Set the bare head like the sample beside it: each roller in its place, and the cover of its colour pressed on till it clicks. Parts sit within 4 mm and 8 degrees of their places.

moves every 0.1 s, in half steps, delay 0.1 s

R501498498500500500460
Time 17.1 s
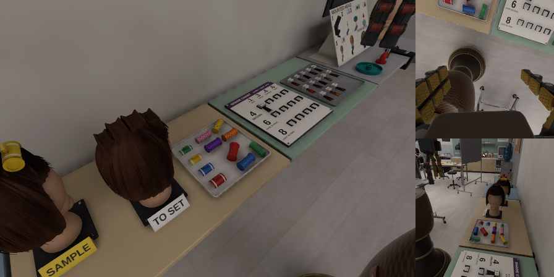C544 R580534353500600499553501585132e611420264

R493514503500494500460
R480540508500482500460
R467564516500472500500
R460580523502466501460
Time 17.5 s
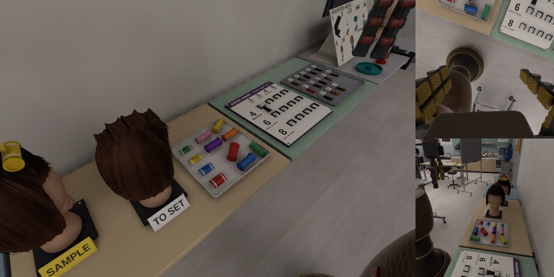C544 R577540354500600499545501589126e609420268

R457586524502464501460
R458586522502464501461
R458586522502462501500
R458586522502462501500
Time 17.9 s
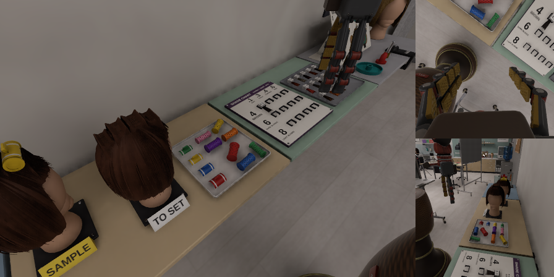C544 R567560360501600499519501598091e602426283

R457586521502462501500
R458586522503462502500
R458586522503462502500
R455586523502464501500
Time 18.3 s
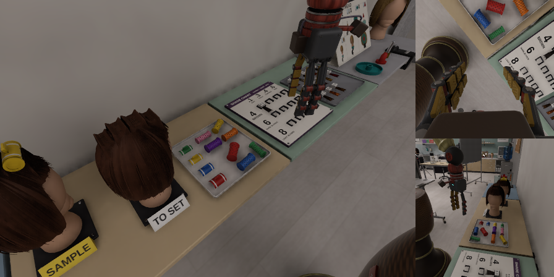C544 R558580366501600499490501599075e592435298

R455586523501464503500
R457586524501462503500
R460584524503464502500
R459580521503466502500
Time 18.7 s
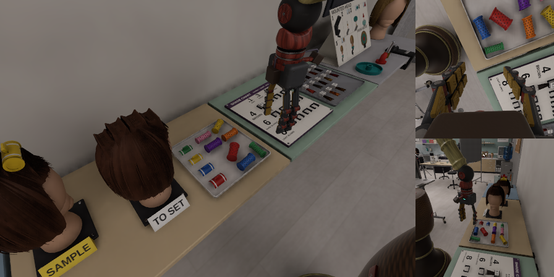C544 R548600372501600498463502593075e582447312

R465566515503470502500
R475548512502478501500
R487524505502488501500
R496506502
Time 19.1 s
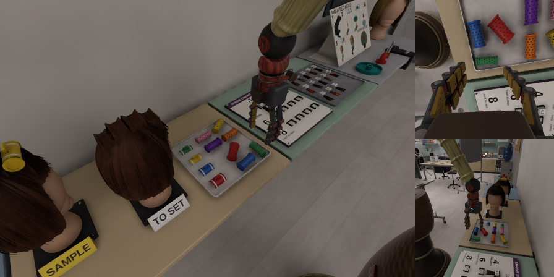C544 R541613375501600499445501584075e574459321

R501498498502498501500
hold
hold
R501516498
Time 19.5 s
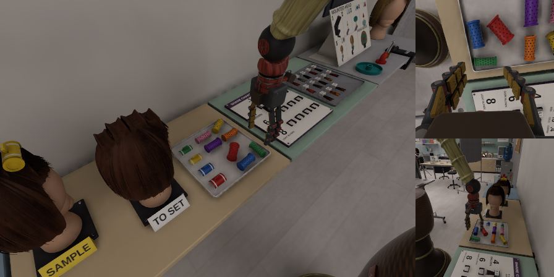C544 R541614375500600500444500583075e574460322

R502544501
R503564502
R502568501502500501500
R501558498
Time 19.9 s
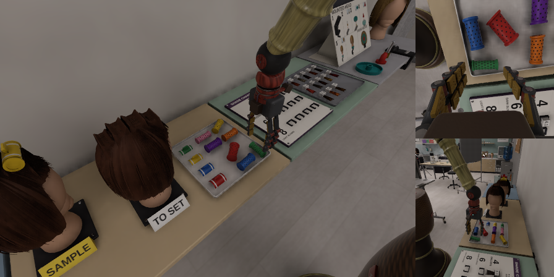C544 R541625376500600499444501583075e572466326

R499540497
R501522496
hold
hold
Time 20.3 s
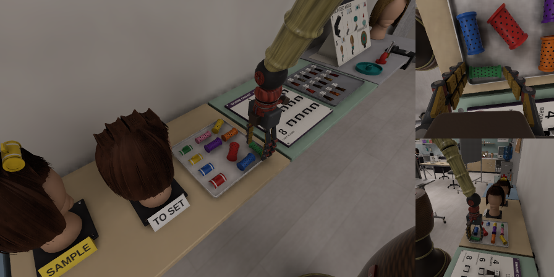C544 R541634376500600500444500583075e570474329

hold
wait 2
R501494498
hold
hold
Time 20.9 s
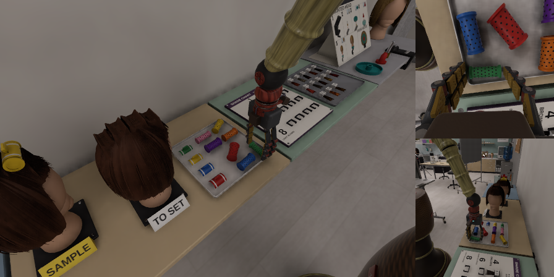C544 R541633376500600500444500583075e570474329

R501496496
hold
R501496498500500500480
R501496498
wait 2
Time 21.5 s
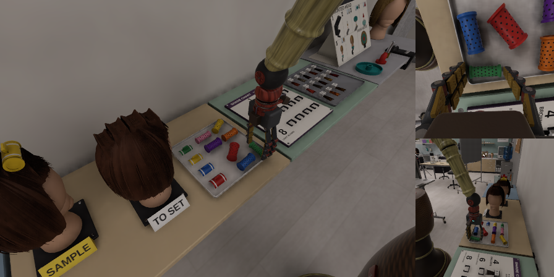C544 R541633376500600500444500583075e570473329

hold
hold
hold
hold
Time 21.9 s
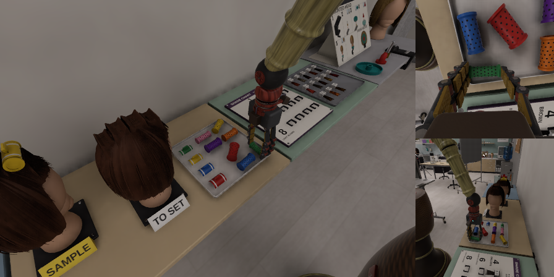C544 R541633376500600500444500583061e570473329

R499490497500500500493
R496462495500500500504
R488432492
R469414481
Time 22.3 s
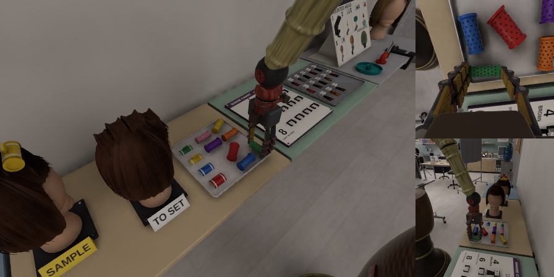C544 R541630376500600500444500583061e570471328

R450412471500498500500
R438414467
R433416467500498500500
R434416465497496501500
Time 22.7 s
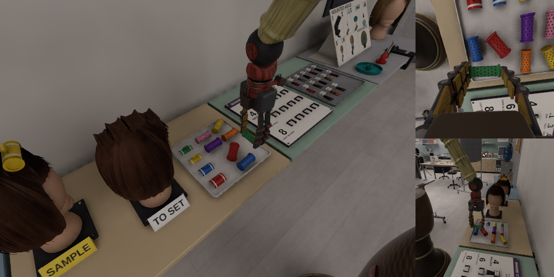C544 R531612371500600501444499583061e569459317

R434416465
R434416465499498502500
R433416467500498500500
R433414467500496500500
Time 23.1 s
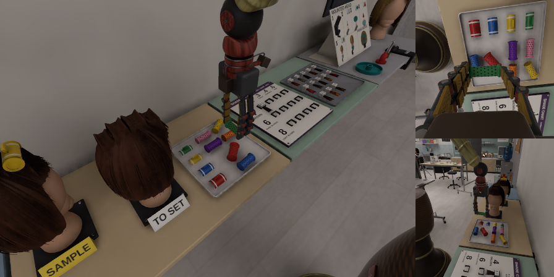C544 R516594363500600500442499581061e567450307

R433416467
R433416467499498502500
R434418465
R434418465500496500500
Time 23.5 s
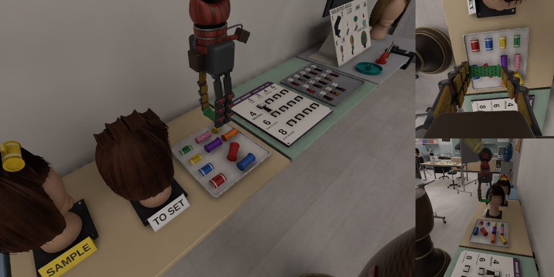C544 R501576356500600501440499580061e565444298

R432422466
R424430463497498501500
R419442459497498501500
R413454458499496502500
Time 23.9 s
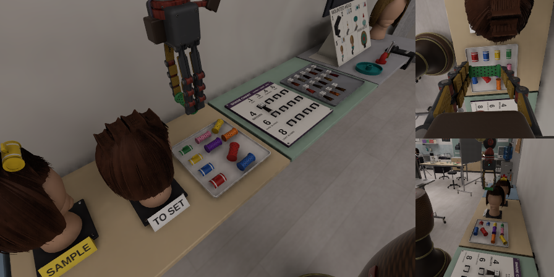C544 R486559348500600500439500579061e561442292

R409464455
R406476453
R407490451499498502500
R409502455501496503500
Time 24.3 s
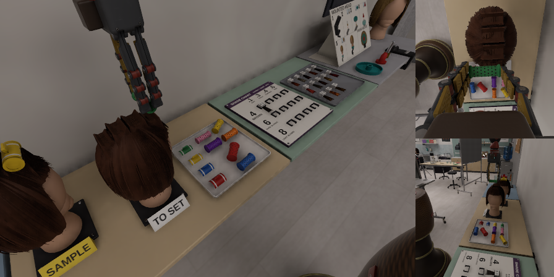C544 R465552338500600500437500578061e552446289

R419508459
R439506468
R460504480499498502500
R484500492
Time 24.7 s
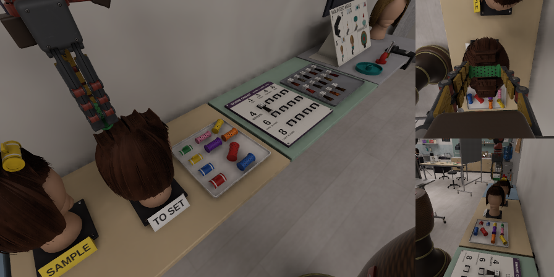C544 R447554329500600500436500577061e540454287

hold
hold
hold
hold
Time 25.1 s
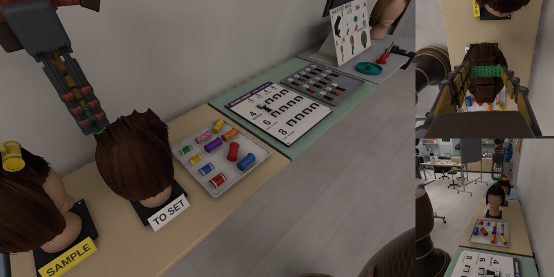C544 R444554328500600500435500576061e539456287

hold
R504498501
R506498502
hold
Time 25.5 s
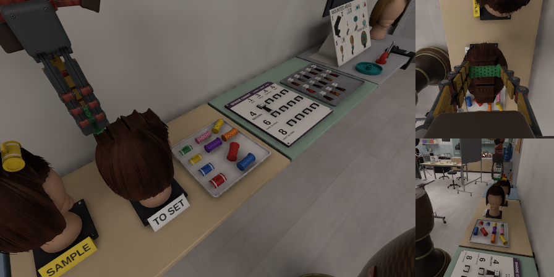C544 R444554328500600500435500576061e538456287

hold
R503496502
hold
R506508499
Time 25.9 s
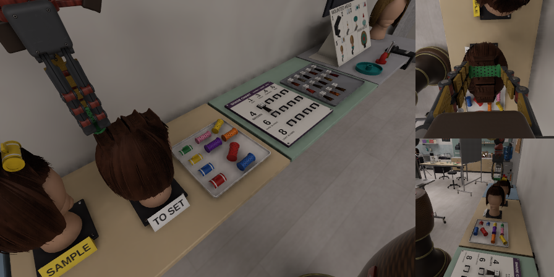C544 R445554328500600500435500576061e539456287

R507524497500502500500
R507534497
R504534498
R503528499
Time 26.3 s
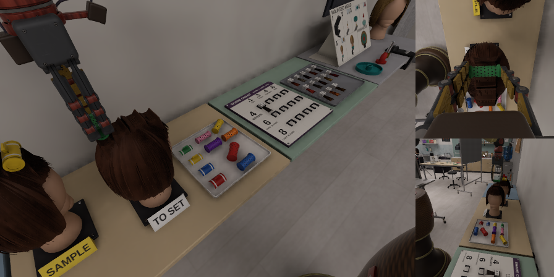C544 R445559328500600500436500577061e538457287

R504518501
R504508501
hold
hold
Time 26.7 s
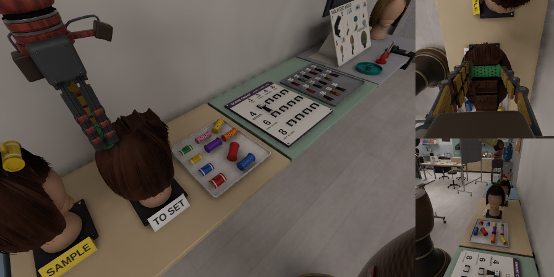C544 R445564328500600500436500577061e537459287

hold
hold
hold
R504496501
hold
hold
R504496501500500500510
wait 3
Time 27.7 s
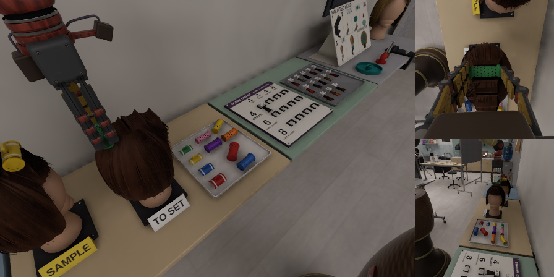C544 R445564328500600500436500577061e537459287

hold
hold
R503492499
R503476499
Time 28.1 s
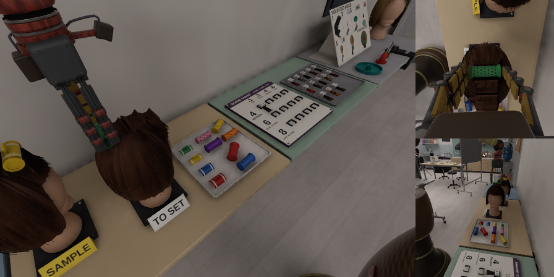C544 R445564328500600500436500577071e537459287

R505458503500500500465
R515442517
R527442538
R542462567
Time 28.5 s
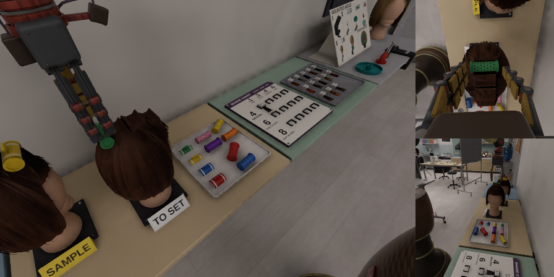C544 R446557329500600500436500577071e539456287

R553486589500502500500
R556500596
R557508594
R556520589
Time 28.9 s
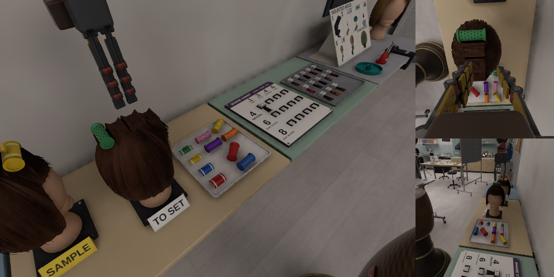C544 R456553347500600500436500577044e544455295

R554534585
R549554577503502499500
R542572567
R533586551
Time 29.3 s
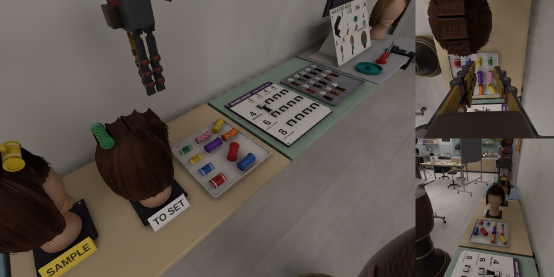C544 R467561366500600500437500577036e547459304

R525594538500502500500
R519602525
R515604520
R512604515
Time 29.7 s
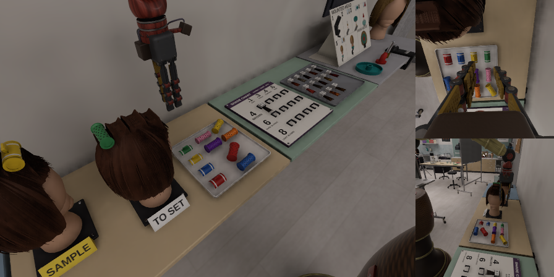C544 R472582375500600499438501578036e546468313

R512602515502502501500
R512598515
R511588512
R509568508
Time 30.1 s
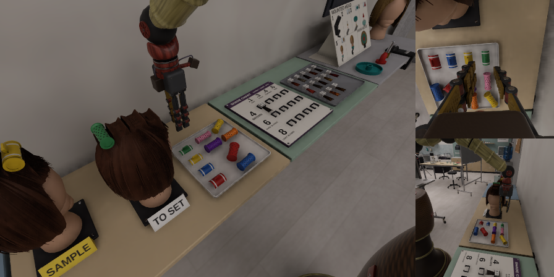C544 R475605379500600499438501579036e542481319

R507544504
R504520501
hold
hold
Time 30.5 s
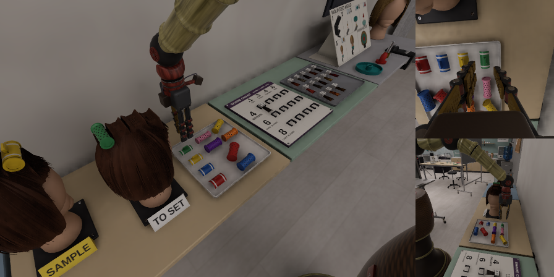C544 R476617381500600500438500579036e541488321

hold
hold
hold
R499496497
hold
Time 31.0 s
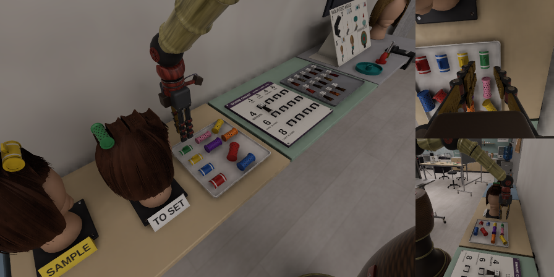C544 R476617381500600500438500579036e541488321

R499496497
hold
hold
R502500497500500500480
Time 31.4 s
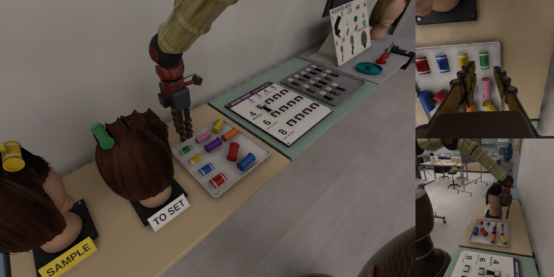C544 R475617381500600500438500579036e541488321

R502522497502498501500
R502548497502494501500
R502564497
R502562497500498500500
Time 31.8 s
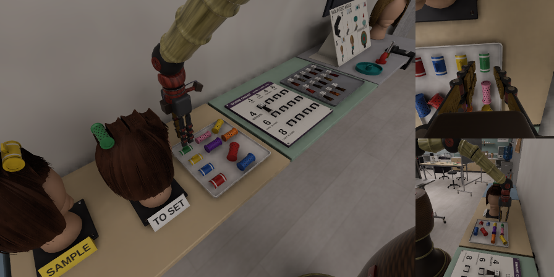C544 R475624380500600500436500577035e540492322

R502548497
R501528498
R502512497
hold
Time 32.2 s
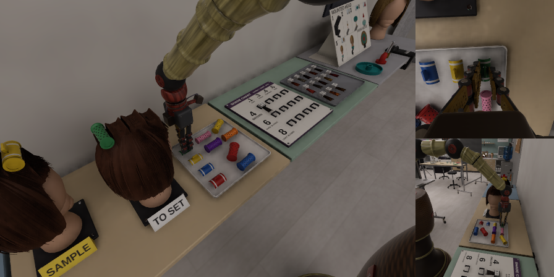C544 R475634380500600500436500577016e538500324

hold
hold
R503496499500500500484
hold
R501496498
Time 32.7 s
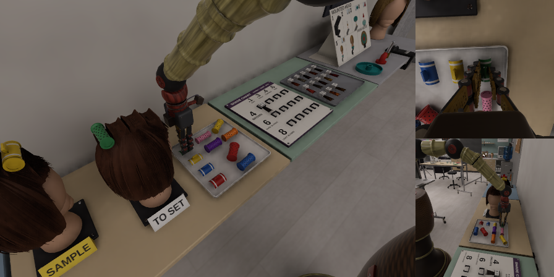C544 R476634380500600500436500577016e538500324

hold
hold
hold
hold
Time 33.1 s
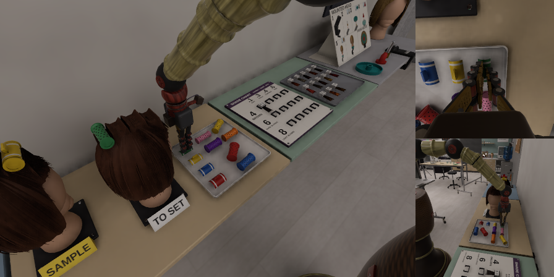C544 R475634380500600500436500577005e538500324

hold
hold
hold
R501492498
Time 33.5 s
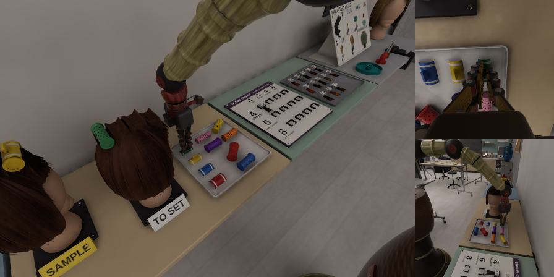C544 R476634380500600500436500577005e538500324

R501466498
R501438496500502500500
R497414491500514500500
R495408482500526500500
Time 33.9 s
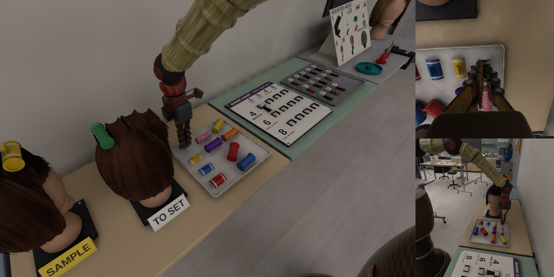C544 R475626380500600500438499578005e539495322

R490408479500532500500
R490410479498536499500
R489410480498538499500
R490410479498536499500
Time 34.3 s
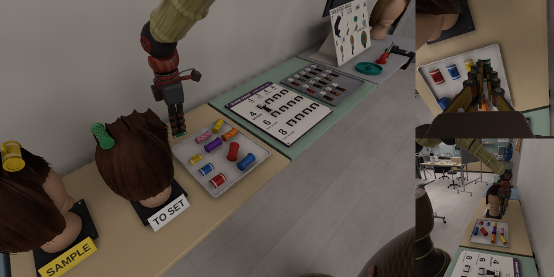C544 R473606376500600501459499591005e541482317

R490410479500536500500
R490408479500536500500
R490410479498536499500
R490410479498536499500
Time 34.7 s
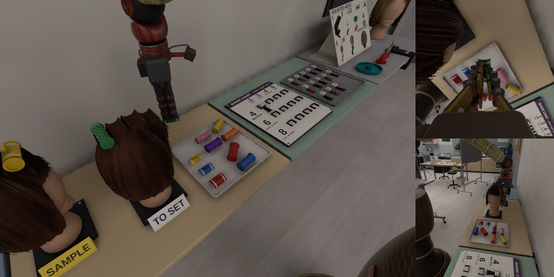C544 R470587371500600501486499599005e544470311

R489412478500536500500
R487410477499536502500
R486414471499536502500
R483418464498536499500
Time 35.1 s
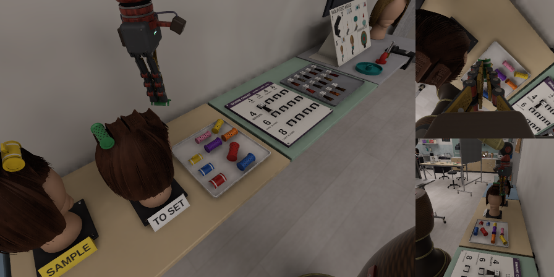C544 R467568366500600501513499599005e546462306

R475426454498536499500
R469436445500534500500
R465452435500534500500
R460464427499536502500
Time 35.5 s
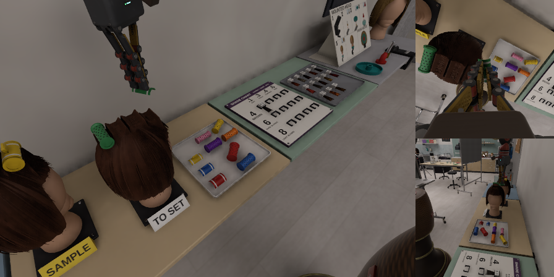C544 R461553356500600501539499592005e547456300

R458482423499536502500
R458494423499536502500
R460502427499536502500
R462506431497532501500
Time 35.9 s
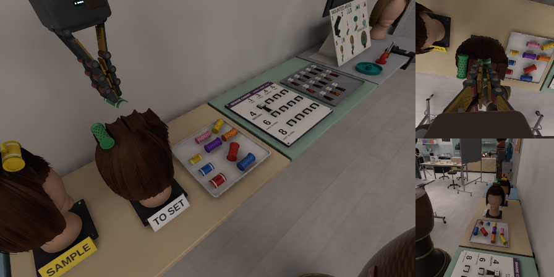C544 R451550339500600501563499578005e543454292

R469506445497526501500
R480504462499520502500
R494498481
R502496494
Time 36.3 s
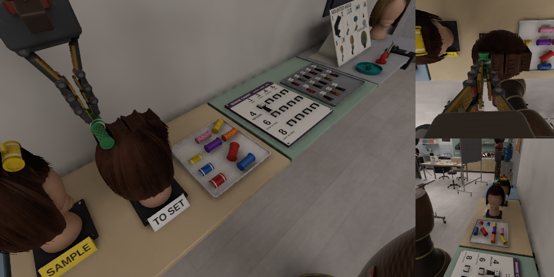C544 R445553328500600500576500565005e539456287

hold
R503496502500500500500
R503500499
R503512499
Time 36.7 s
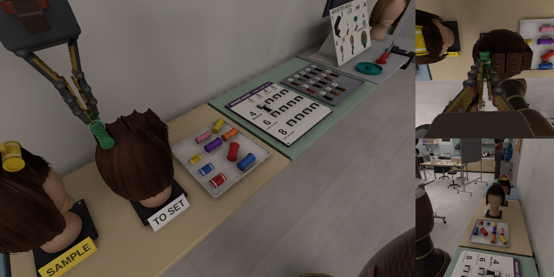C544 R445552328500600500576500565005e539456286

R506524502500502500500
R506526502
R504524501
R504520501
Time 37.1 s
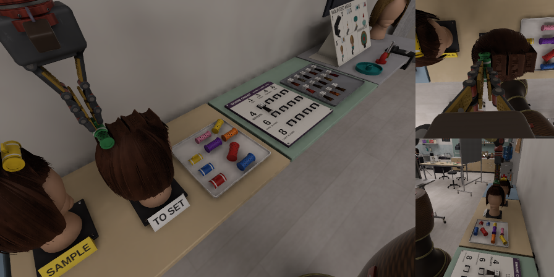C544 R445558328500600500577500564005e538457287

R504516501
R504514501
R504514501
R506514499
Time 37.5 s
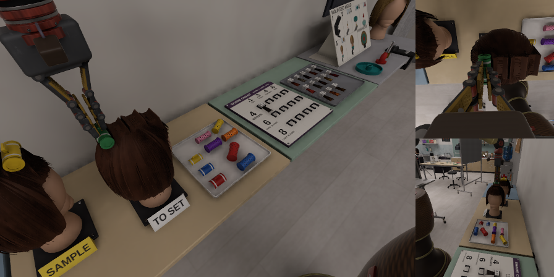C544 R445561328500600500577500564005e537458287

R504520498
hold
hold
R506526499
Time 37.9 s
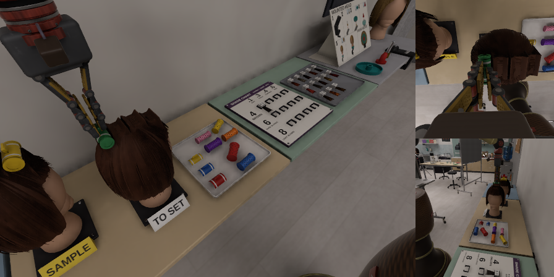C544 R445561328500600500577500564005e537459287

R506530499
R506530499
hold
hold
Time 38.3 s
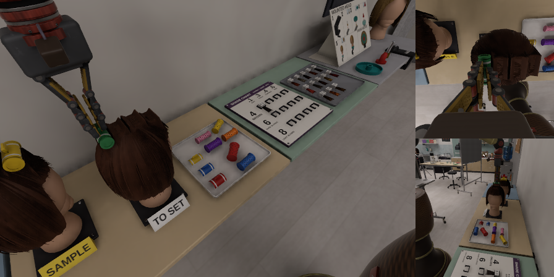C544 R445561328500600500577500564004e536460288

R504516498
R503502499
R503494499
R503490499
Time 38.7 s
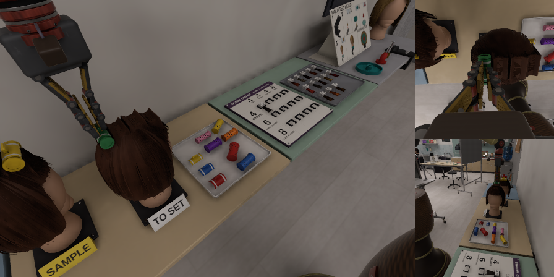C544 R445561328501600500577499564005e536460288

R503488499
hold
hold
R506494499500500500500
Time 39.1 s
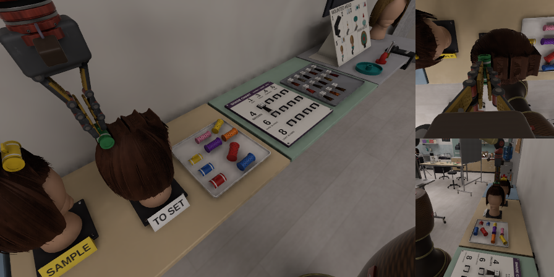C544 R445561328501600500577499564005e537459287

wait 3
R506494499500500500510
R506494499500500500508
hold
hold
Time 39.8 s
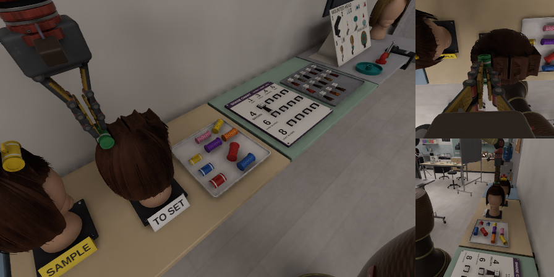C544 R445561328501600500577500564005e537458287

hold
hold
R503492502
R501472503
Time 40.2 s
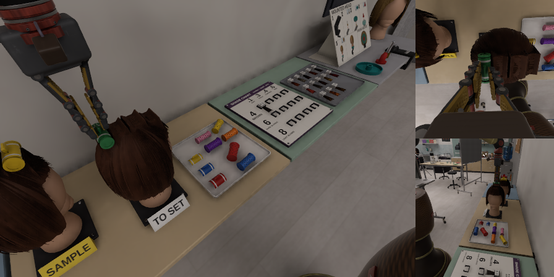C544 R445561328501600500577499564014e537458287

R506456509501498503540
R523454527501496503540
R542464548500494500540
R557482570498492499540
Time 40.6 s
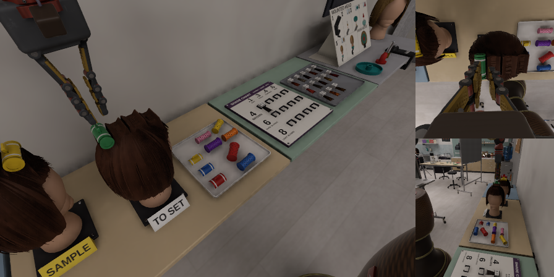C544 R448553332500600500575500566014e540455287

R565496583500490500540
R568502585500490500540
R569504583501488498540
R569512580501488498540
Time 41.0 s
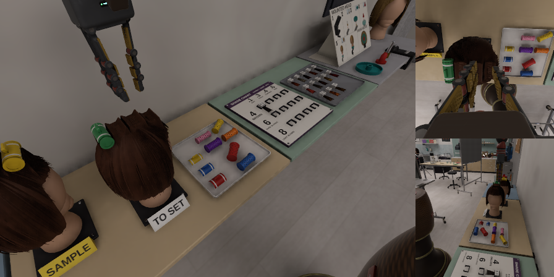C544 R461553350500600500570500571034e547453294

R566520581500488500533
R564530580500488500500
R562540576501490498500
R558550571503490499500
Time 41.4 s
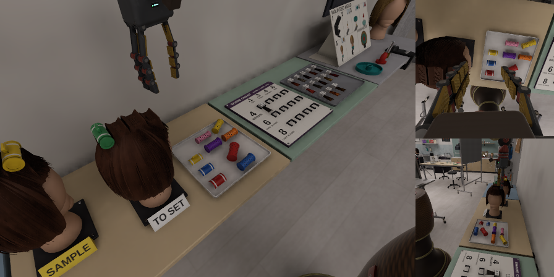C544 R475559368500600499563501578070e552454303

R554560566503488499500
R550566561502488501500
R546572558500488500500
R545576555501490498500
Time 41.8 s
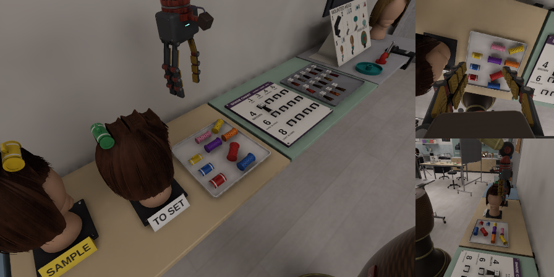C544 R486573382500600499556501583071e555460312

R543578551503490499500
R544578549502488501500
R543576551502488501500
R543578551503488499500
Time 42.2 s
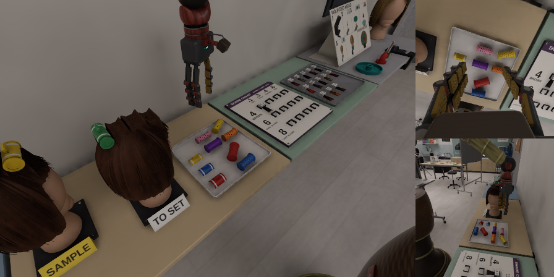C544 R495591395500600499549501587071e556470322

R541576547503488499500
R537572545502490501500
R533562540502492501500
R526546530503494499500
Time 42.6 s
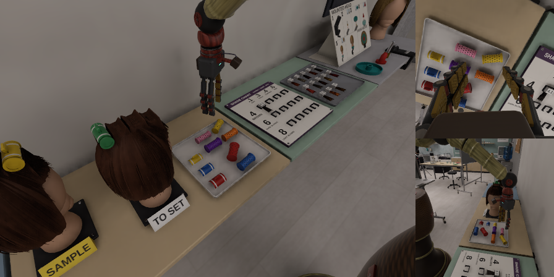C544 R504608406500600499541501591071e557482332

R516528518503496499500
R508510506
hold
hold
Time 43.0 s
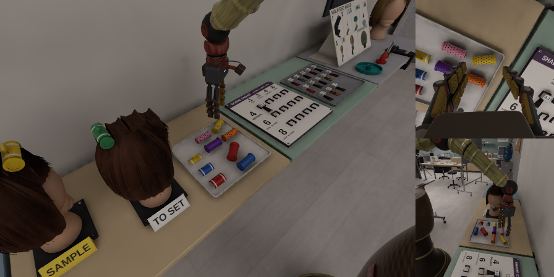C544 R507614410500600500539500592071e558488336

hold
R503526495500498500500
R506556495
R506572495
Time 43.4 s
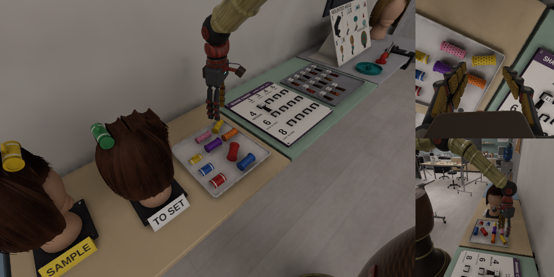C544 R507618409500600500538500592071e558489336

R501564498
R502550497
R502532497
R502512497
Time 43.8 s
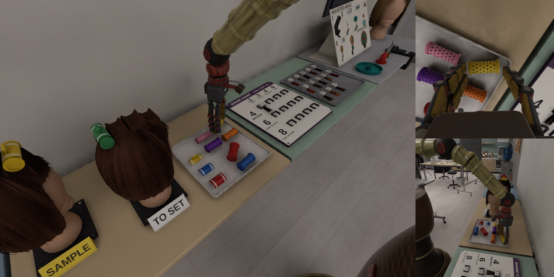C544 R508632409500600500538500592071e557499339

R499500497
R499496497
hold
hold
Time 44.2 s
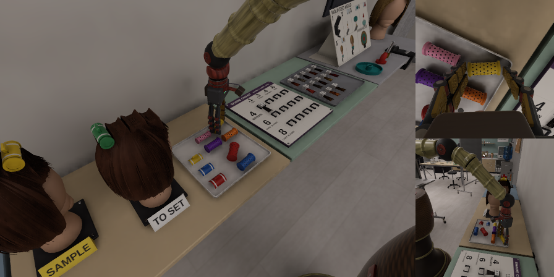C544 R508633409500600500538500592071e556500339

hold
R501496498500500500484
hold
hold
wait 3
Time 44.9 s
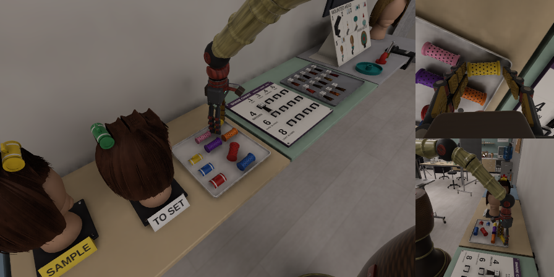C544 R508633409500600500538500592071e556501339

hold
hold
hold
hold
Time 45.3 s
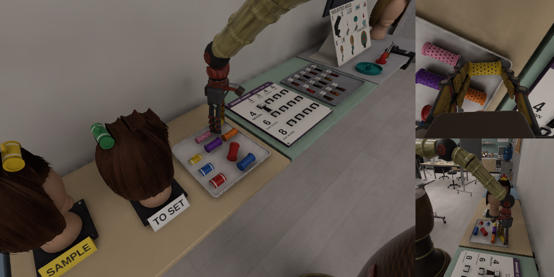C544 R508633409500600500538500592061e556501339

R502496497500500500493
R502496497500500500504
R501478496
R499450497
R495422489500496500500
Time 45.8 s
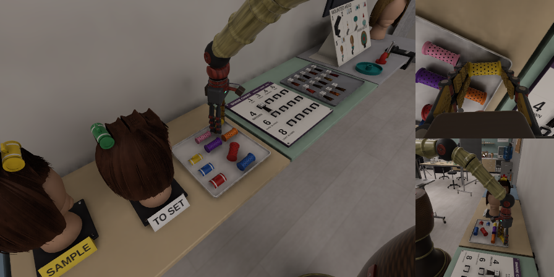C544 R508632409500600500538500592061e556499339

R488408475500488500500
R477406460500480500500
R467412446498472499500
R464418439498468499500
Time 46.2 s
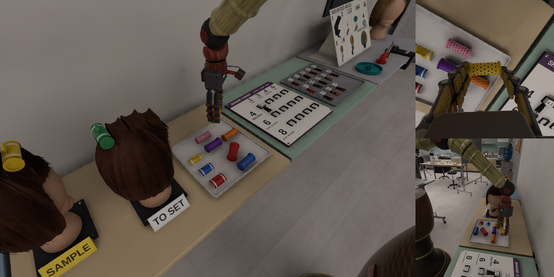C544 R505614405499600501530500595061e557485333

R462418438498468499500
R462418438498468499500
R461418440498468499500
R464418439498468499500
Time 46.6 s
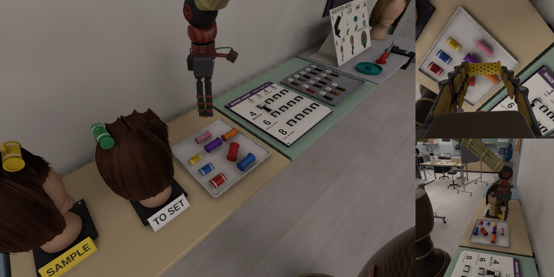C544 R497597392500600500507500600061e556472323

R464416439500468500500
R462416438500468500500
R461416440498468499500
R462420438498468499500
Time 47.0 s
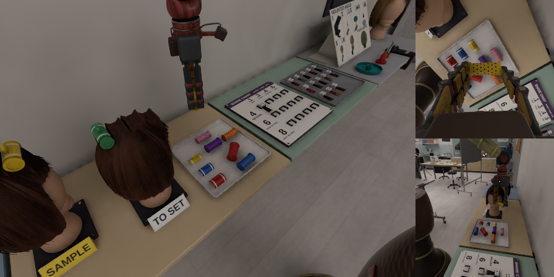C544 R488579379500600501482499598061e555460312

R461422437497468501500
R457426435497468501500
R456432429500468500500
R453444427500468500500
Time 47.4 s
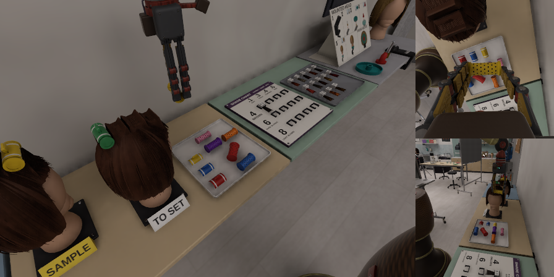C544 R479563365500600500459500591061e555453303

R454458425498470499500
R459476436497476501500
R470490451499482502500
R484496470499488502500
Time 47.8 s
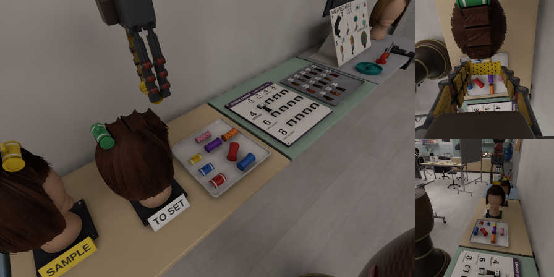C544 R469554350501600500440500580061e552449294

hold
hold
hold
hold
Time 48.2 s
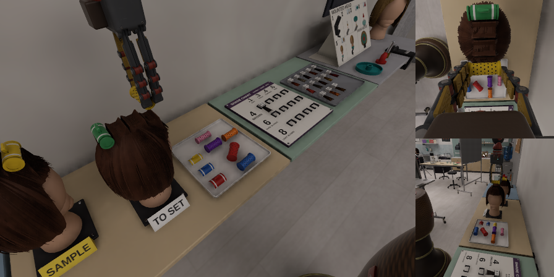C544 R467553346500600500435500576061e552449293

hold
hold
R504498501
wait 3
R502516501
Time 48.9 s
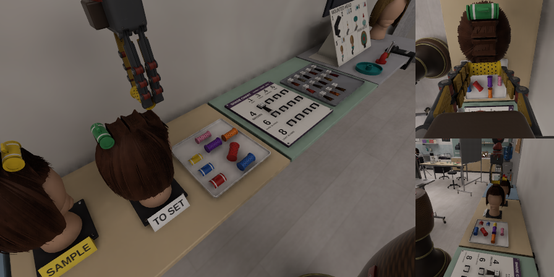C544 R467554346500600499436500576061e552449293

R502534501
R502540501
R502532501502500501500
R506524499
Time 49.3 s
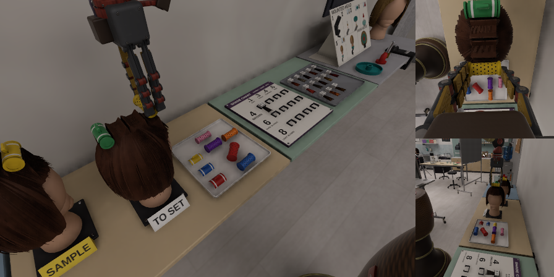C544 R466560346500600499436501577061e550451294

R506514499
R504504501
hold
R502498501
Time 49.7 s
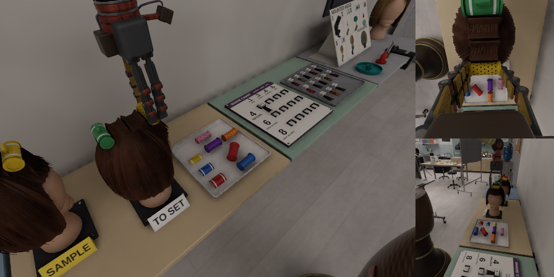C544 R467564346500600500436500577061e549452294

hold
R503498499500500500510
hold
hold
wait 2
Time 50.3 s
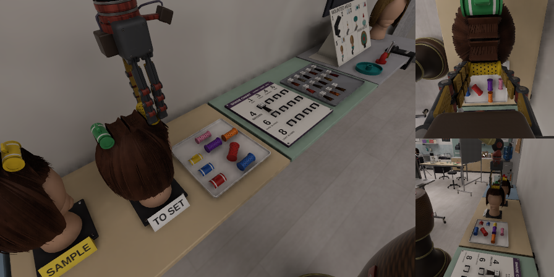C544 R467564346500600500436500577062e549452294

hold
R503492499
R504478501
R507462504500500500465
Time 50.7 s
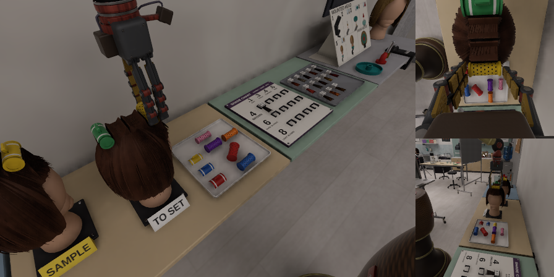C544 R467564346500600500436500577071e549452294

R520462521
R533480537
R539524546
R538568547
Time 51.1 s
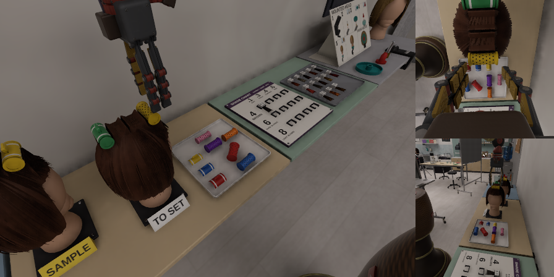C544 R470558350500600500436500576065e552450295

R533596540
R526598532
R524598526
R525598524
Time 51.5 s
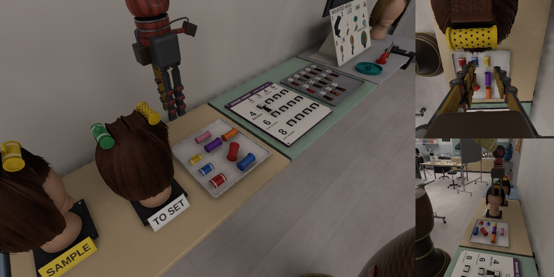C544 R477577359500600499436501577036e551457303

R525598524
R523598523
R520594523
R520586521
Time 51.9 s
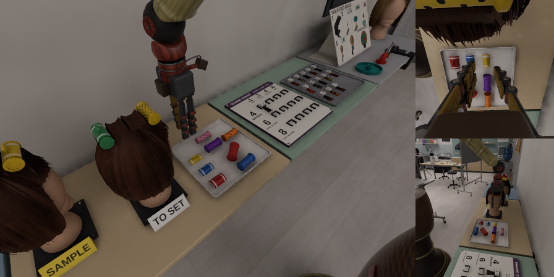C544 R482600365500600499436501577036e547468310

R516568516
R510544510
R507520504
hold
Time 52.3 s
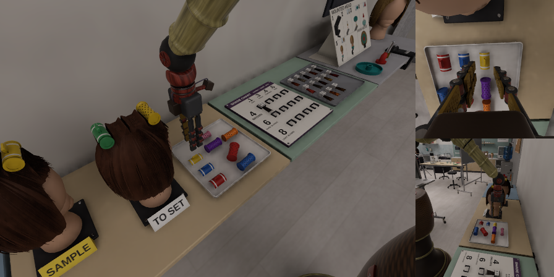C544 R485616369500600499436501577036e545477315

hold
hold
hold
hold
hold
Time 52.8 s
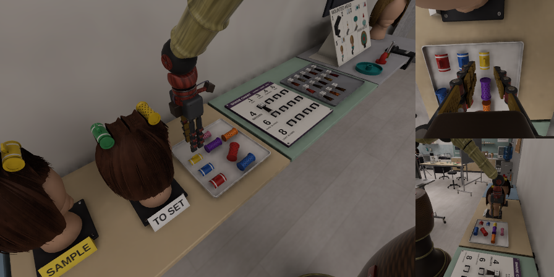C544 R485616369500600500436500577036e545478316

R499496497
hold
hold
hold
R506524499500500500480
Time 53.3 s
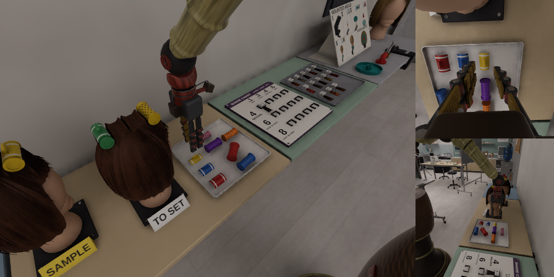C544 R485616369500600500436500577036e545478315

R508552498
R507566497
R500558500502500501500
R501546498
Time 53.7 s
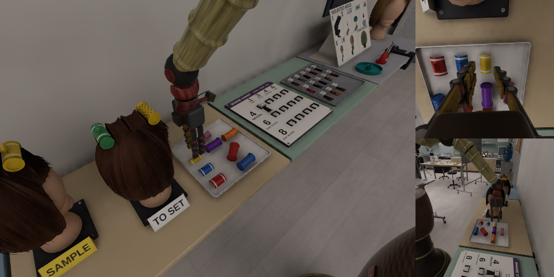C544 R485626369501600500436501577035e543484318

R503532499
R502512501
hold
hold
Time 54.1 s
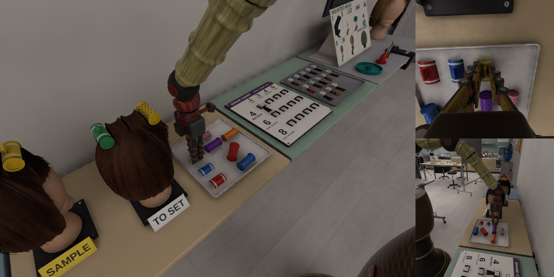C544 R485634369500600500436500577016e542490319

hold
R501496498500500500484
hold
hold
hold
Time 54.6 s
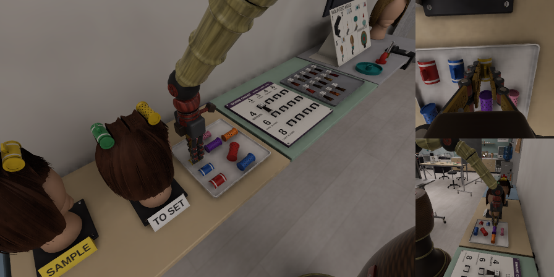C544 R485634369500600500436500577016e542490319

hold
hold
hold
hold
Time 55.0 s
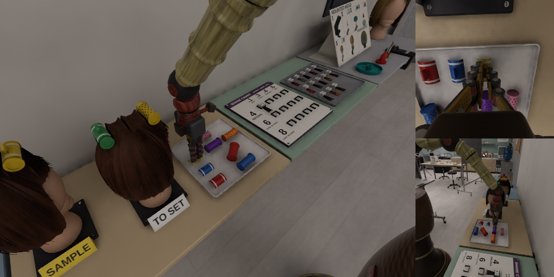C544 R485634369500600500436500577005e542490319

hold
hold
R501492498
R502468497
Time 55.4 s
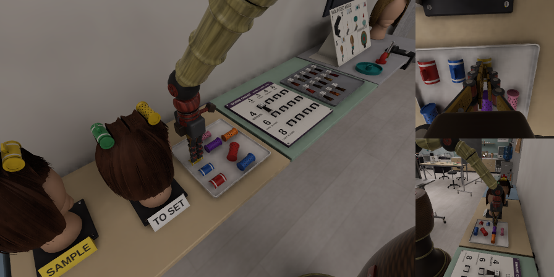C544 R485634369500600500436500577005e542490319

R501440496500502500500
R497424493500514500500
R497424491500526500500
R494426491500532500500
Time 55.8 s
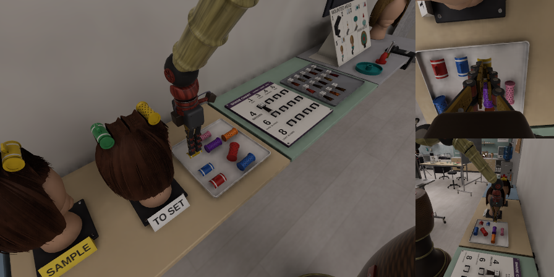C544 R485622368500600501441499581005e544482317

R492428490498536499500
R492430490500536500500
R493430488500536500500
R495428487499536502500
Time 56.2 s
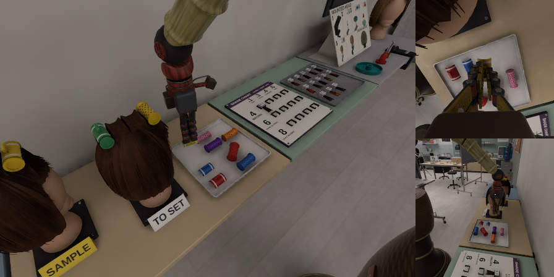C544 R483607366500600501465499594005e546473312

R493428488499534502500
R492428490498534499500
R492430490498536499500
R493430488500536500500
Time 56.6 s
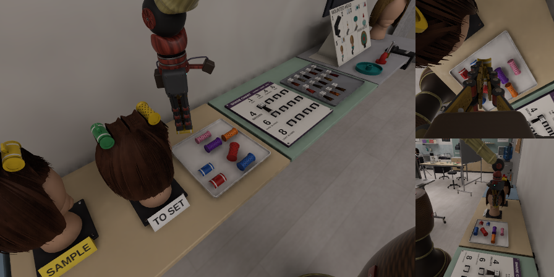C544 R481591364500600500491500600005e549464308

R493428488500536500500
R495428489500536500500
R493430488500536500500
R493430488498534499500
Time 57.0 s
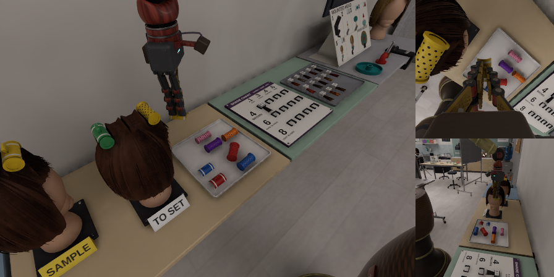C544 R479577362500600501519499598005e552457303

R492428487497534501500
R490432483499536502500
R487434479500536500500
R481436475500536500500
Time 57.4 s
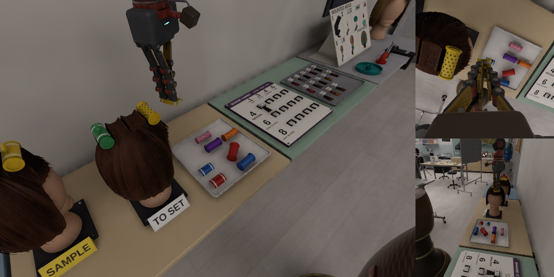C544 R477562358500600500545500589005e555451299

R475444469500536500500
R469458460500534500500
R464472454499534502500
R467488456499530502500
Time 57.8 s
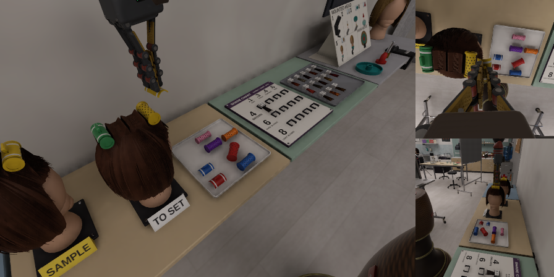C544 R470552351500600501567499574005e554448295

R476500467500522500500
R488502482500512500500
hold
R504498501499500502500
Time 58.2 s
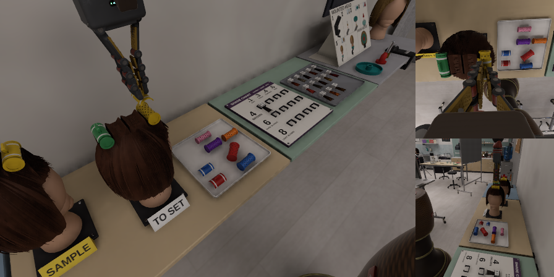C544 R465551345501600501577499564005e551449292

hold
R504500501
R504510501
R506524502499500502500
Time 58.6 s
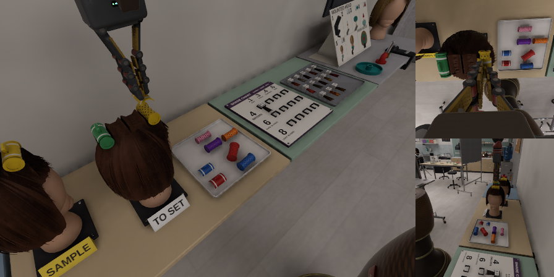C544 R466552345500600500577500564005e552449292

R505528503
R505526503
R504520501
R504514498
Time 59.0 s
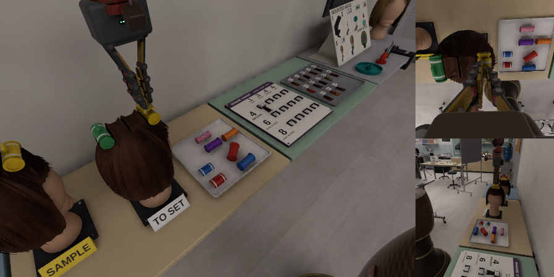C544 R466559345500600500577500564005e551450293

R503512499
R504514501
R504516501
R504520501
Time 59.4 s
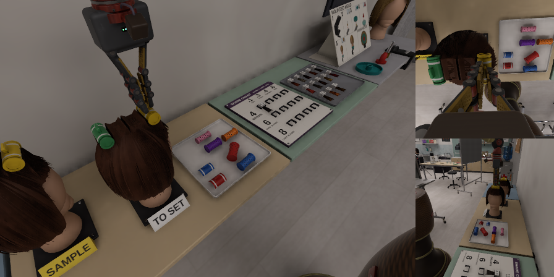C544 R466561345499600500577501564005e550451293

R504526501
R506530499
hold
hold
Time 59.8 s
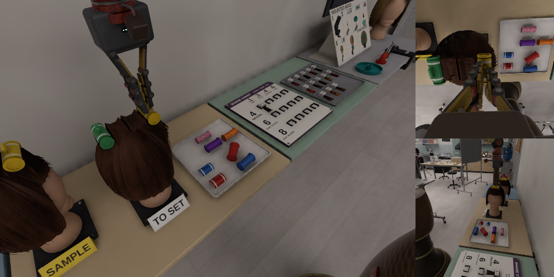C544 R466561345499600500577501564004e549452294

R504516501
R504502501
R507494500
R507490500
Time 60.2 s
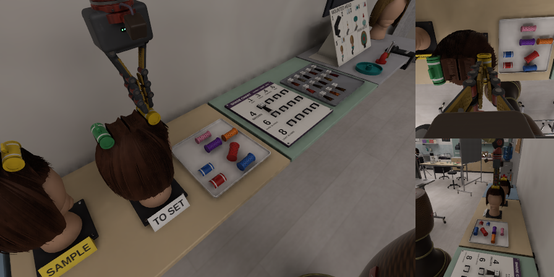C544 R466561345500600499577500564005e549452294

R507488500
hold
hold
R506494499500500500500
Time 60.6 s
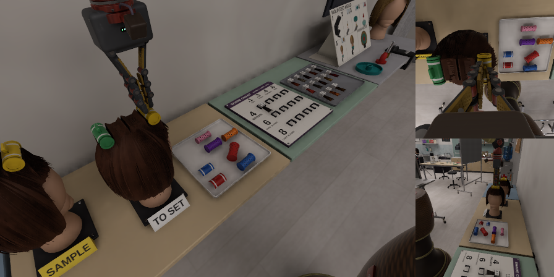C544 R466561345500600499577500564005e550451293

hold
hold
hold
R506494499500500500510
R506494499500500500508
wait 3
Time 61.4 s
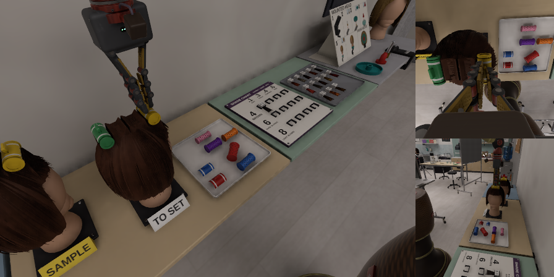C544 R466561345500600499577500564006e550451293

hold
R502492501
R502472501
R514454505502500501540
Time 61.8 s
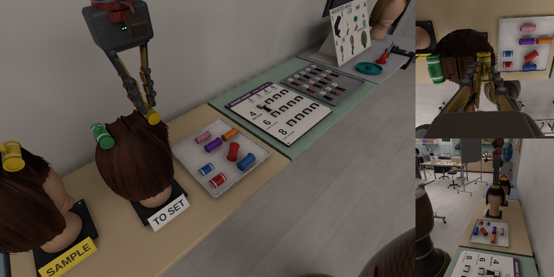C544 R466560345500600499577500564014e550451293

R538454509502500501540
R565472515500500500540
R588502524500498500540
R596530526498496499540
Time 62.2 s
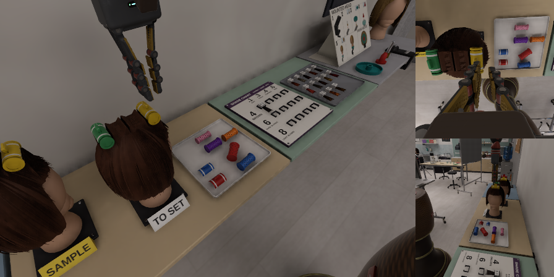C544 R473552347500600500577500564018e557445292

R594548525498496499540
R586560522500498500540
R580570518500498500533
R574576516
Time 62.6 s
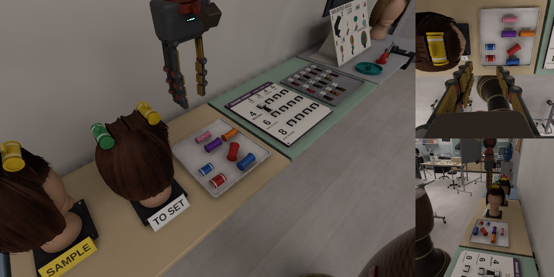C544 R493562353499600500575501566051e565442294

R566580516501496498500
R565584515
R563586514
R561586513500498500500
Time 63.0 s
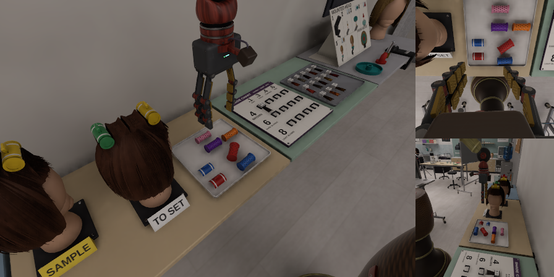C544 R508581356500600499574501568075e568446299

R561586513500496500500
R560582514502496501500
R557580512
R551568510503498499500
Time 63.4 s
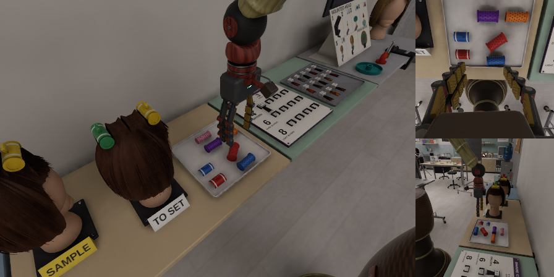C544 R521600360499600499572501569075e568453307

R539552507
R525532502
R512512501
hold
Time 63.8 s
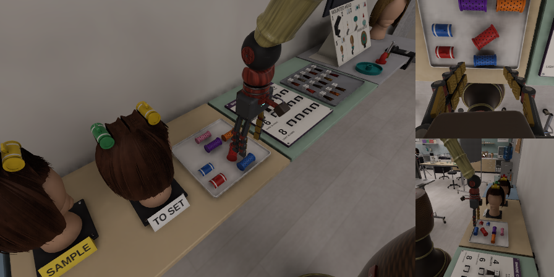C544 R530613362499600500572501570075e569459313

hold
hold
hold
R497526498
R494556498
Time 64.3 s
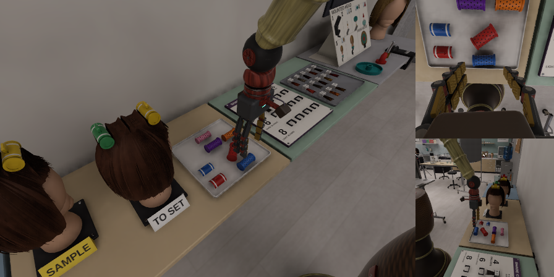C544 R530613362500600500572500570075e569459313

R497572498
R498566499
R502550497
R502532497
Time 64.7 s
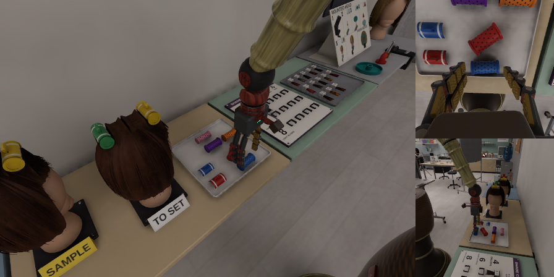C544 R529628362500600500572500570075e564469318

R502514497
R501504496
hold
hold
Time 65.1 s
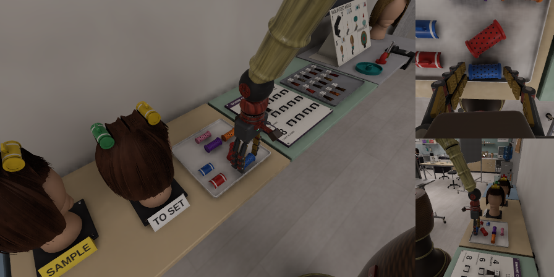C544 R529633362500600500572500570075e563472320

R501496498500500500480
hold
hold
hold
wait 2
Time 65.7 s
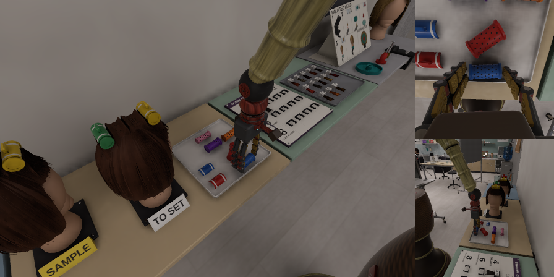C544 R529633362500600500572500570068e563473320

hold
hold
R501492498500500500493
R501468498500500500504
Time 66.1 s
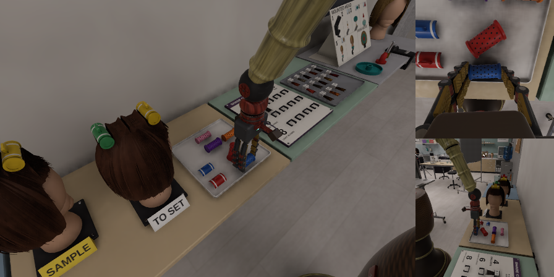C544 R529633362500600500572500570061e563472320

R499438497500498500500
R488416492500490500500
R473408486500482500500
R456410482499474497500
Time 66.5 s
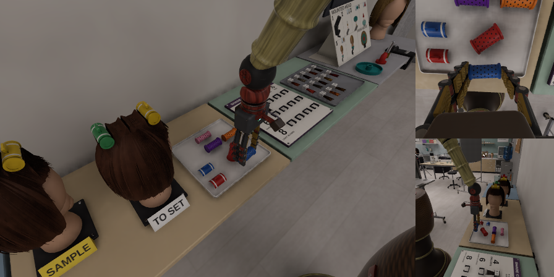C544 R528622362499600500569500572061e565464315

R444416479499468497500
R441422477498466499500
R443422478500464500500
R443418478500464500500
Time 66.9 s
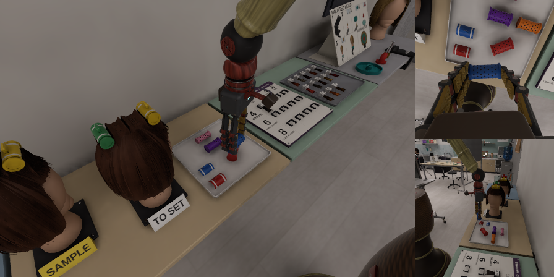C544 R517603357501600500552500586061e565455306

R444418476500464500500
R444420479499464502500
R444420479497464501500
R442420478498464499500
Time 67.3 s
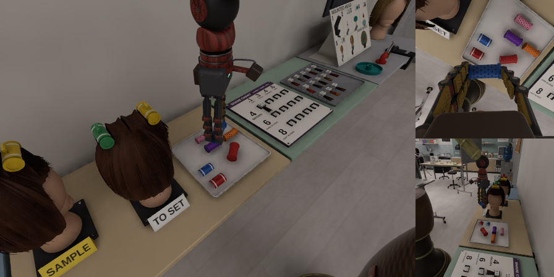C544 R504586353500600501526499597061e564448299

R444420479500464500500
R444420479500466500500
R445420477500466500500
R444422479500464500500
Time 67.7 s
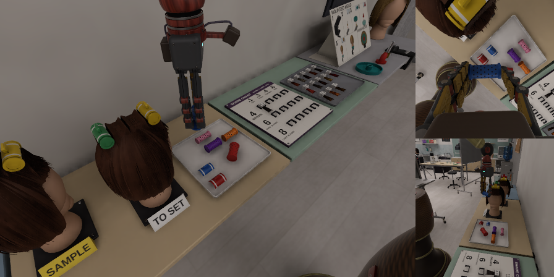C544 R491569348500600500499500600061e563444293

R443422478500464500500
R438426477500464500500
R435434475499464502500
R427450472499466502500
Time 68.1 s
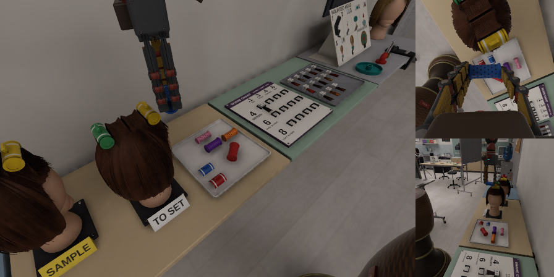C544 R478553343501600501471500596061e559443289

R418468471500466500500
R418494471500466500500
R424516473499468502500
R446526480501476503500
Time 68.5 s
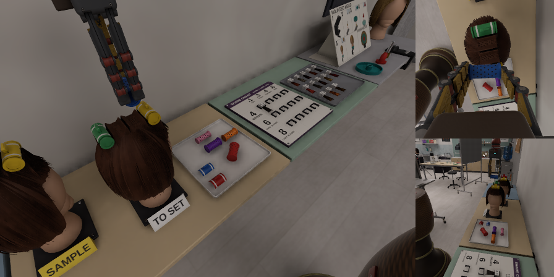C544 R460546337501600500447500585061e550448288

R469522486501482503500
R490510493
R501500498
hold
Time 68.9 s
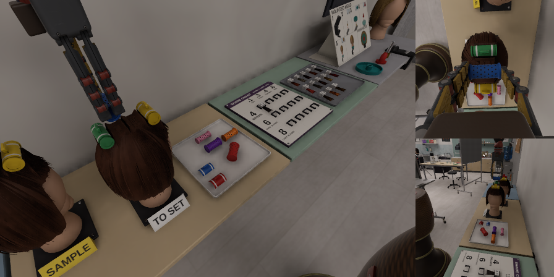C544 R451551333501600500436500577061e543453288

hold
hold
hold
hold
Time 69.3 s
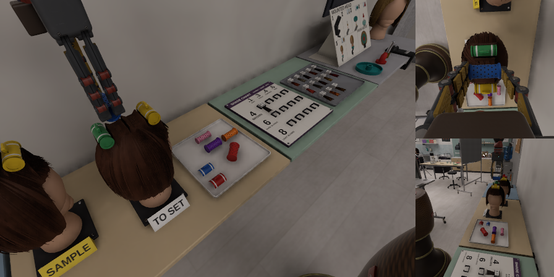C544 R451551333500600500436500577061e543453288

R503496502
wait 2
R504496501
hold
R506506499
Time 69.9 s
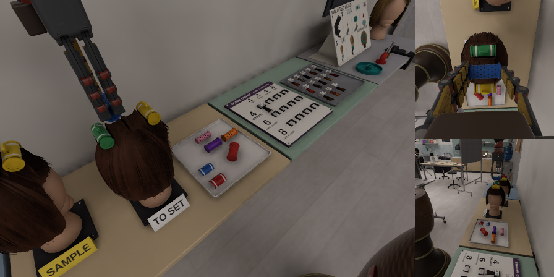C544 R451551333500600500436500577061e543453288

R506524499
R506536499
R503536499
R502528501
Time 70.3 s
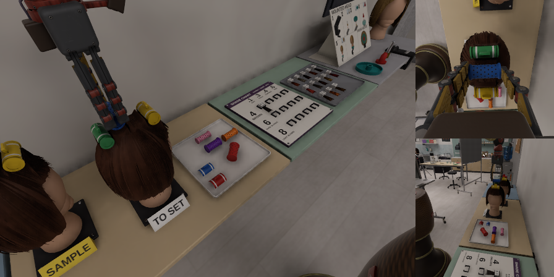C544 R451557333500600500436500577061e542455288

R504520501
R504510501
R504502501
hold
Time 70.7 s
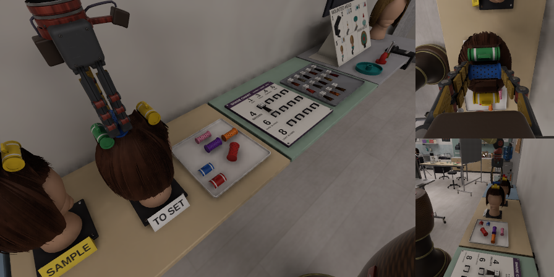C544 R451561333500600500436500577061e541456289

hold
R504498501500500500510
hold
hold
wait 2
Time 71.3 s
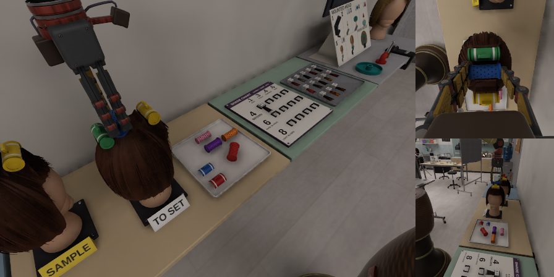C544 R451561333500600500436500577061e541456289

hold
R503496499
hold
R503486499
R504468501
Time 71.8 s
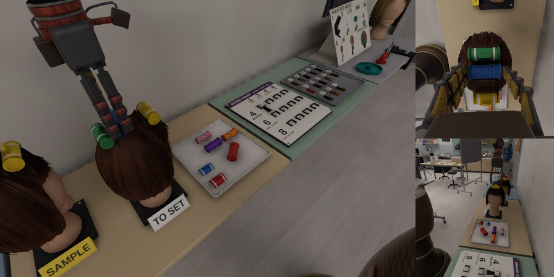C544 R451562333500600500436500577071e541456289

R511450505500500500465
R524440511
R546450524
R574474541
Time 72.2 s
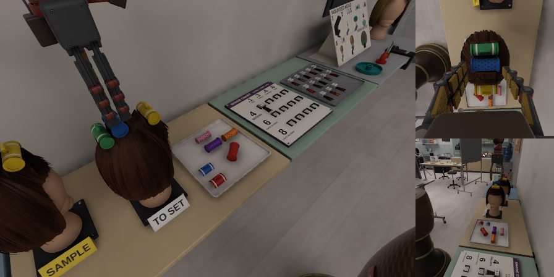C544 R453553334500600500436500577071e545453288

R590498549
R592512550
R587526547
R580544542
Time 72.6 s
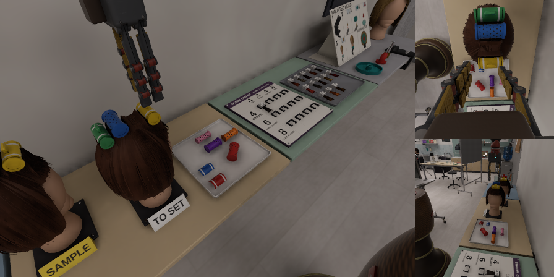C544 R471551344500600500436500577050e555446290

R570560536
R559574530
R546584524
R533592515500500500500
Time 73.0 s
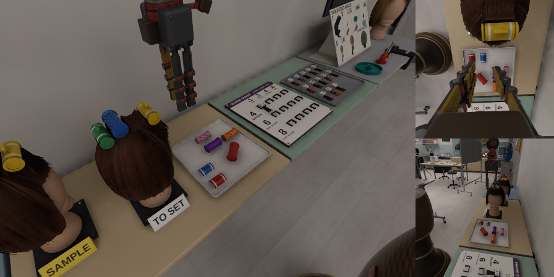C544 R486564352500600500436500577036e560446295

R524596511
R519598508
R517598504
R515596506
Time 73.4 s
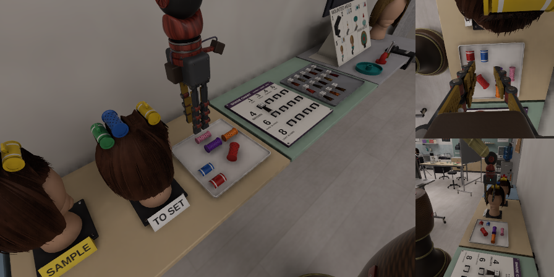C544 R491586356500600499436501577036e557454301

R515594506
R514588505
R512574503
R509552504
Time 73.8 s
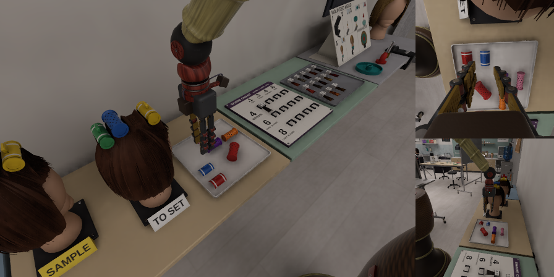C544 R494608357500600499436501577036e552465308

R506530502
hold
R501498498
hold
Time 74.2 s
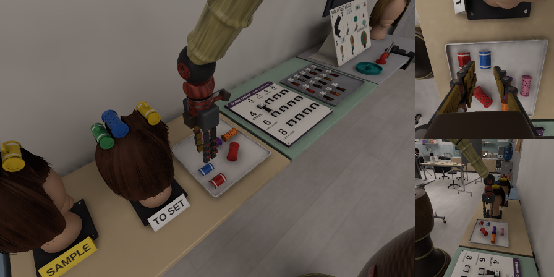C544 R495616358500600500436500577036e550470310

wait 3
R501496498
hold
hold
R500524500500500500480
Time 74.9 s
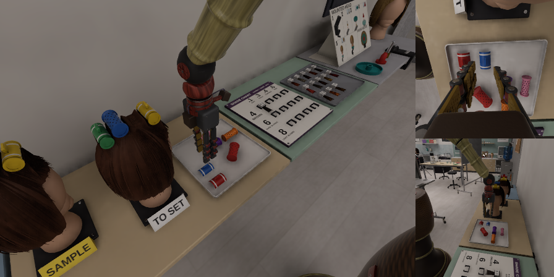C544 R495616357500600500436500577036e550470310

R500552500
R501566498
R500558500
R503546499
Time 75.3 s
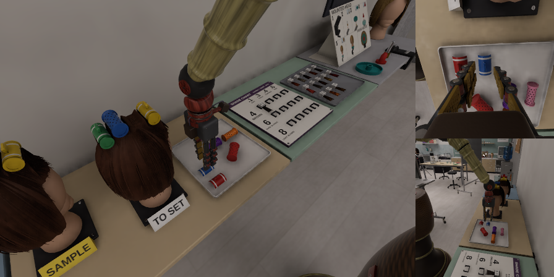C544 R495627358501600500436501577034e547476312

R504530498
R502512497
R501502498
hold
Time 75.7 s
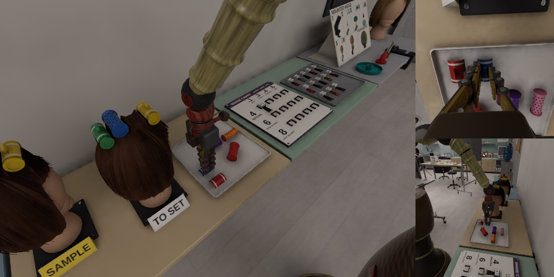C544 R495634357500600500436500577016e545482314

hold
R501496498500500500484
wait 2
R503496499
hold
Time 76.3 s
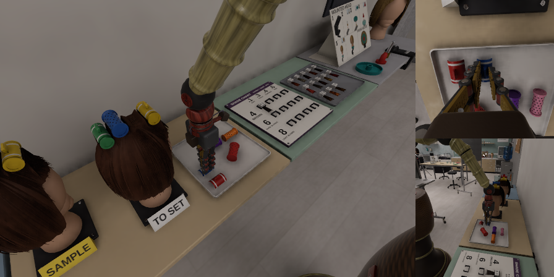C544 R495634358500600500436500577013e545482314

hold
hold
hold
hold
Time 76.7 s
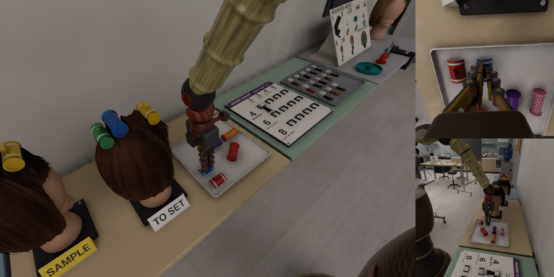C544 R495634358500600500436500577005e545482314

hold
R501492498
R501466498
R499438497500502500500
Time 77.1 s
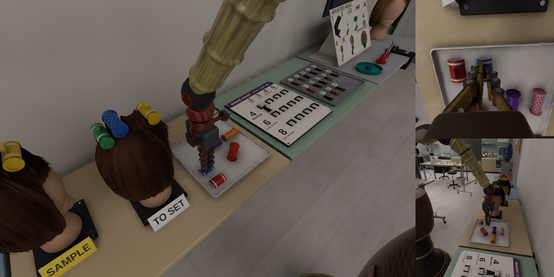C544 R495633357500600500436500577005e545482314

R495418497500514500500
R491412492500526500500
R487408491500532500500
R487408491498536499500
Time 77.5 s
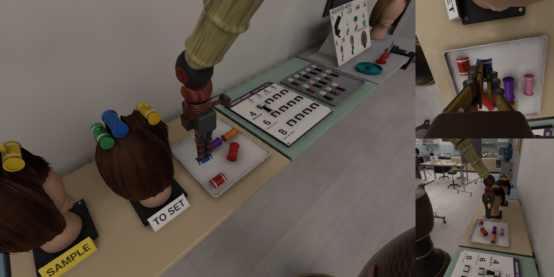C544 R493615357500600501447499585005e549471310

R487410491498536499500
R486412493498536499500
R486410493500536500500
R487412491500536500500
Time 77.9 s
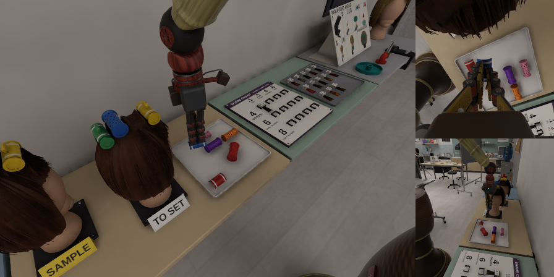C544 R490596355500600500472500596005e553460304

R488412489500536500500
R485410490499536502500
R487410491499536502500
R487412491498536499500
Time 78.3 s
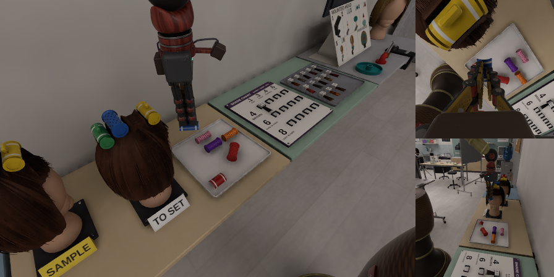C544 R486577353499600501499499600005e557451298

R484412492498536499500
R482412490500536500500
R477416484500536500500
R466422479500536500500
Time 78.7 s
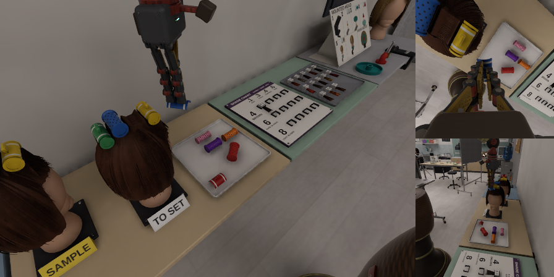C544 R482558351500600500527500596005e560445294

R453434473500536500500
R440450467499536502500
R431468463499536502500
R429486459499536502500
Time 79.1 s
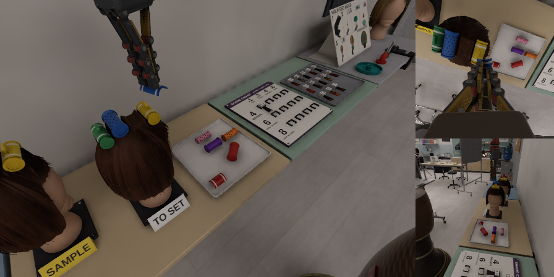C544 R471546344500600500552500585005e557444290

R429502459499534502500
R434510462499532502500
R448512470499528502500
R464508478501520503500
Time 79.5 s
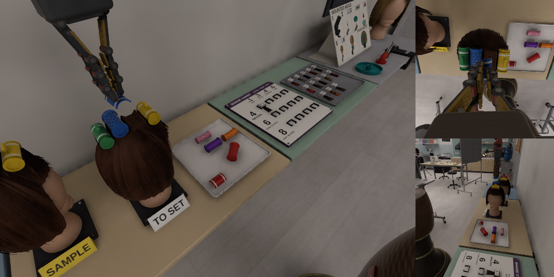C544 R455547335501600500572499569005e547450288

R485502490501510503500
R499498497
hold
hold
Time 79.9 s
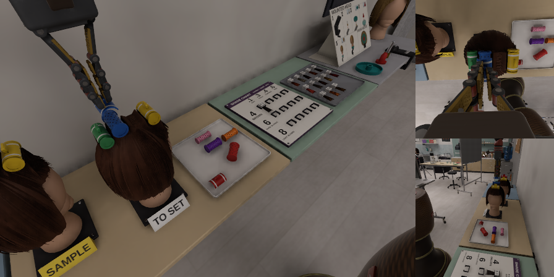C544 R451548333500600500577500564005e544452288

hold
hold
hold
hold
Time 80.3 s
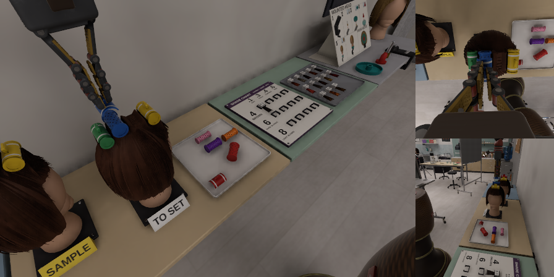C544 R451548333500600500577500564005e544453288

hold
R506512502
R506524502
R506530502500502500500
R504524501
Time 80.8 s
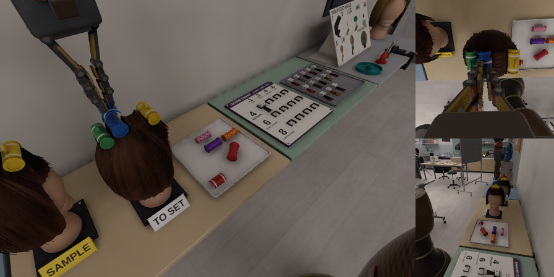C544 R452551333500600500576500564005e543453288

R506520499500500500500
R503514499
R503512499
R506514499
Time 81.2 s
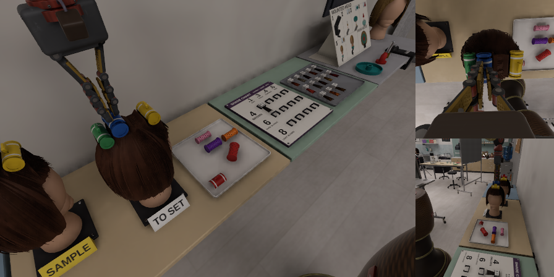C544 R451556333500600500577500564005e543455288

R504516501
R504522501
R506526499
R506530499
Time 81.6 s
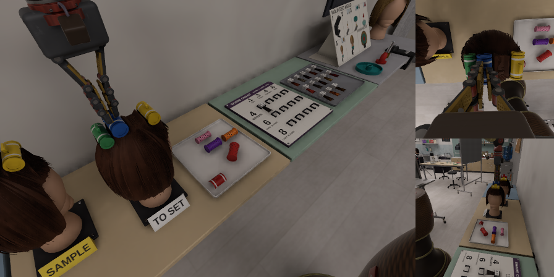C544 R451557333500600500577500564005e542456289

hold
hold
R506516499
R506502502
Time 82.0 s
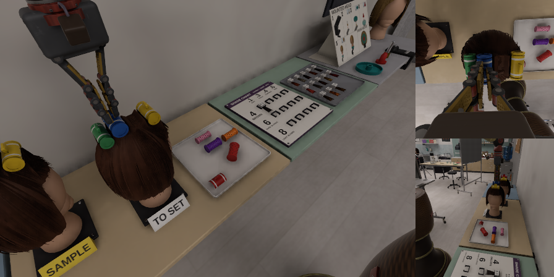C544 R451557333500600500577500564004e541456289

R506494502
R507488500
hold
hold
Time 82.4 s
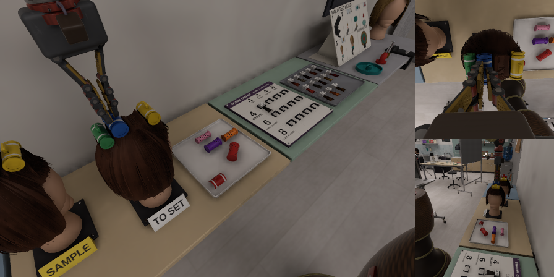C544 R451557334501600500577500564005e542456289

R507494500500500500500
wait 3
R507494500500500500510
R507494500500500500508
hold
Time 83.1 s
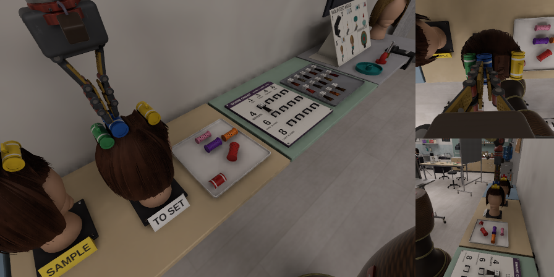C544 R451557334500600499577500564005e542455289

hold
hold
hold
R500490500
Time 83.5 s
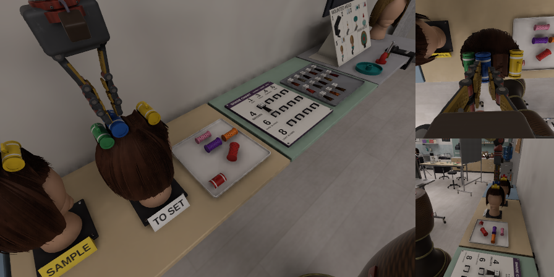C544 R452557333500600500577500564014e543455289

R502470501
R511454505502498501540
R534454518502496501540
R558466532500492500540
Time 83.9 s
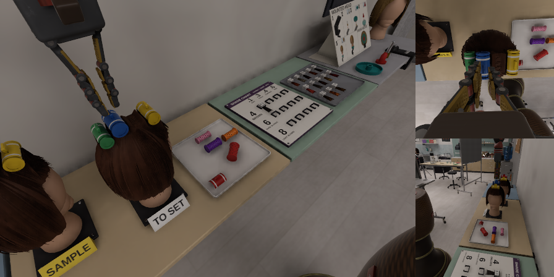C544 R453551334500600500576500565014e544453288

R578482546500488500540
R591496552498484499540
R595502552498484499540
R595506552500484500540
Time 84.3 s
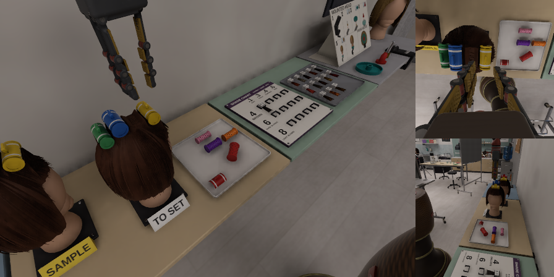C544 R470548344500600500569500572039e554446290

R593516551501484498500
R589528551501484498500
R584542547501484498500
R577556543501484498500
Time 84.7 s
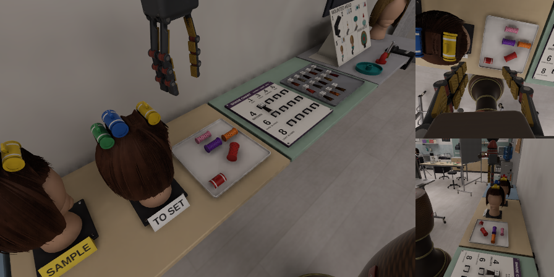C544 R489553356500600500560500580075e564442293

R569568537501484498500
R560578533501484498500
R550584527500484500500
R543590522500484500500
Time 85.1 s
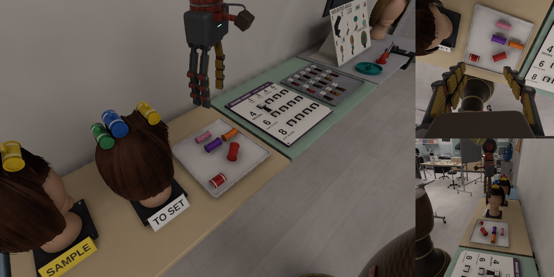C544 R503569364500600500550500587075e567445299

R540594520503484499500
R537592520503482499500
R538592519500482500500
R536590518502484501500
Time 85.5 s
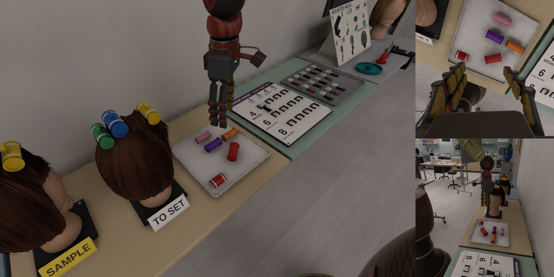C544 R512591369500600500538500593075e566453307

R535588516502486501500
R529576515502488501500
R524556511502490501500
R515532506503494499500
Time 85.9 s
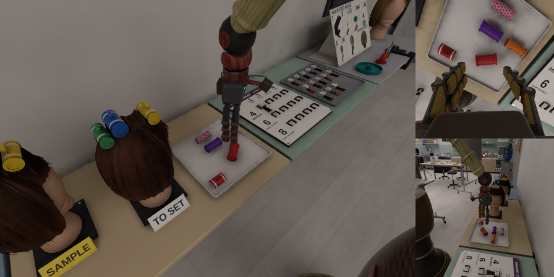C544 R518609373500600499528501596075e564463316

R507512500
hold
R499496497500500500500
hold
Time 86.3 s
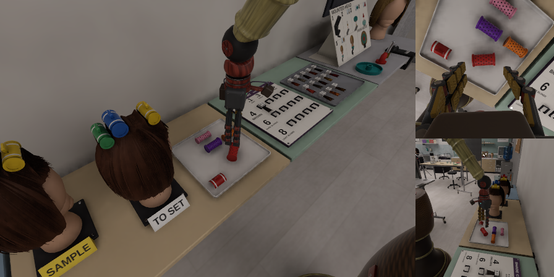C544 R520613374500600500526500596075e564465318

hold
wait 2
R501494496
hold
R501496496
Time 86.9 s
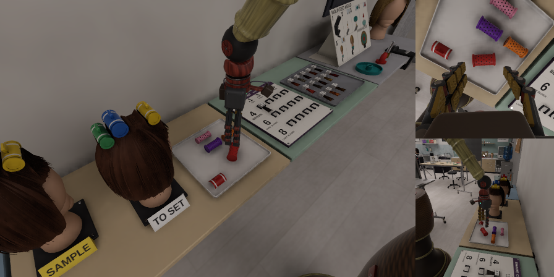C544 R520612374500600500526500596075e564465318

hold
hold
R502526497500498500500
R501558496500496500500
R502574494
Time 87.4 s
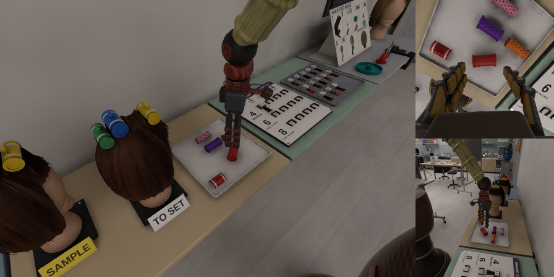C544 R520617373500600500525500597075e563467318

R500566500502498501500
R502552497
R502534497
R502514497
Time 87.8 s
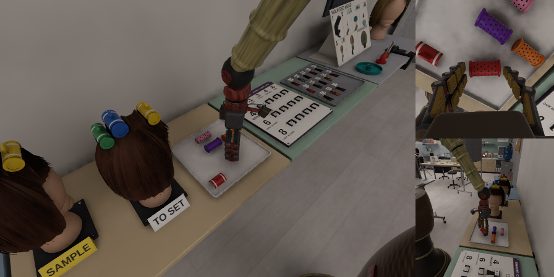C544 R520631373500600500524500597075e560477323

hold
hold
hold
R499498497500500500480
hold
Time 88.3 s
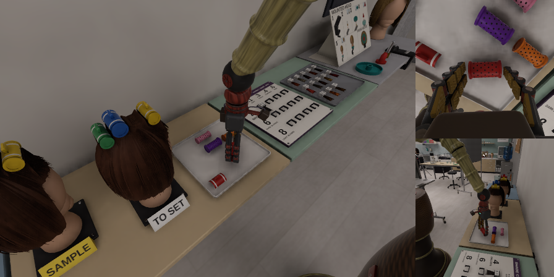C544 R520632373500600500524500597075e559478324

hold
hold
hold
hold
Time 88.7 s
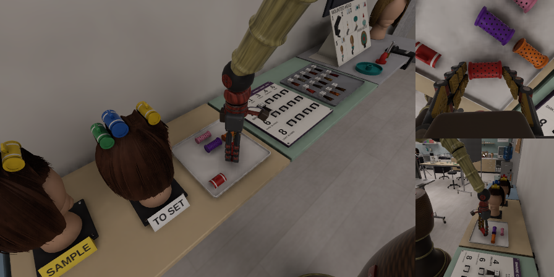C544 R520632373500600500524500597066e559478324

R501496498
hold
R501490498502500501493
R498464496502500501504
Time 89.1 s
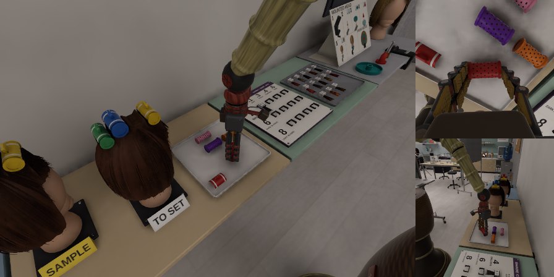C544 R520632373500600500524500597061e559478324

R493434493500498500500
R478410485498490499500
R462404477498480499500
R451402472500474500500
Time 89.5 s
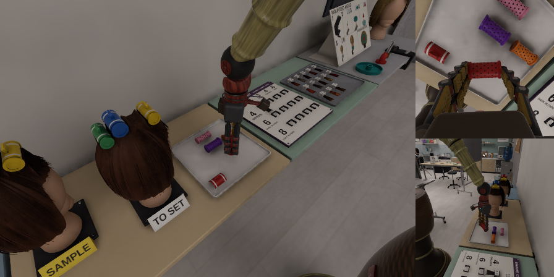C544 R518620372500600500521500598061e561470319

R450404471500474500500
R450404471498474499500
R450404471498474499500
R450404471500474500500
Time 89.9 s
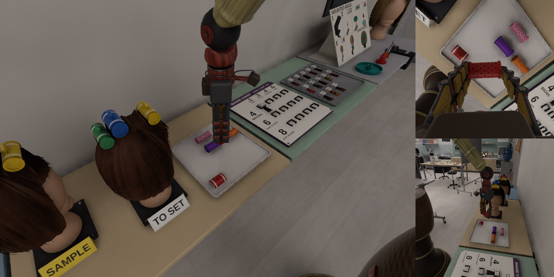C544 R507600366500600500501500600061e561459309

R450404471500474500500
R450404471498474499500
R450404471499474502500
R450406471499472502500
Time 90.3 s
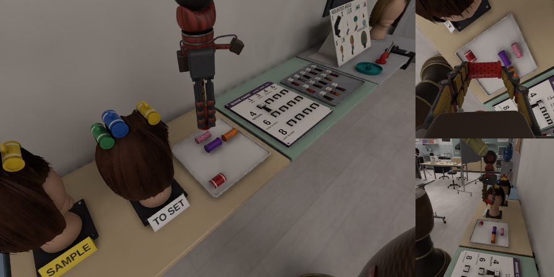C544 R495579360500600500481500598061e561450301

R450404471500472500500
R449404472500474500500
R445408470498474499500
R437418465498474499500
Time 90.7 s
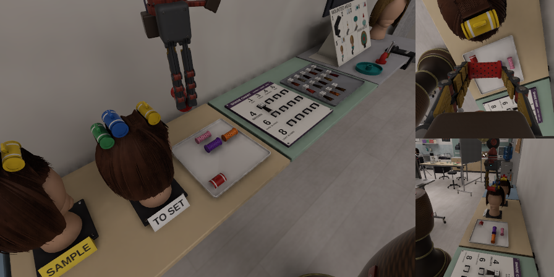C544 R484559353500600501461499592061e561445294

R429436459500476500500
R423470457499476502500
R426500459499476502500
R444520469499482502500
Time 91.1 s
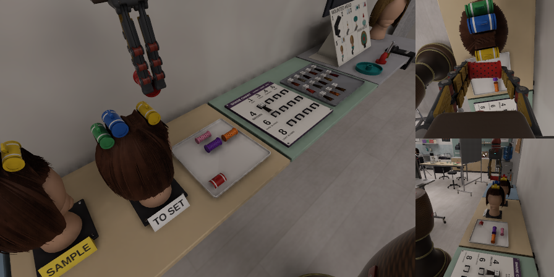C544 R468545345500600500444500583061e554446291

R464524478501488503500
R487514491501494503500
R501502498
hold
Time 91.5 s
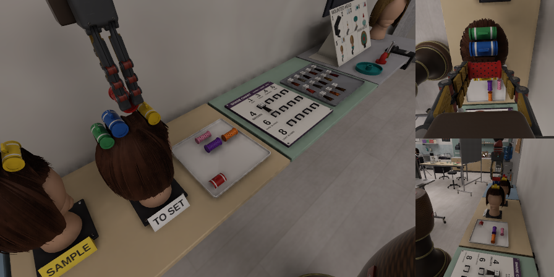C544 R459550340500600500436500577061e548450290

hold
hold
hold
hold
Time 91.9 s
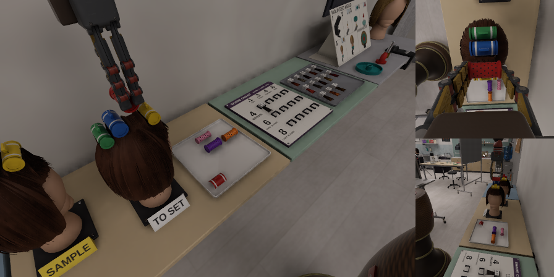C544 R459550340500600500436500577061e548450290

R505496503
hold
hold
hold
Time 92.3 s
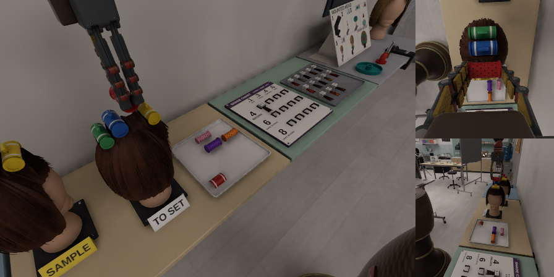C544 R459550340500600500436500577061e548450290

R504516498
R504534498
R506540499
R504532501500498500500
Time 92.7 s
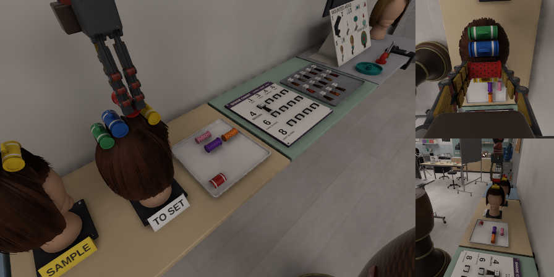C544 R459554340500600500436500577061e547452290

R504526501
R504518501
R503506499
hold
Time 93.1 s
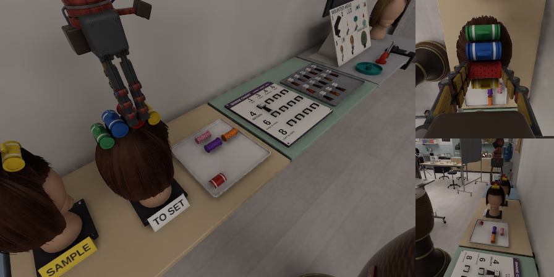C544 R459561340500600500436500576061e546454291

hold
R504498501
hold
hold
R507498500
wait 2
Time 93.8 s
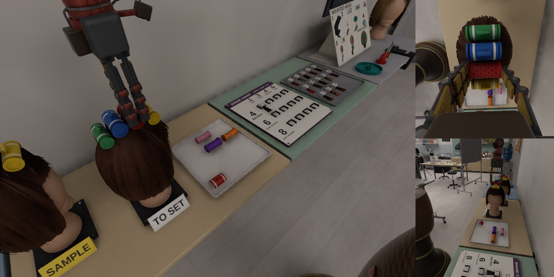C544 R459561340500600500436500577061e546454291

hold
R504498501500500500510
hold
hold
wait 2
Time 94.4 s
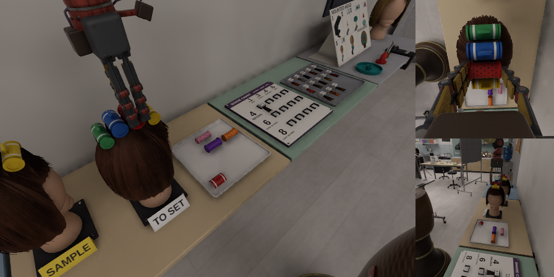C544 R460561340500600500436500577063e547453291

hold
R503486499
R503468499
R515458503500500500465
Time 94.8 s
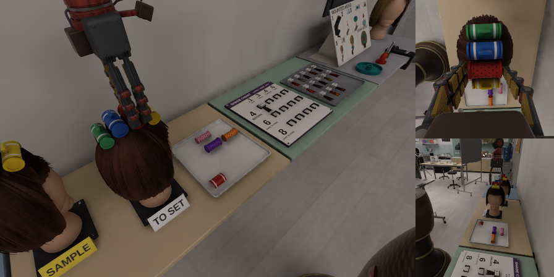C544 R460561340500600500436500577071e547453291

R537460506
R565476508
R587498511
R596522515
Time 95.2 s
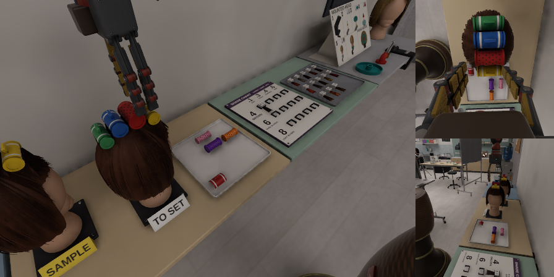C544 R467554341500600500436500576068e553447289

R590542513
R580558511
R566570509
R556580507
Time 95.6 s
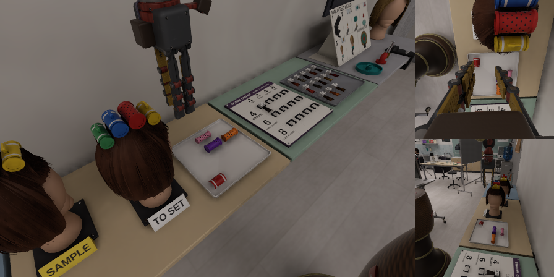C544 R486562343499600500436500577036e562443290

R547588505
R537590503501498498500
R530592501
R528594502
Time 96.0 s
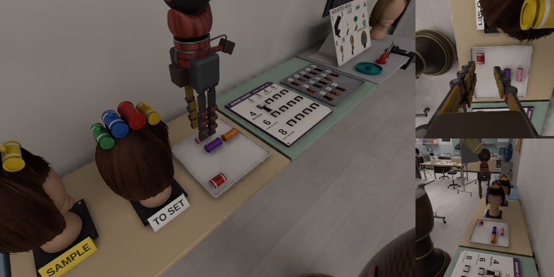C544 R496582345500600500435500576036e562447294

R527594504
R527592504
R525584502
R521568502
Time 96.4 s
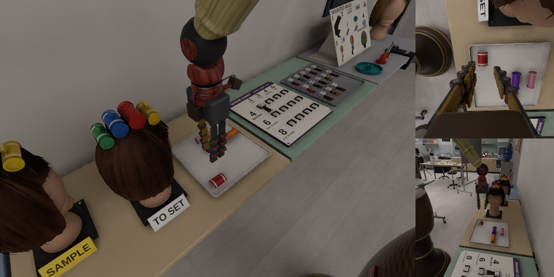C544 R501603346501600500435501576036e557457300

R517550500
R510528500
R506510499
hold
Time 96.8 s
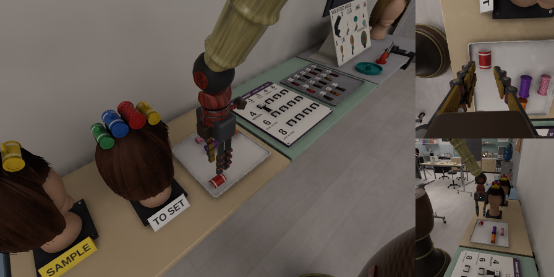C544 R505616346501600500435500576036e554463304

hold
hold
R500496500499498502500
R500502500499498502480
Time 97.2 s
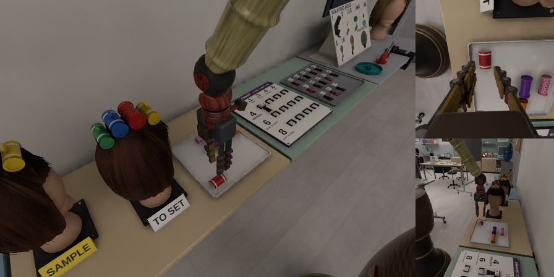C544 R505616346500600500435500576036e554463304

R500524500
R501550498500502500500
R501562498
R500558500
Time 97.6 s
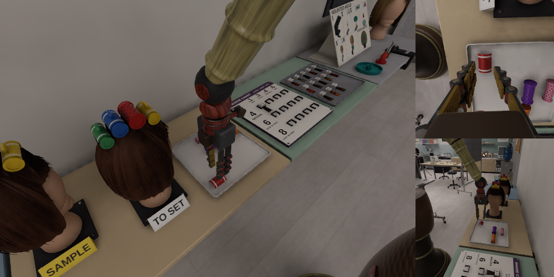C544 R505624346500600499435501576036e552467306

R500544500
R502530497
R501514498
R503502499
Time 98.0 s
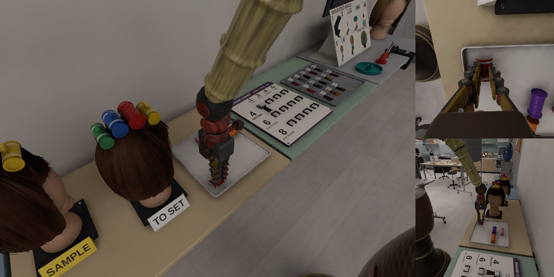C544 R504633346500600500435501576016e549475309

hold
hold
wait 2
R499496497
hold
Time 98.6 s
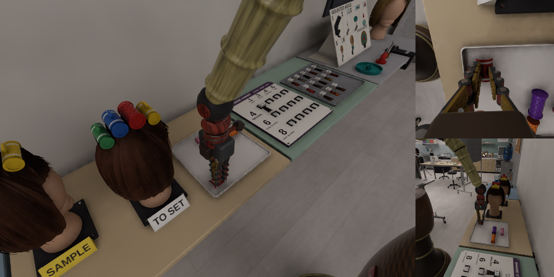C544 R504634346500600500435500576016e549476309

hold
R500496500
hold
hold
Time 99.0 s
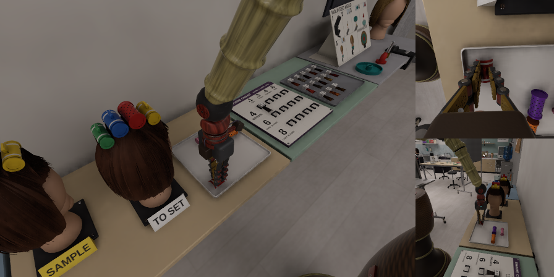C544 R504633346500600500435500576016e548476309

R503496499500500500484
hold
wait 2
R501498498
hold
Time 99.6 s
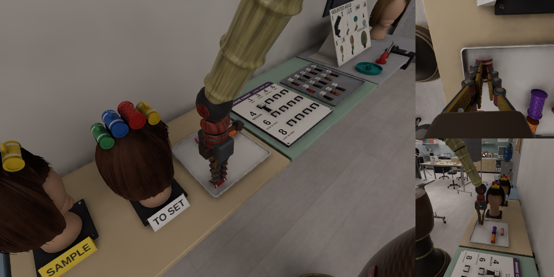C544 R504633346500600500435500576006e548475309

hold
hold
hold
hold
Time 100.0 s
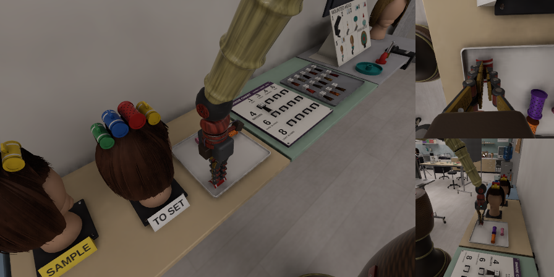C544 R504633346500600500435500576005e548476309

R501482498
R501452498
R498426499499508502500
R495416497500522500500
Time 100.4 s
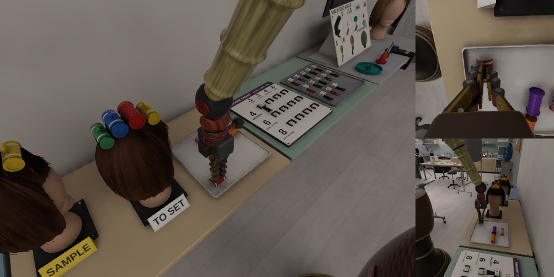C544 R504629346500600500435500576005e550472308

R489416498500532500500
R484416499500534500500
R484418499498536499500
R484418499498536499500
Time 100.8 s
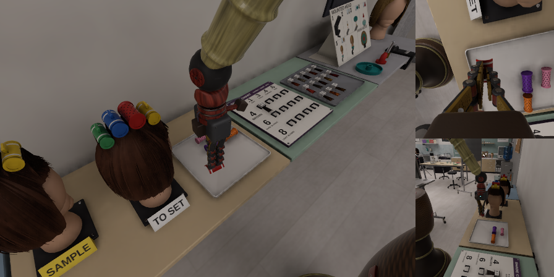C544 R502611346499600500452499588005e555461302

R485418497500536500500
R488418497500536500500
R488416497500536500500
R487418498498536499500
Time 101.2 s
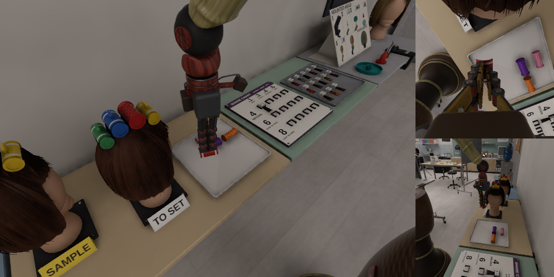C544 R498594345499600501478499598005e559452297

R484418499499536502500
R485418497499536502500
R485418497500536500500
R482420498498536499500
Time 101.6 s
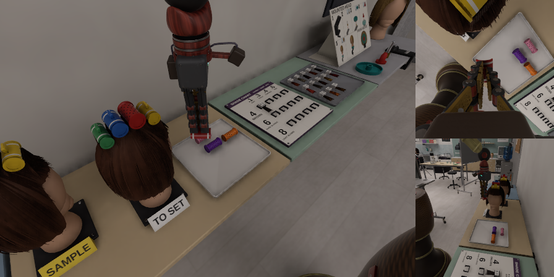C544 R494576345499600501506500600005e563445292

R475420498500536500500
R469426496500536500500
R458432494500536500500
R450440492500536500500
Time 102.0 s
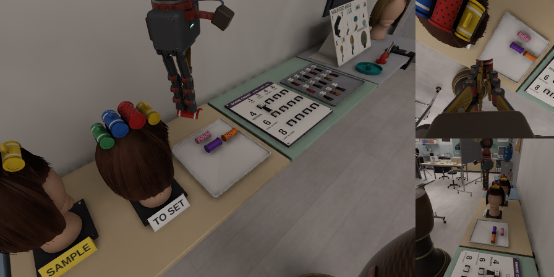C544 R488559344500600501533499594005e565441288

R438448492499536502500
R432460490499536502500
R427474489499536502500
R426484491500536500500
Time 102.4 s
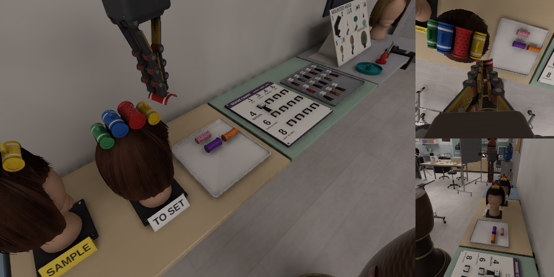C544 R475548342500600500558500582005e559443288

R434492491500532500500
R448498494501524503500
R469498496501514503500
R491496499501506503500
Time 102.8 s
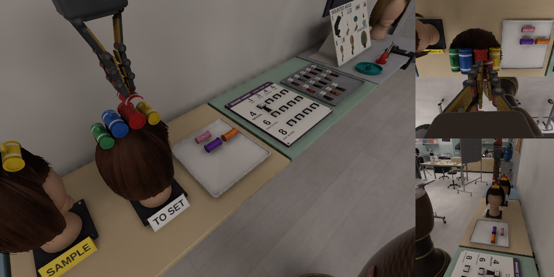C544 R460547340501600500575499566005e549450290

hold
hold
hold
hold
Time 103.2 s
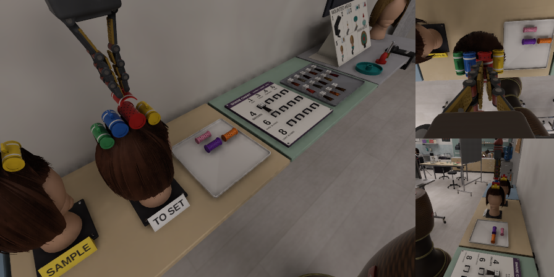C544 R458547340500600501577500564005e548450290

hold
hold
R504498501
hold
hold
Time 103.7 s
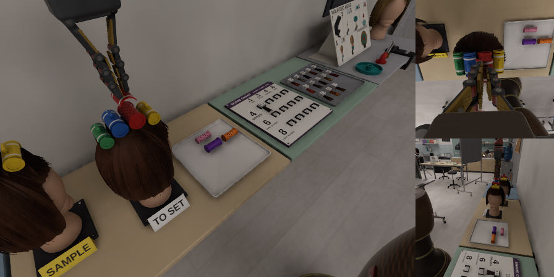C544 R458547340500600501577500564005e548450290

hold
R504510501
R507522500
R507528500
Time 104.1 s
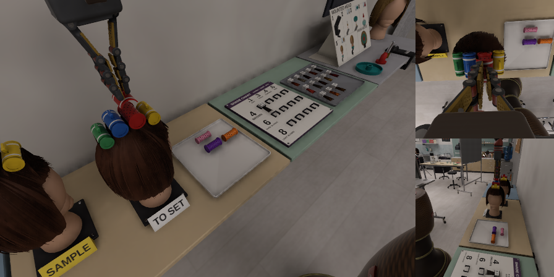C544 R458549340500600501577500564005e548451290

R504524501
R503518499
R503514499
R504512501497500501500
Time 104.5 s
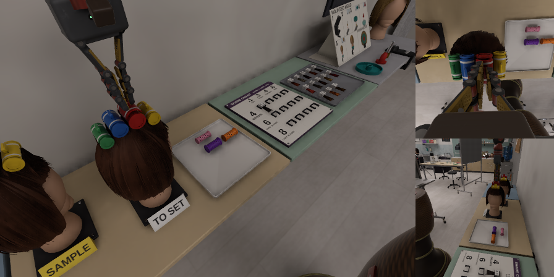C544 R458555340500600501577500564005e547452290

R504514501
R504514501500500500500
R504520501
R503526499
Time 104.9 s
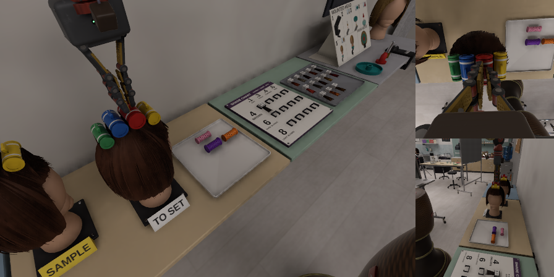C544 R458556340499600500577500564005e547453291

R504528501
R504530501
hold
hold
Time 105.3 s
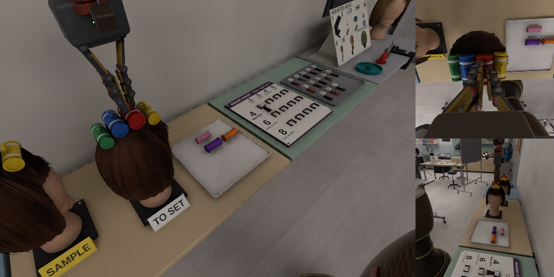C544 R458556340500600500577500564004e546454291

R504514501
R504500501
R504492501
R504488501
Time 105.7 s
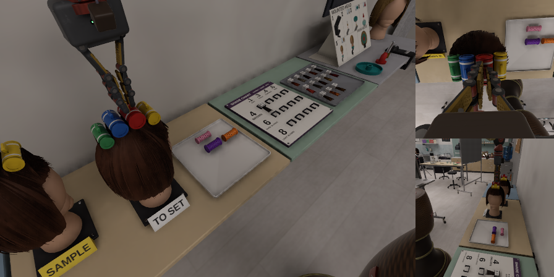C544 R458556340501600500577500564005e546454291

hold
hold
R506494499500500500500
hold
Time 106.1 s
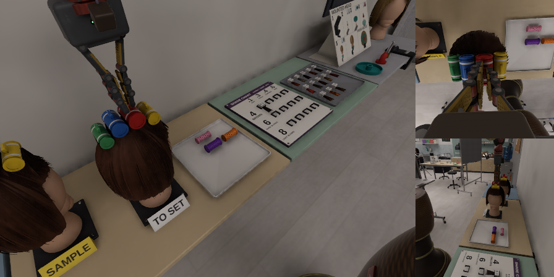C544 R458556340500600500577500564005e546453291

hold
hold
R506494499500500500510
R506494499500500500508
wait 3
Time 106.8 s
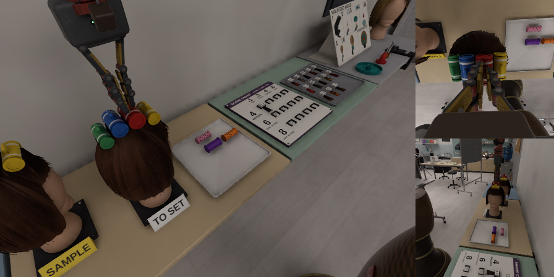C544 R458556340500600500577500564005e547452291

hold
R502490501500500500540
R501462503500500500540
R500436500500500500540
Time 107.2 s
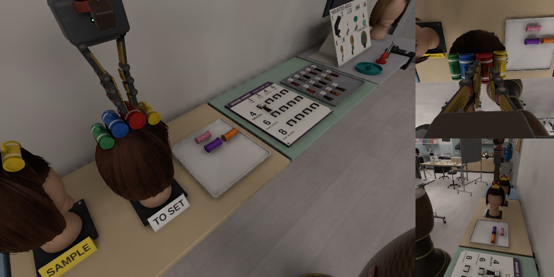C544 R459555340500600500577500564014e547452291

R496426492500500500540
R492434487500500500540
R489450488500500500540
R492470490500500500540
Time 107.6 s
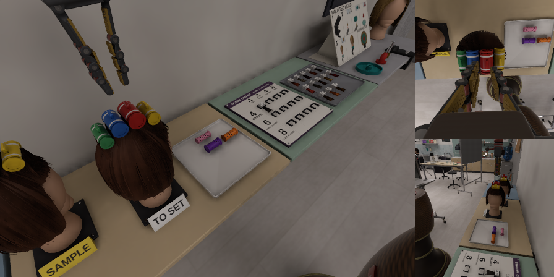C544 R457541338500600500577500564027e548449289

R498486496500500500540
R503492499499500502540
R504496501499500502540
R506496499500500500540
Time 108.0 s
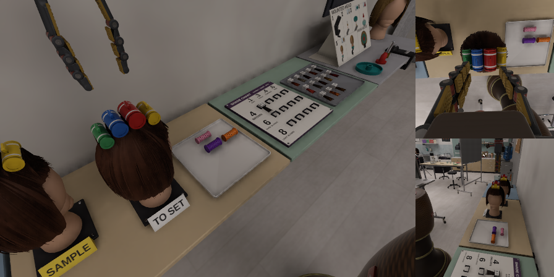C544 R455537337500600500577500564063e548449288

R504498498500500500540
R503498499500500500540
R503496502500500500540
R503496502500500500534
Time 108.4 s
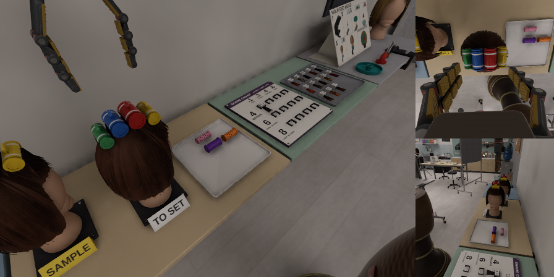C544 R455537337500600500577500564098e548449288

R504496501
hold
hold
R506496499
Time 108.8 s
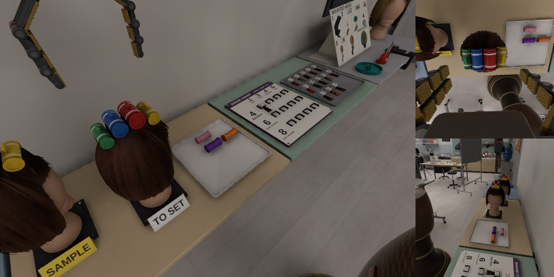C544 R455537337500600500577500564132e548449288

hold
hold
R504496501
hold
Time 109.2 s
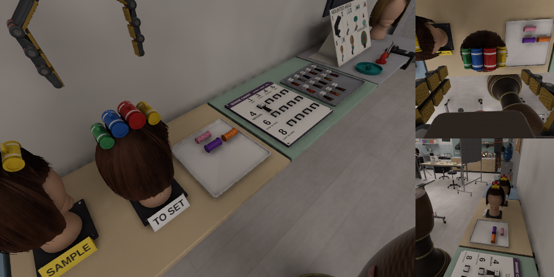C544 R456537337500600500577500564132e548449288

hold
hold
hold
hold
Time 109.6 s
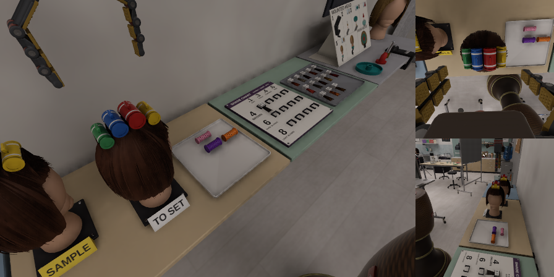C544 R456537337500600500577500564132e548449288

hold
hold
hold
hold
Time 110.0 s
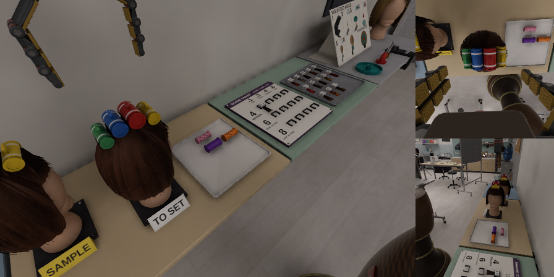C544 R456537337500600500577500564132e548449288

done
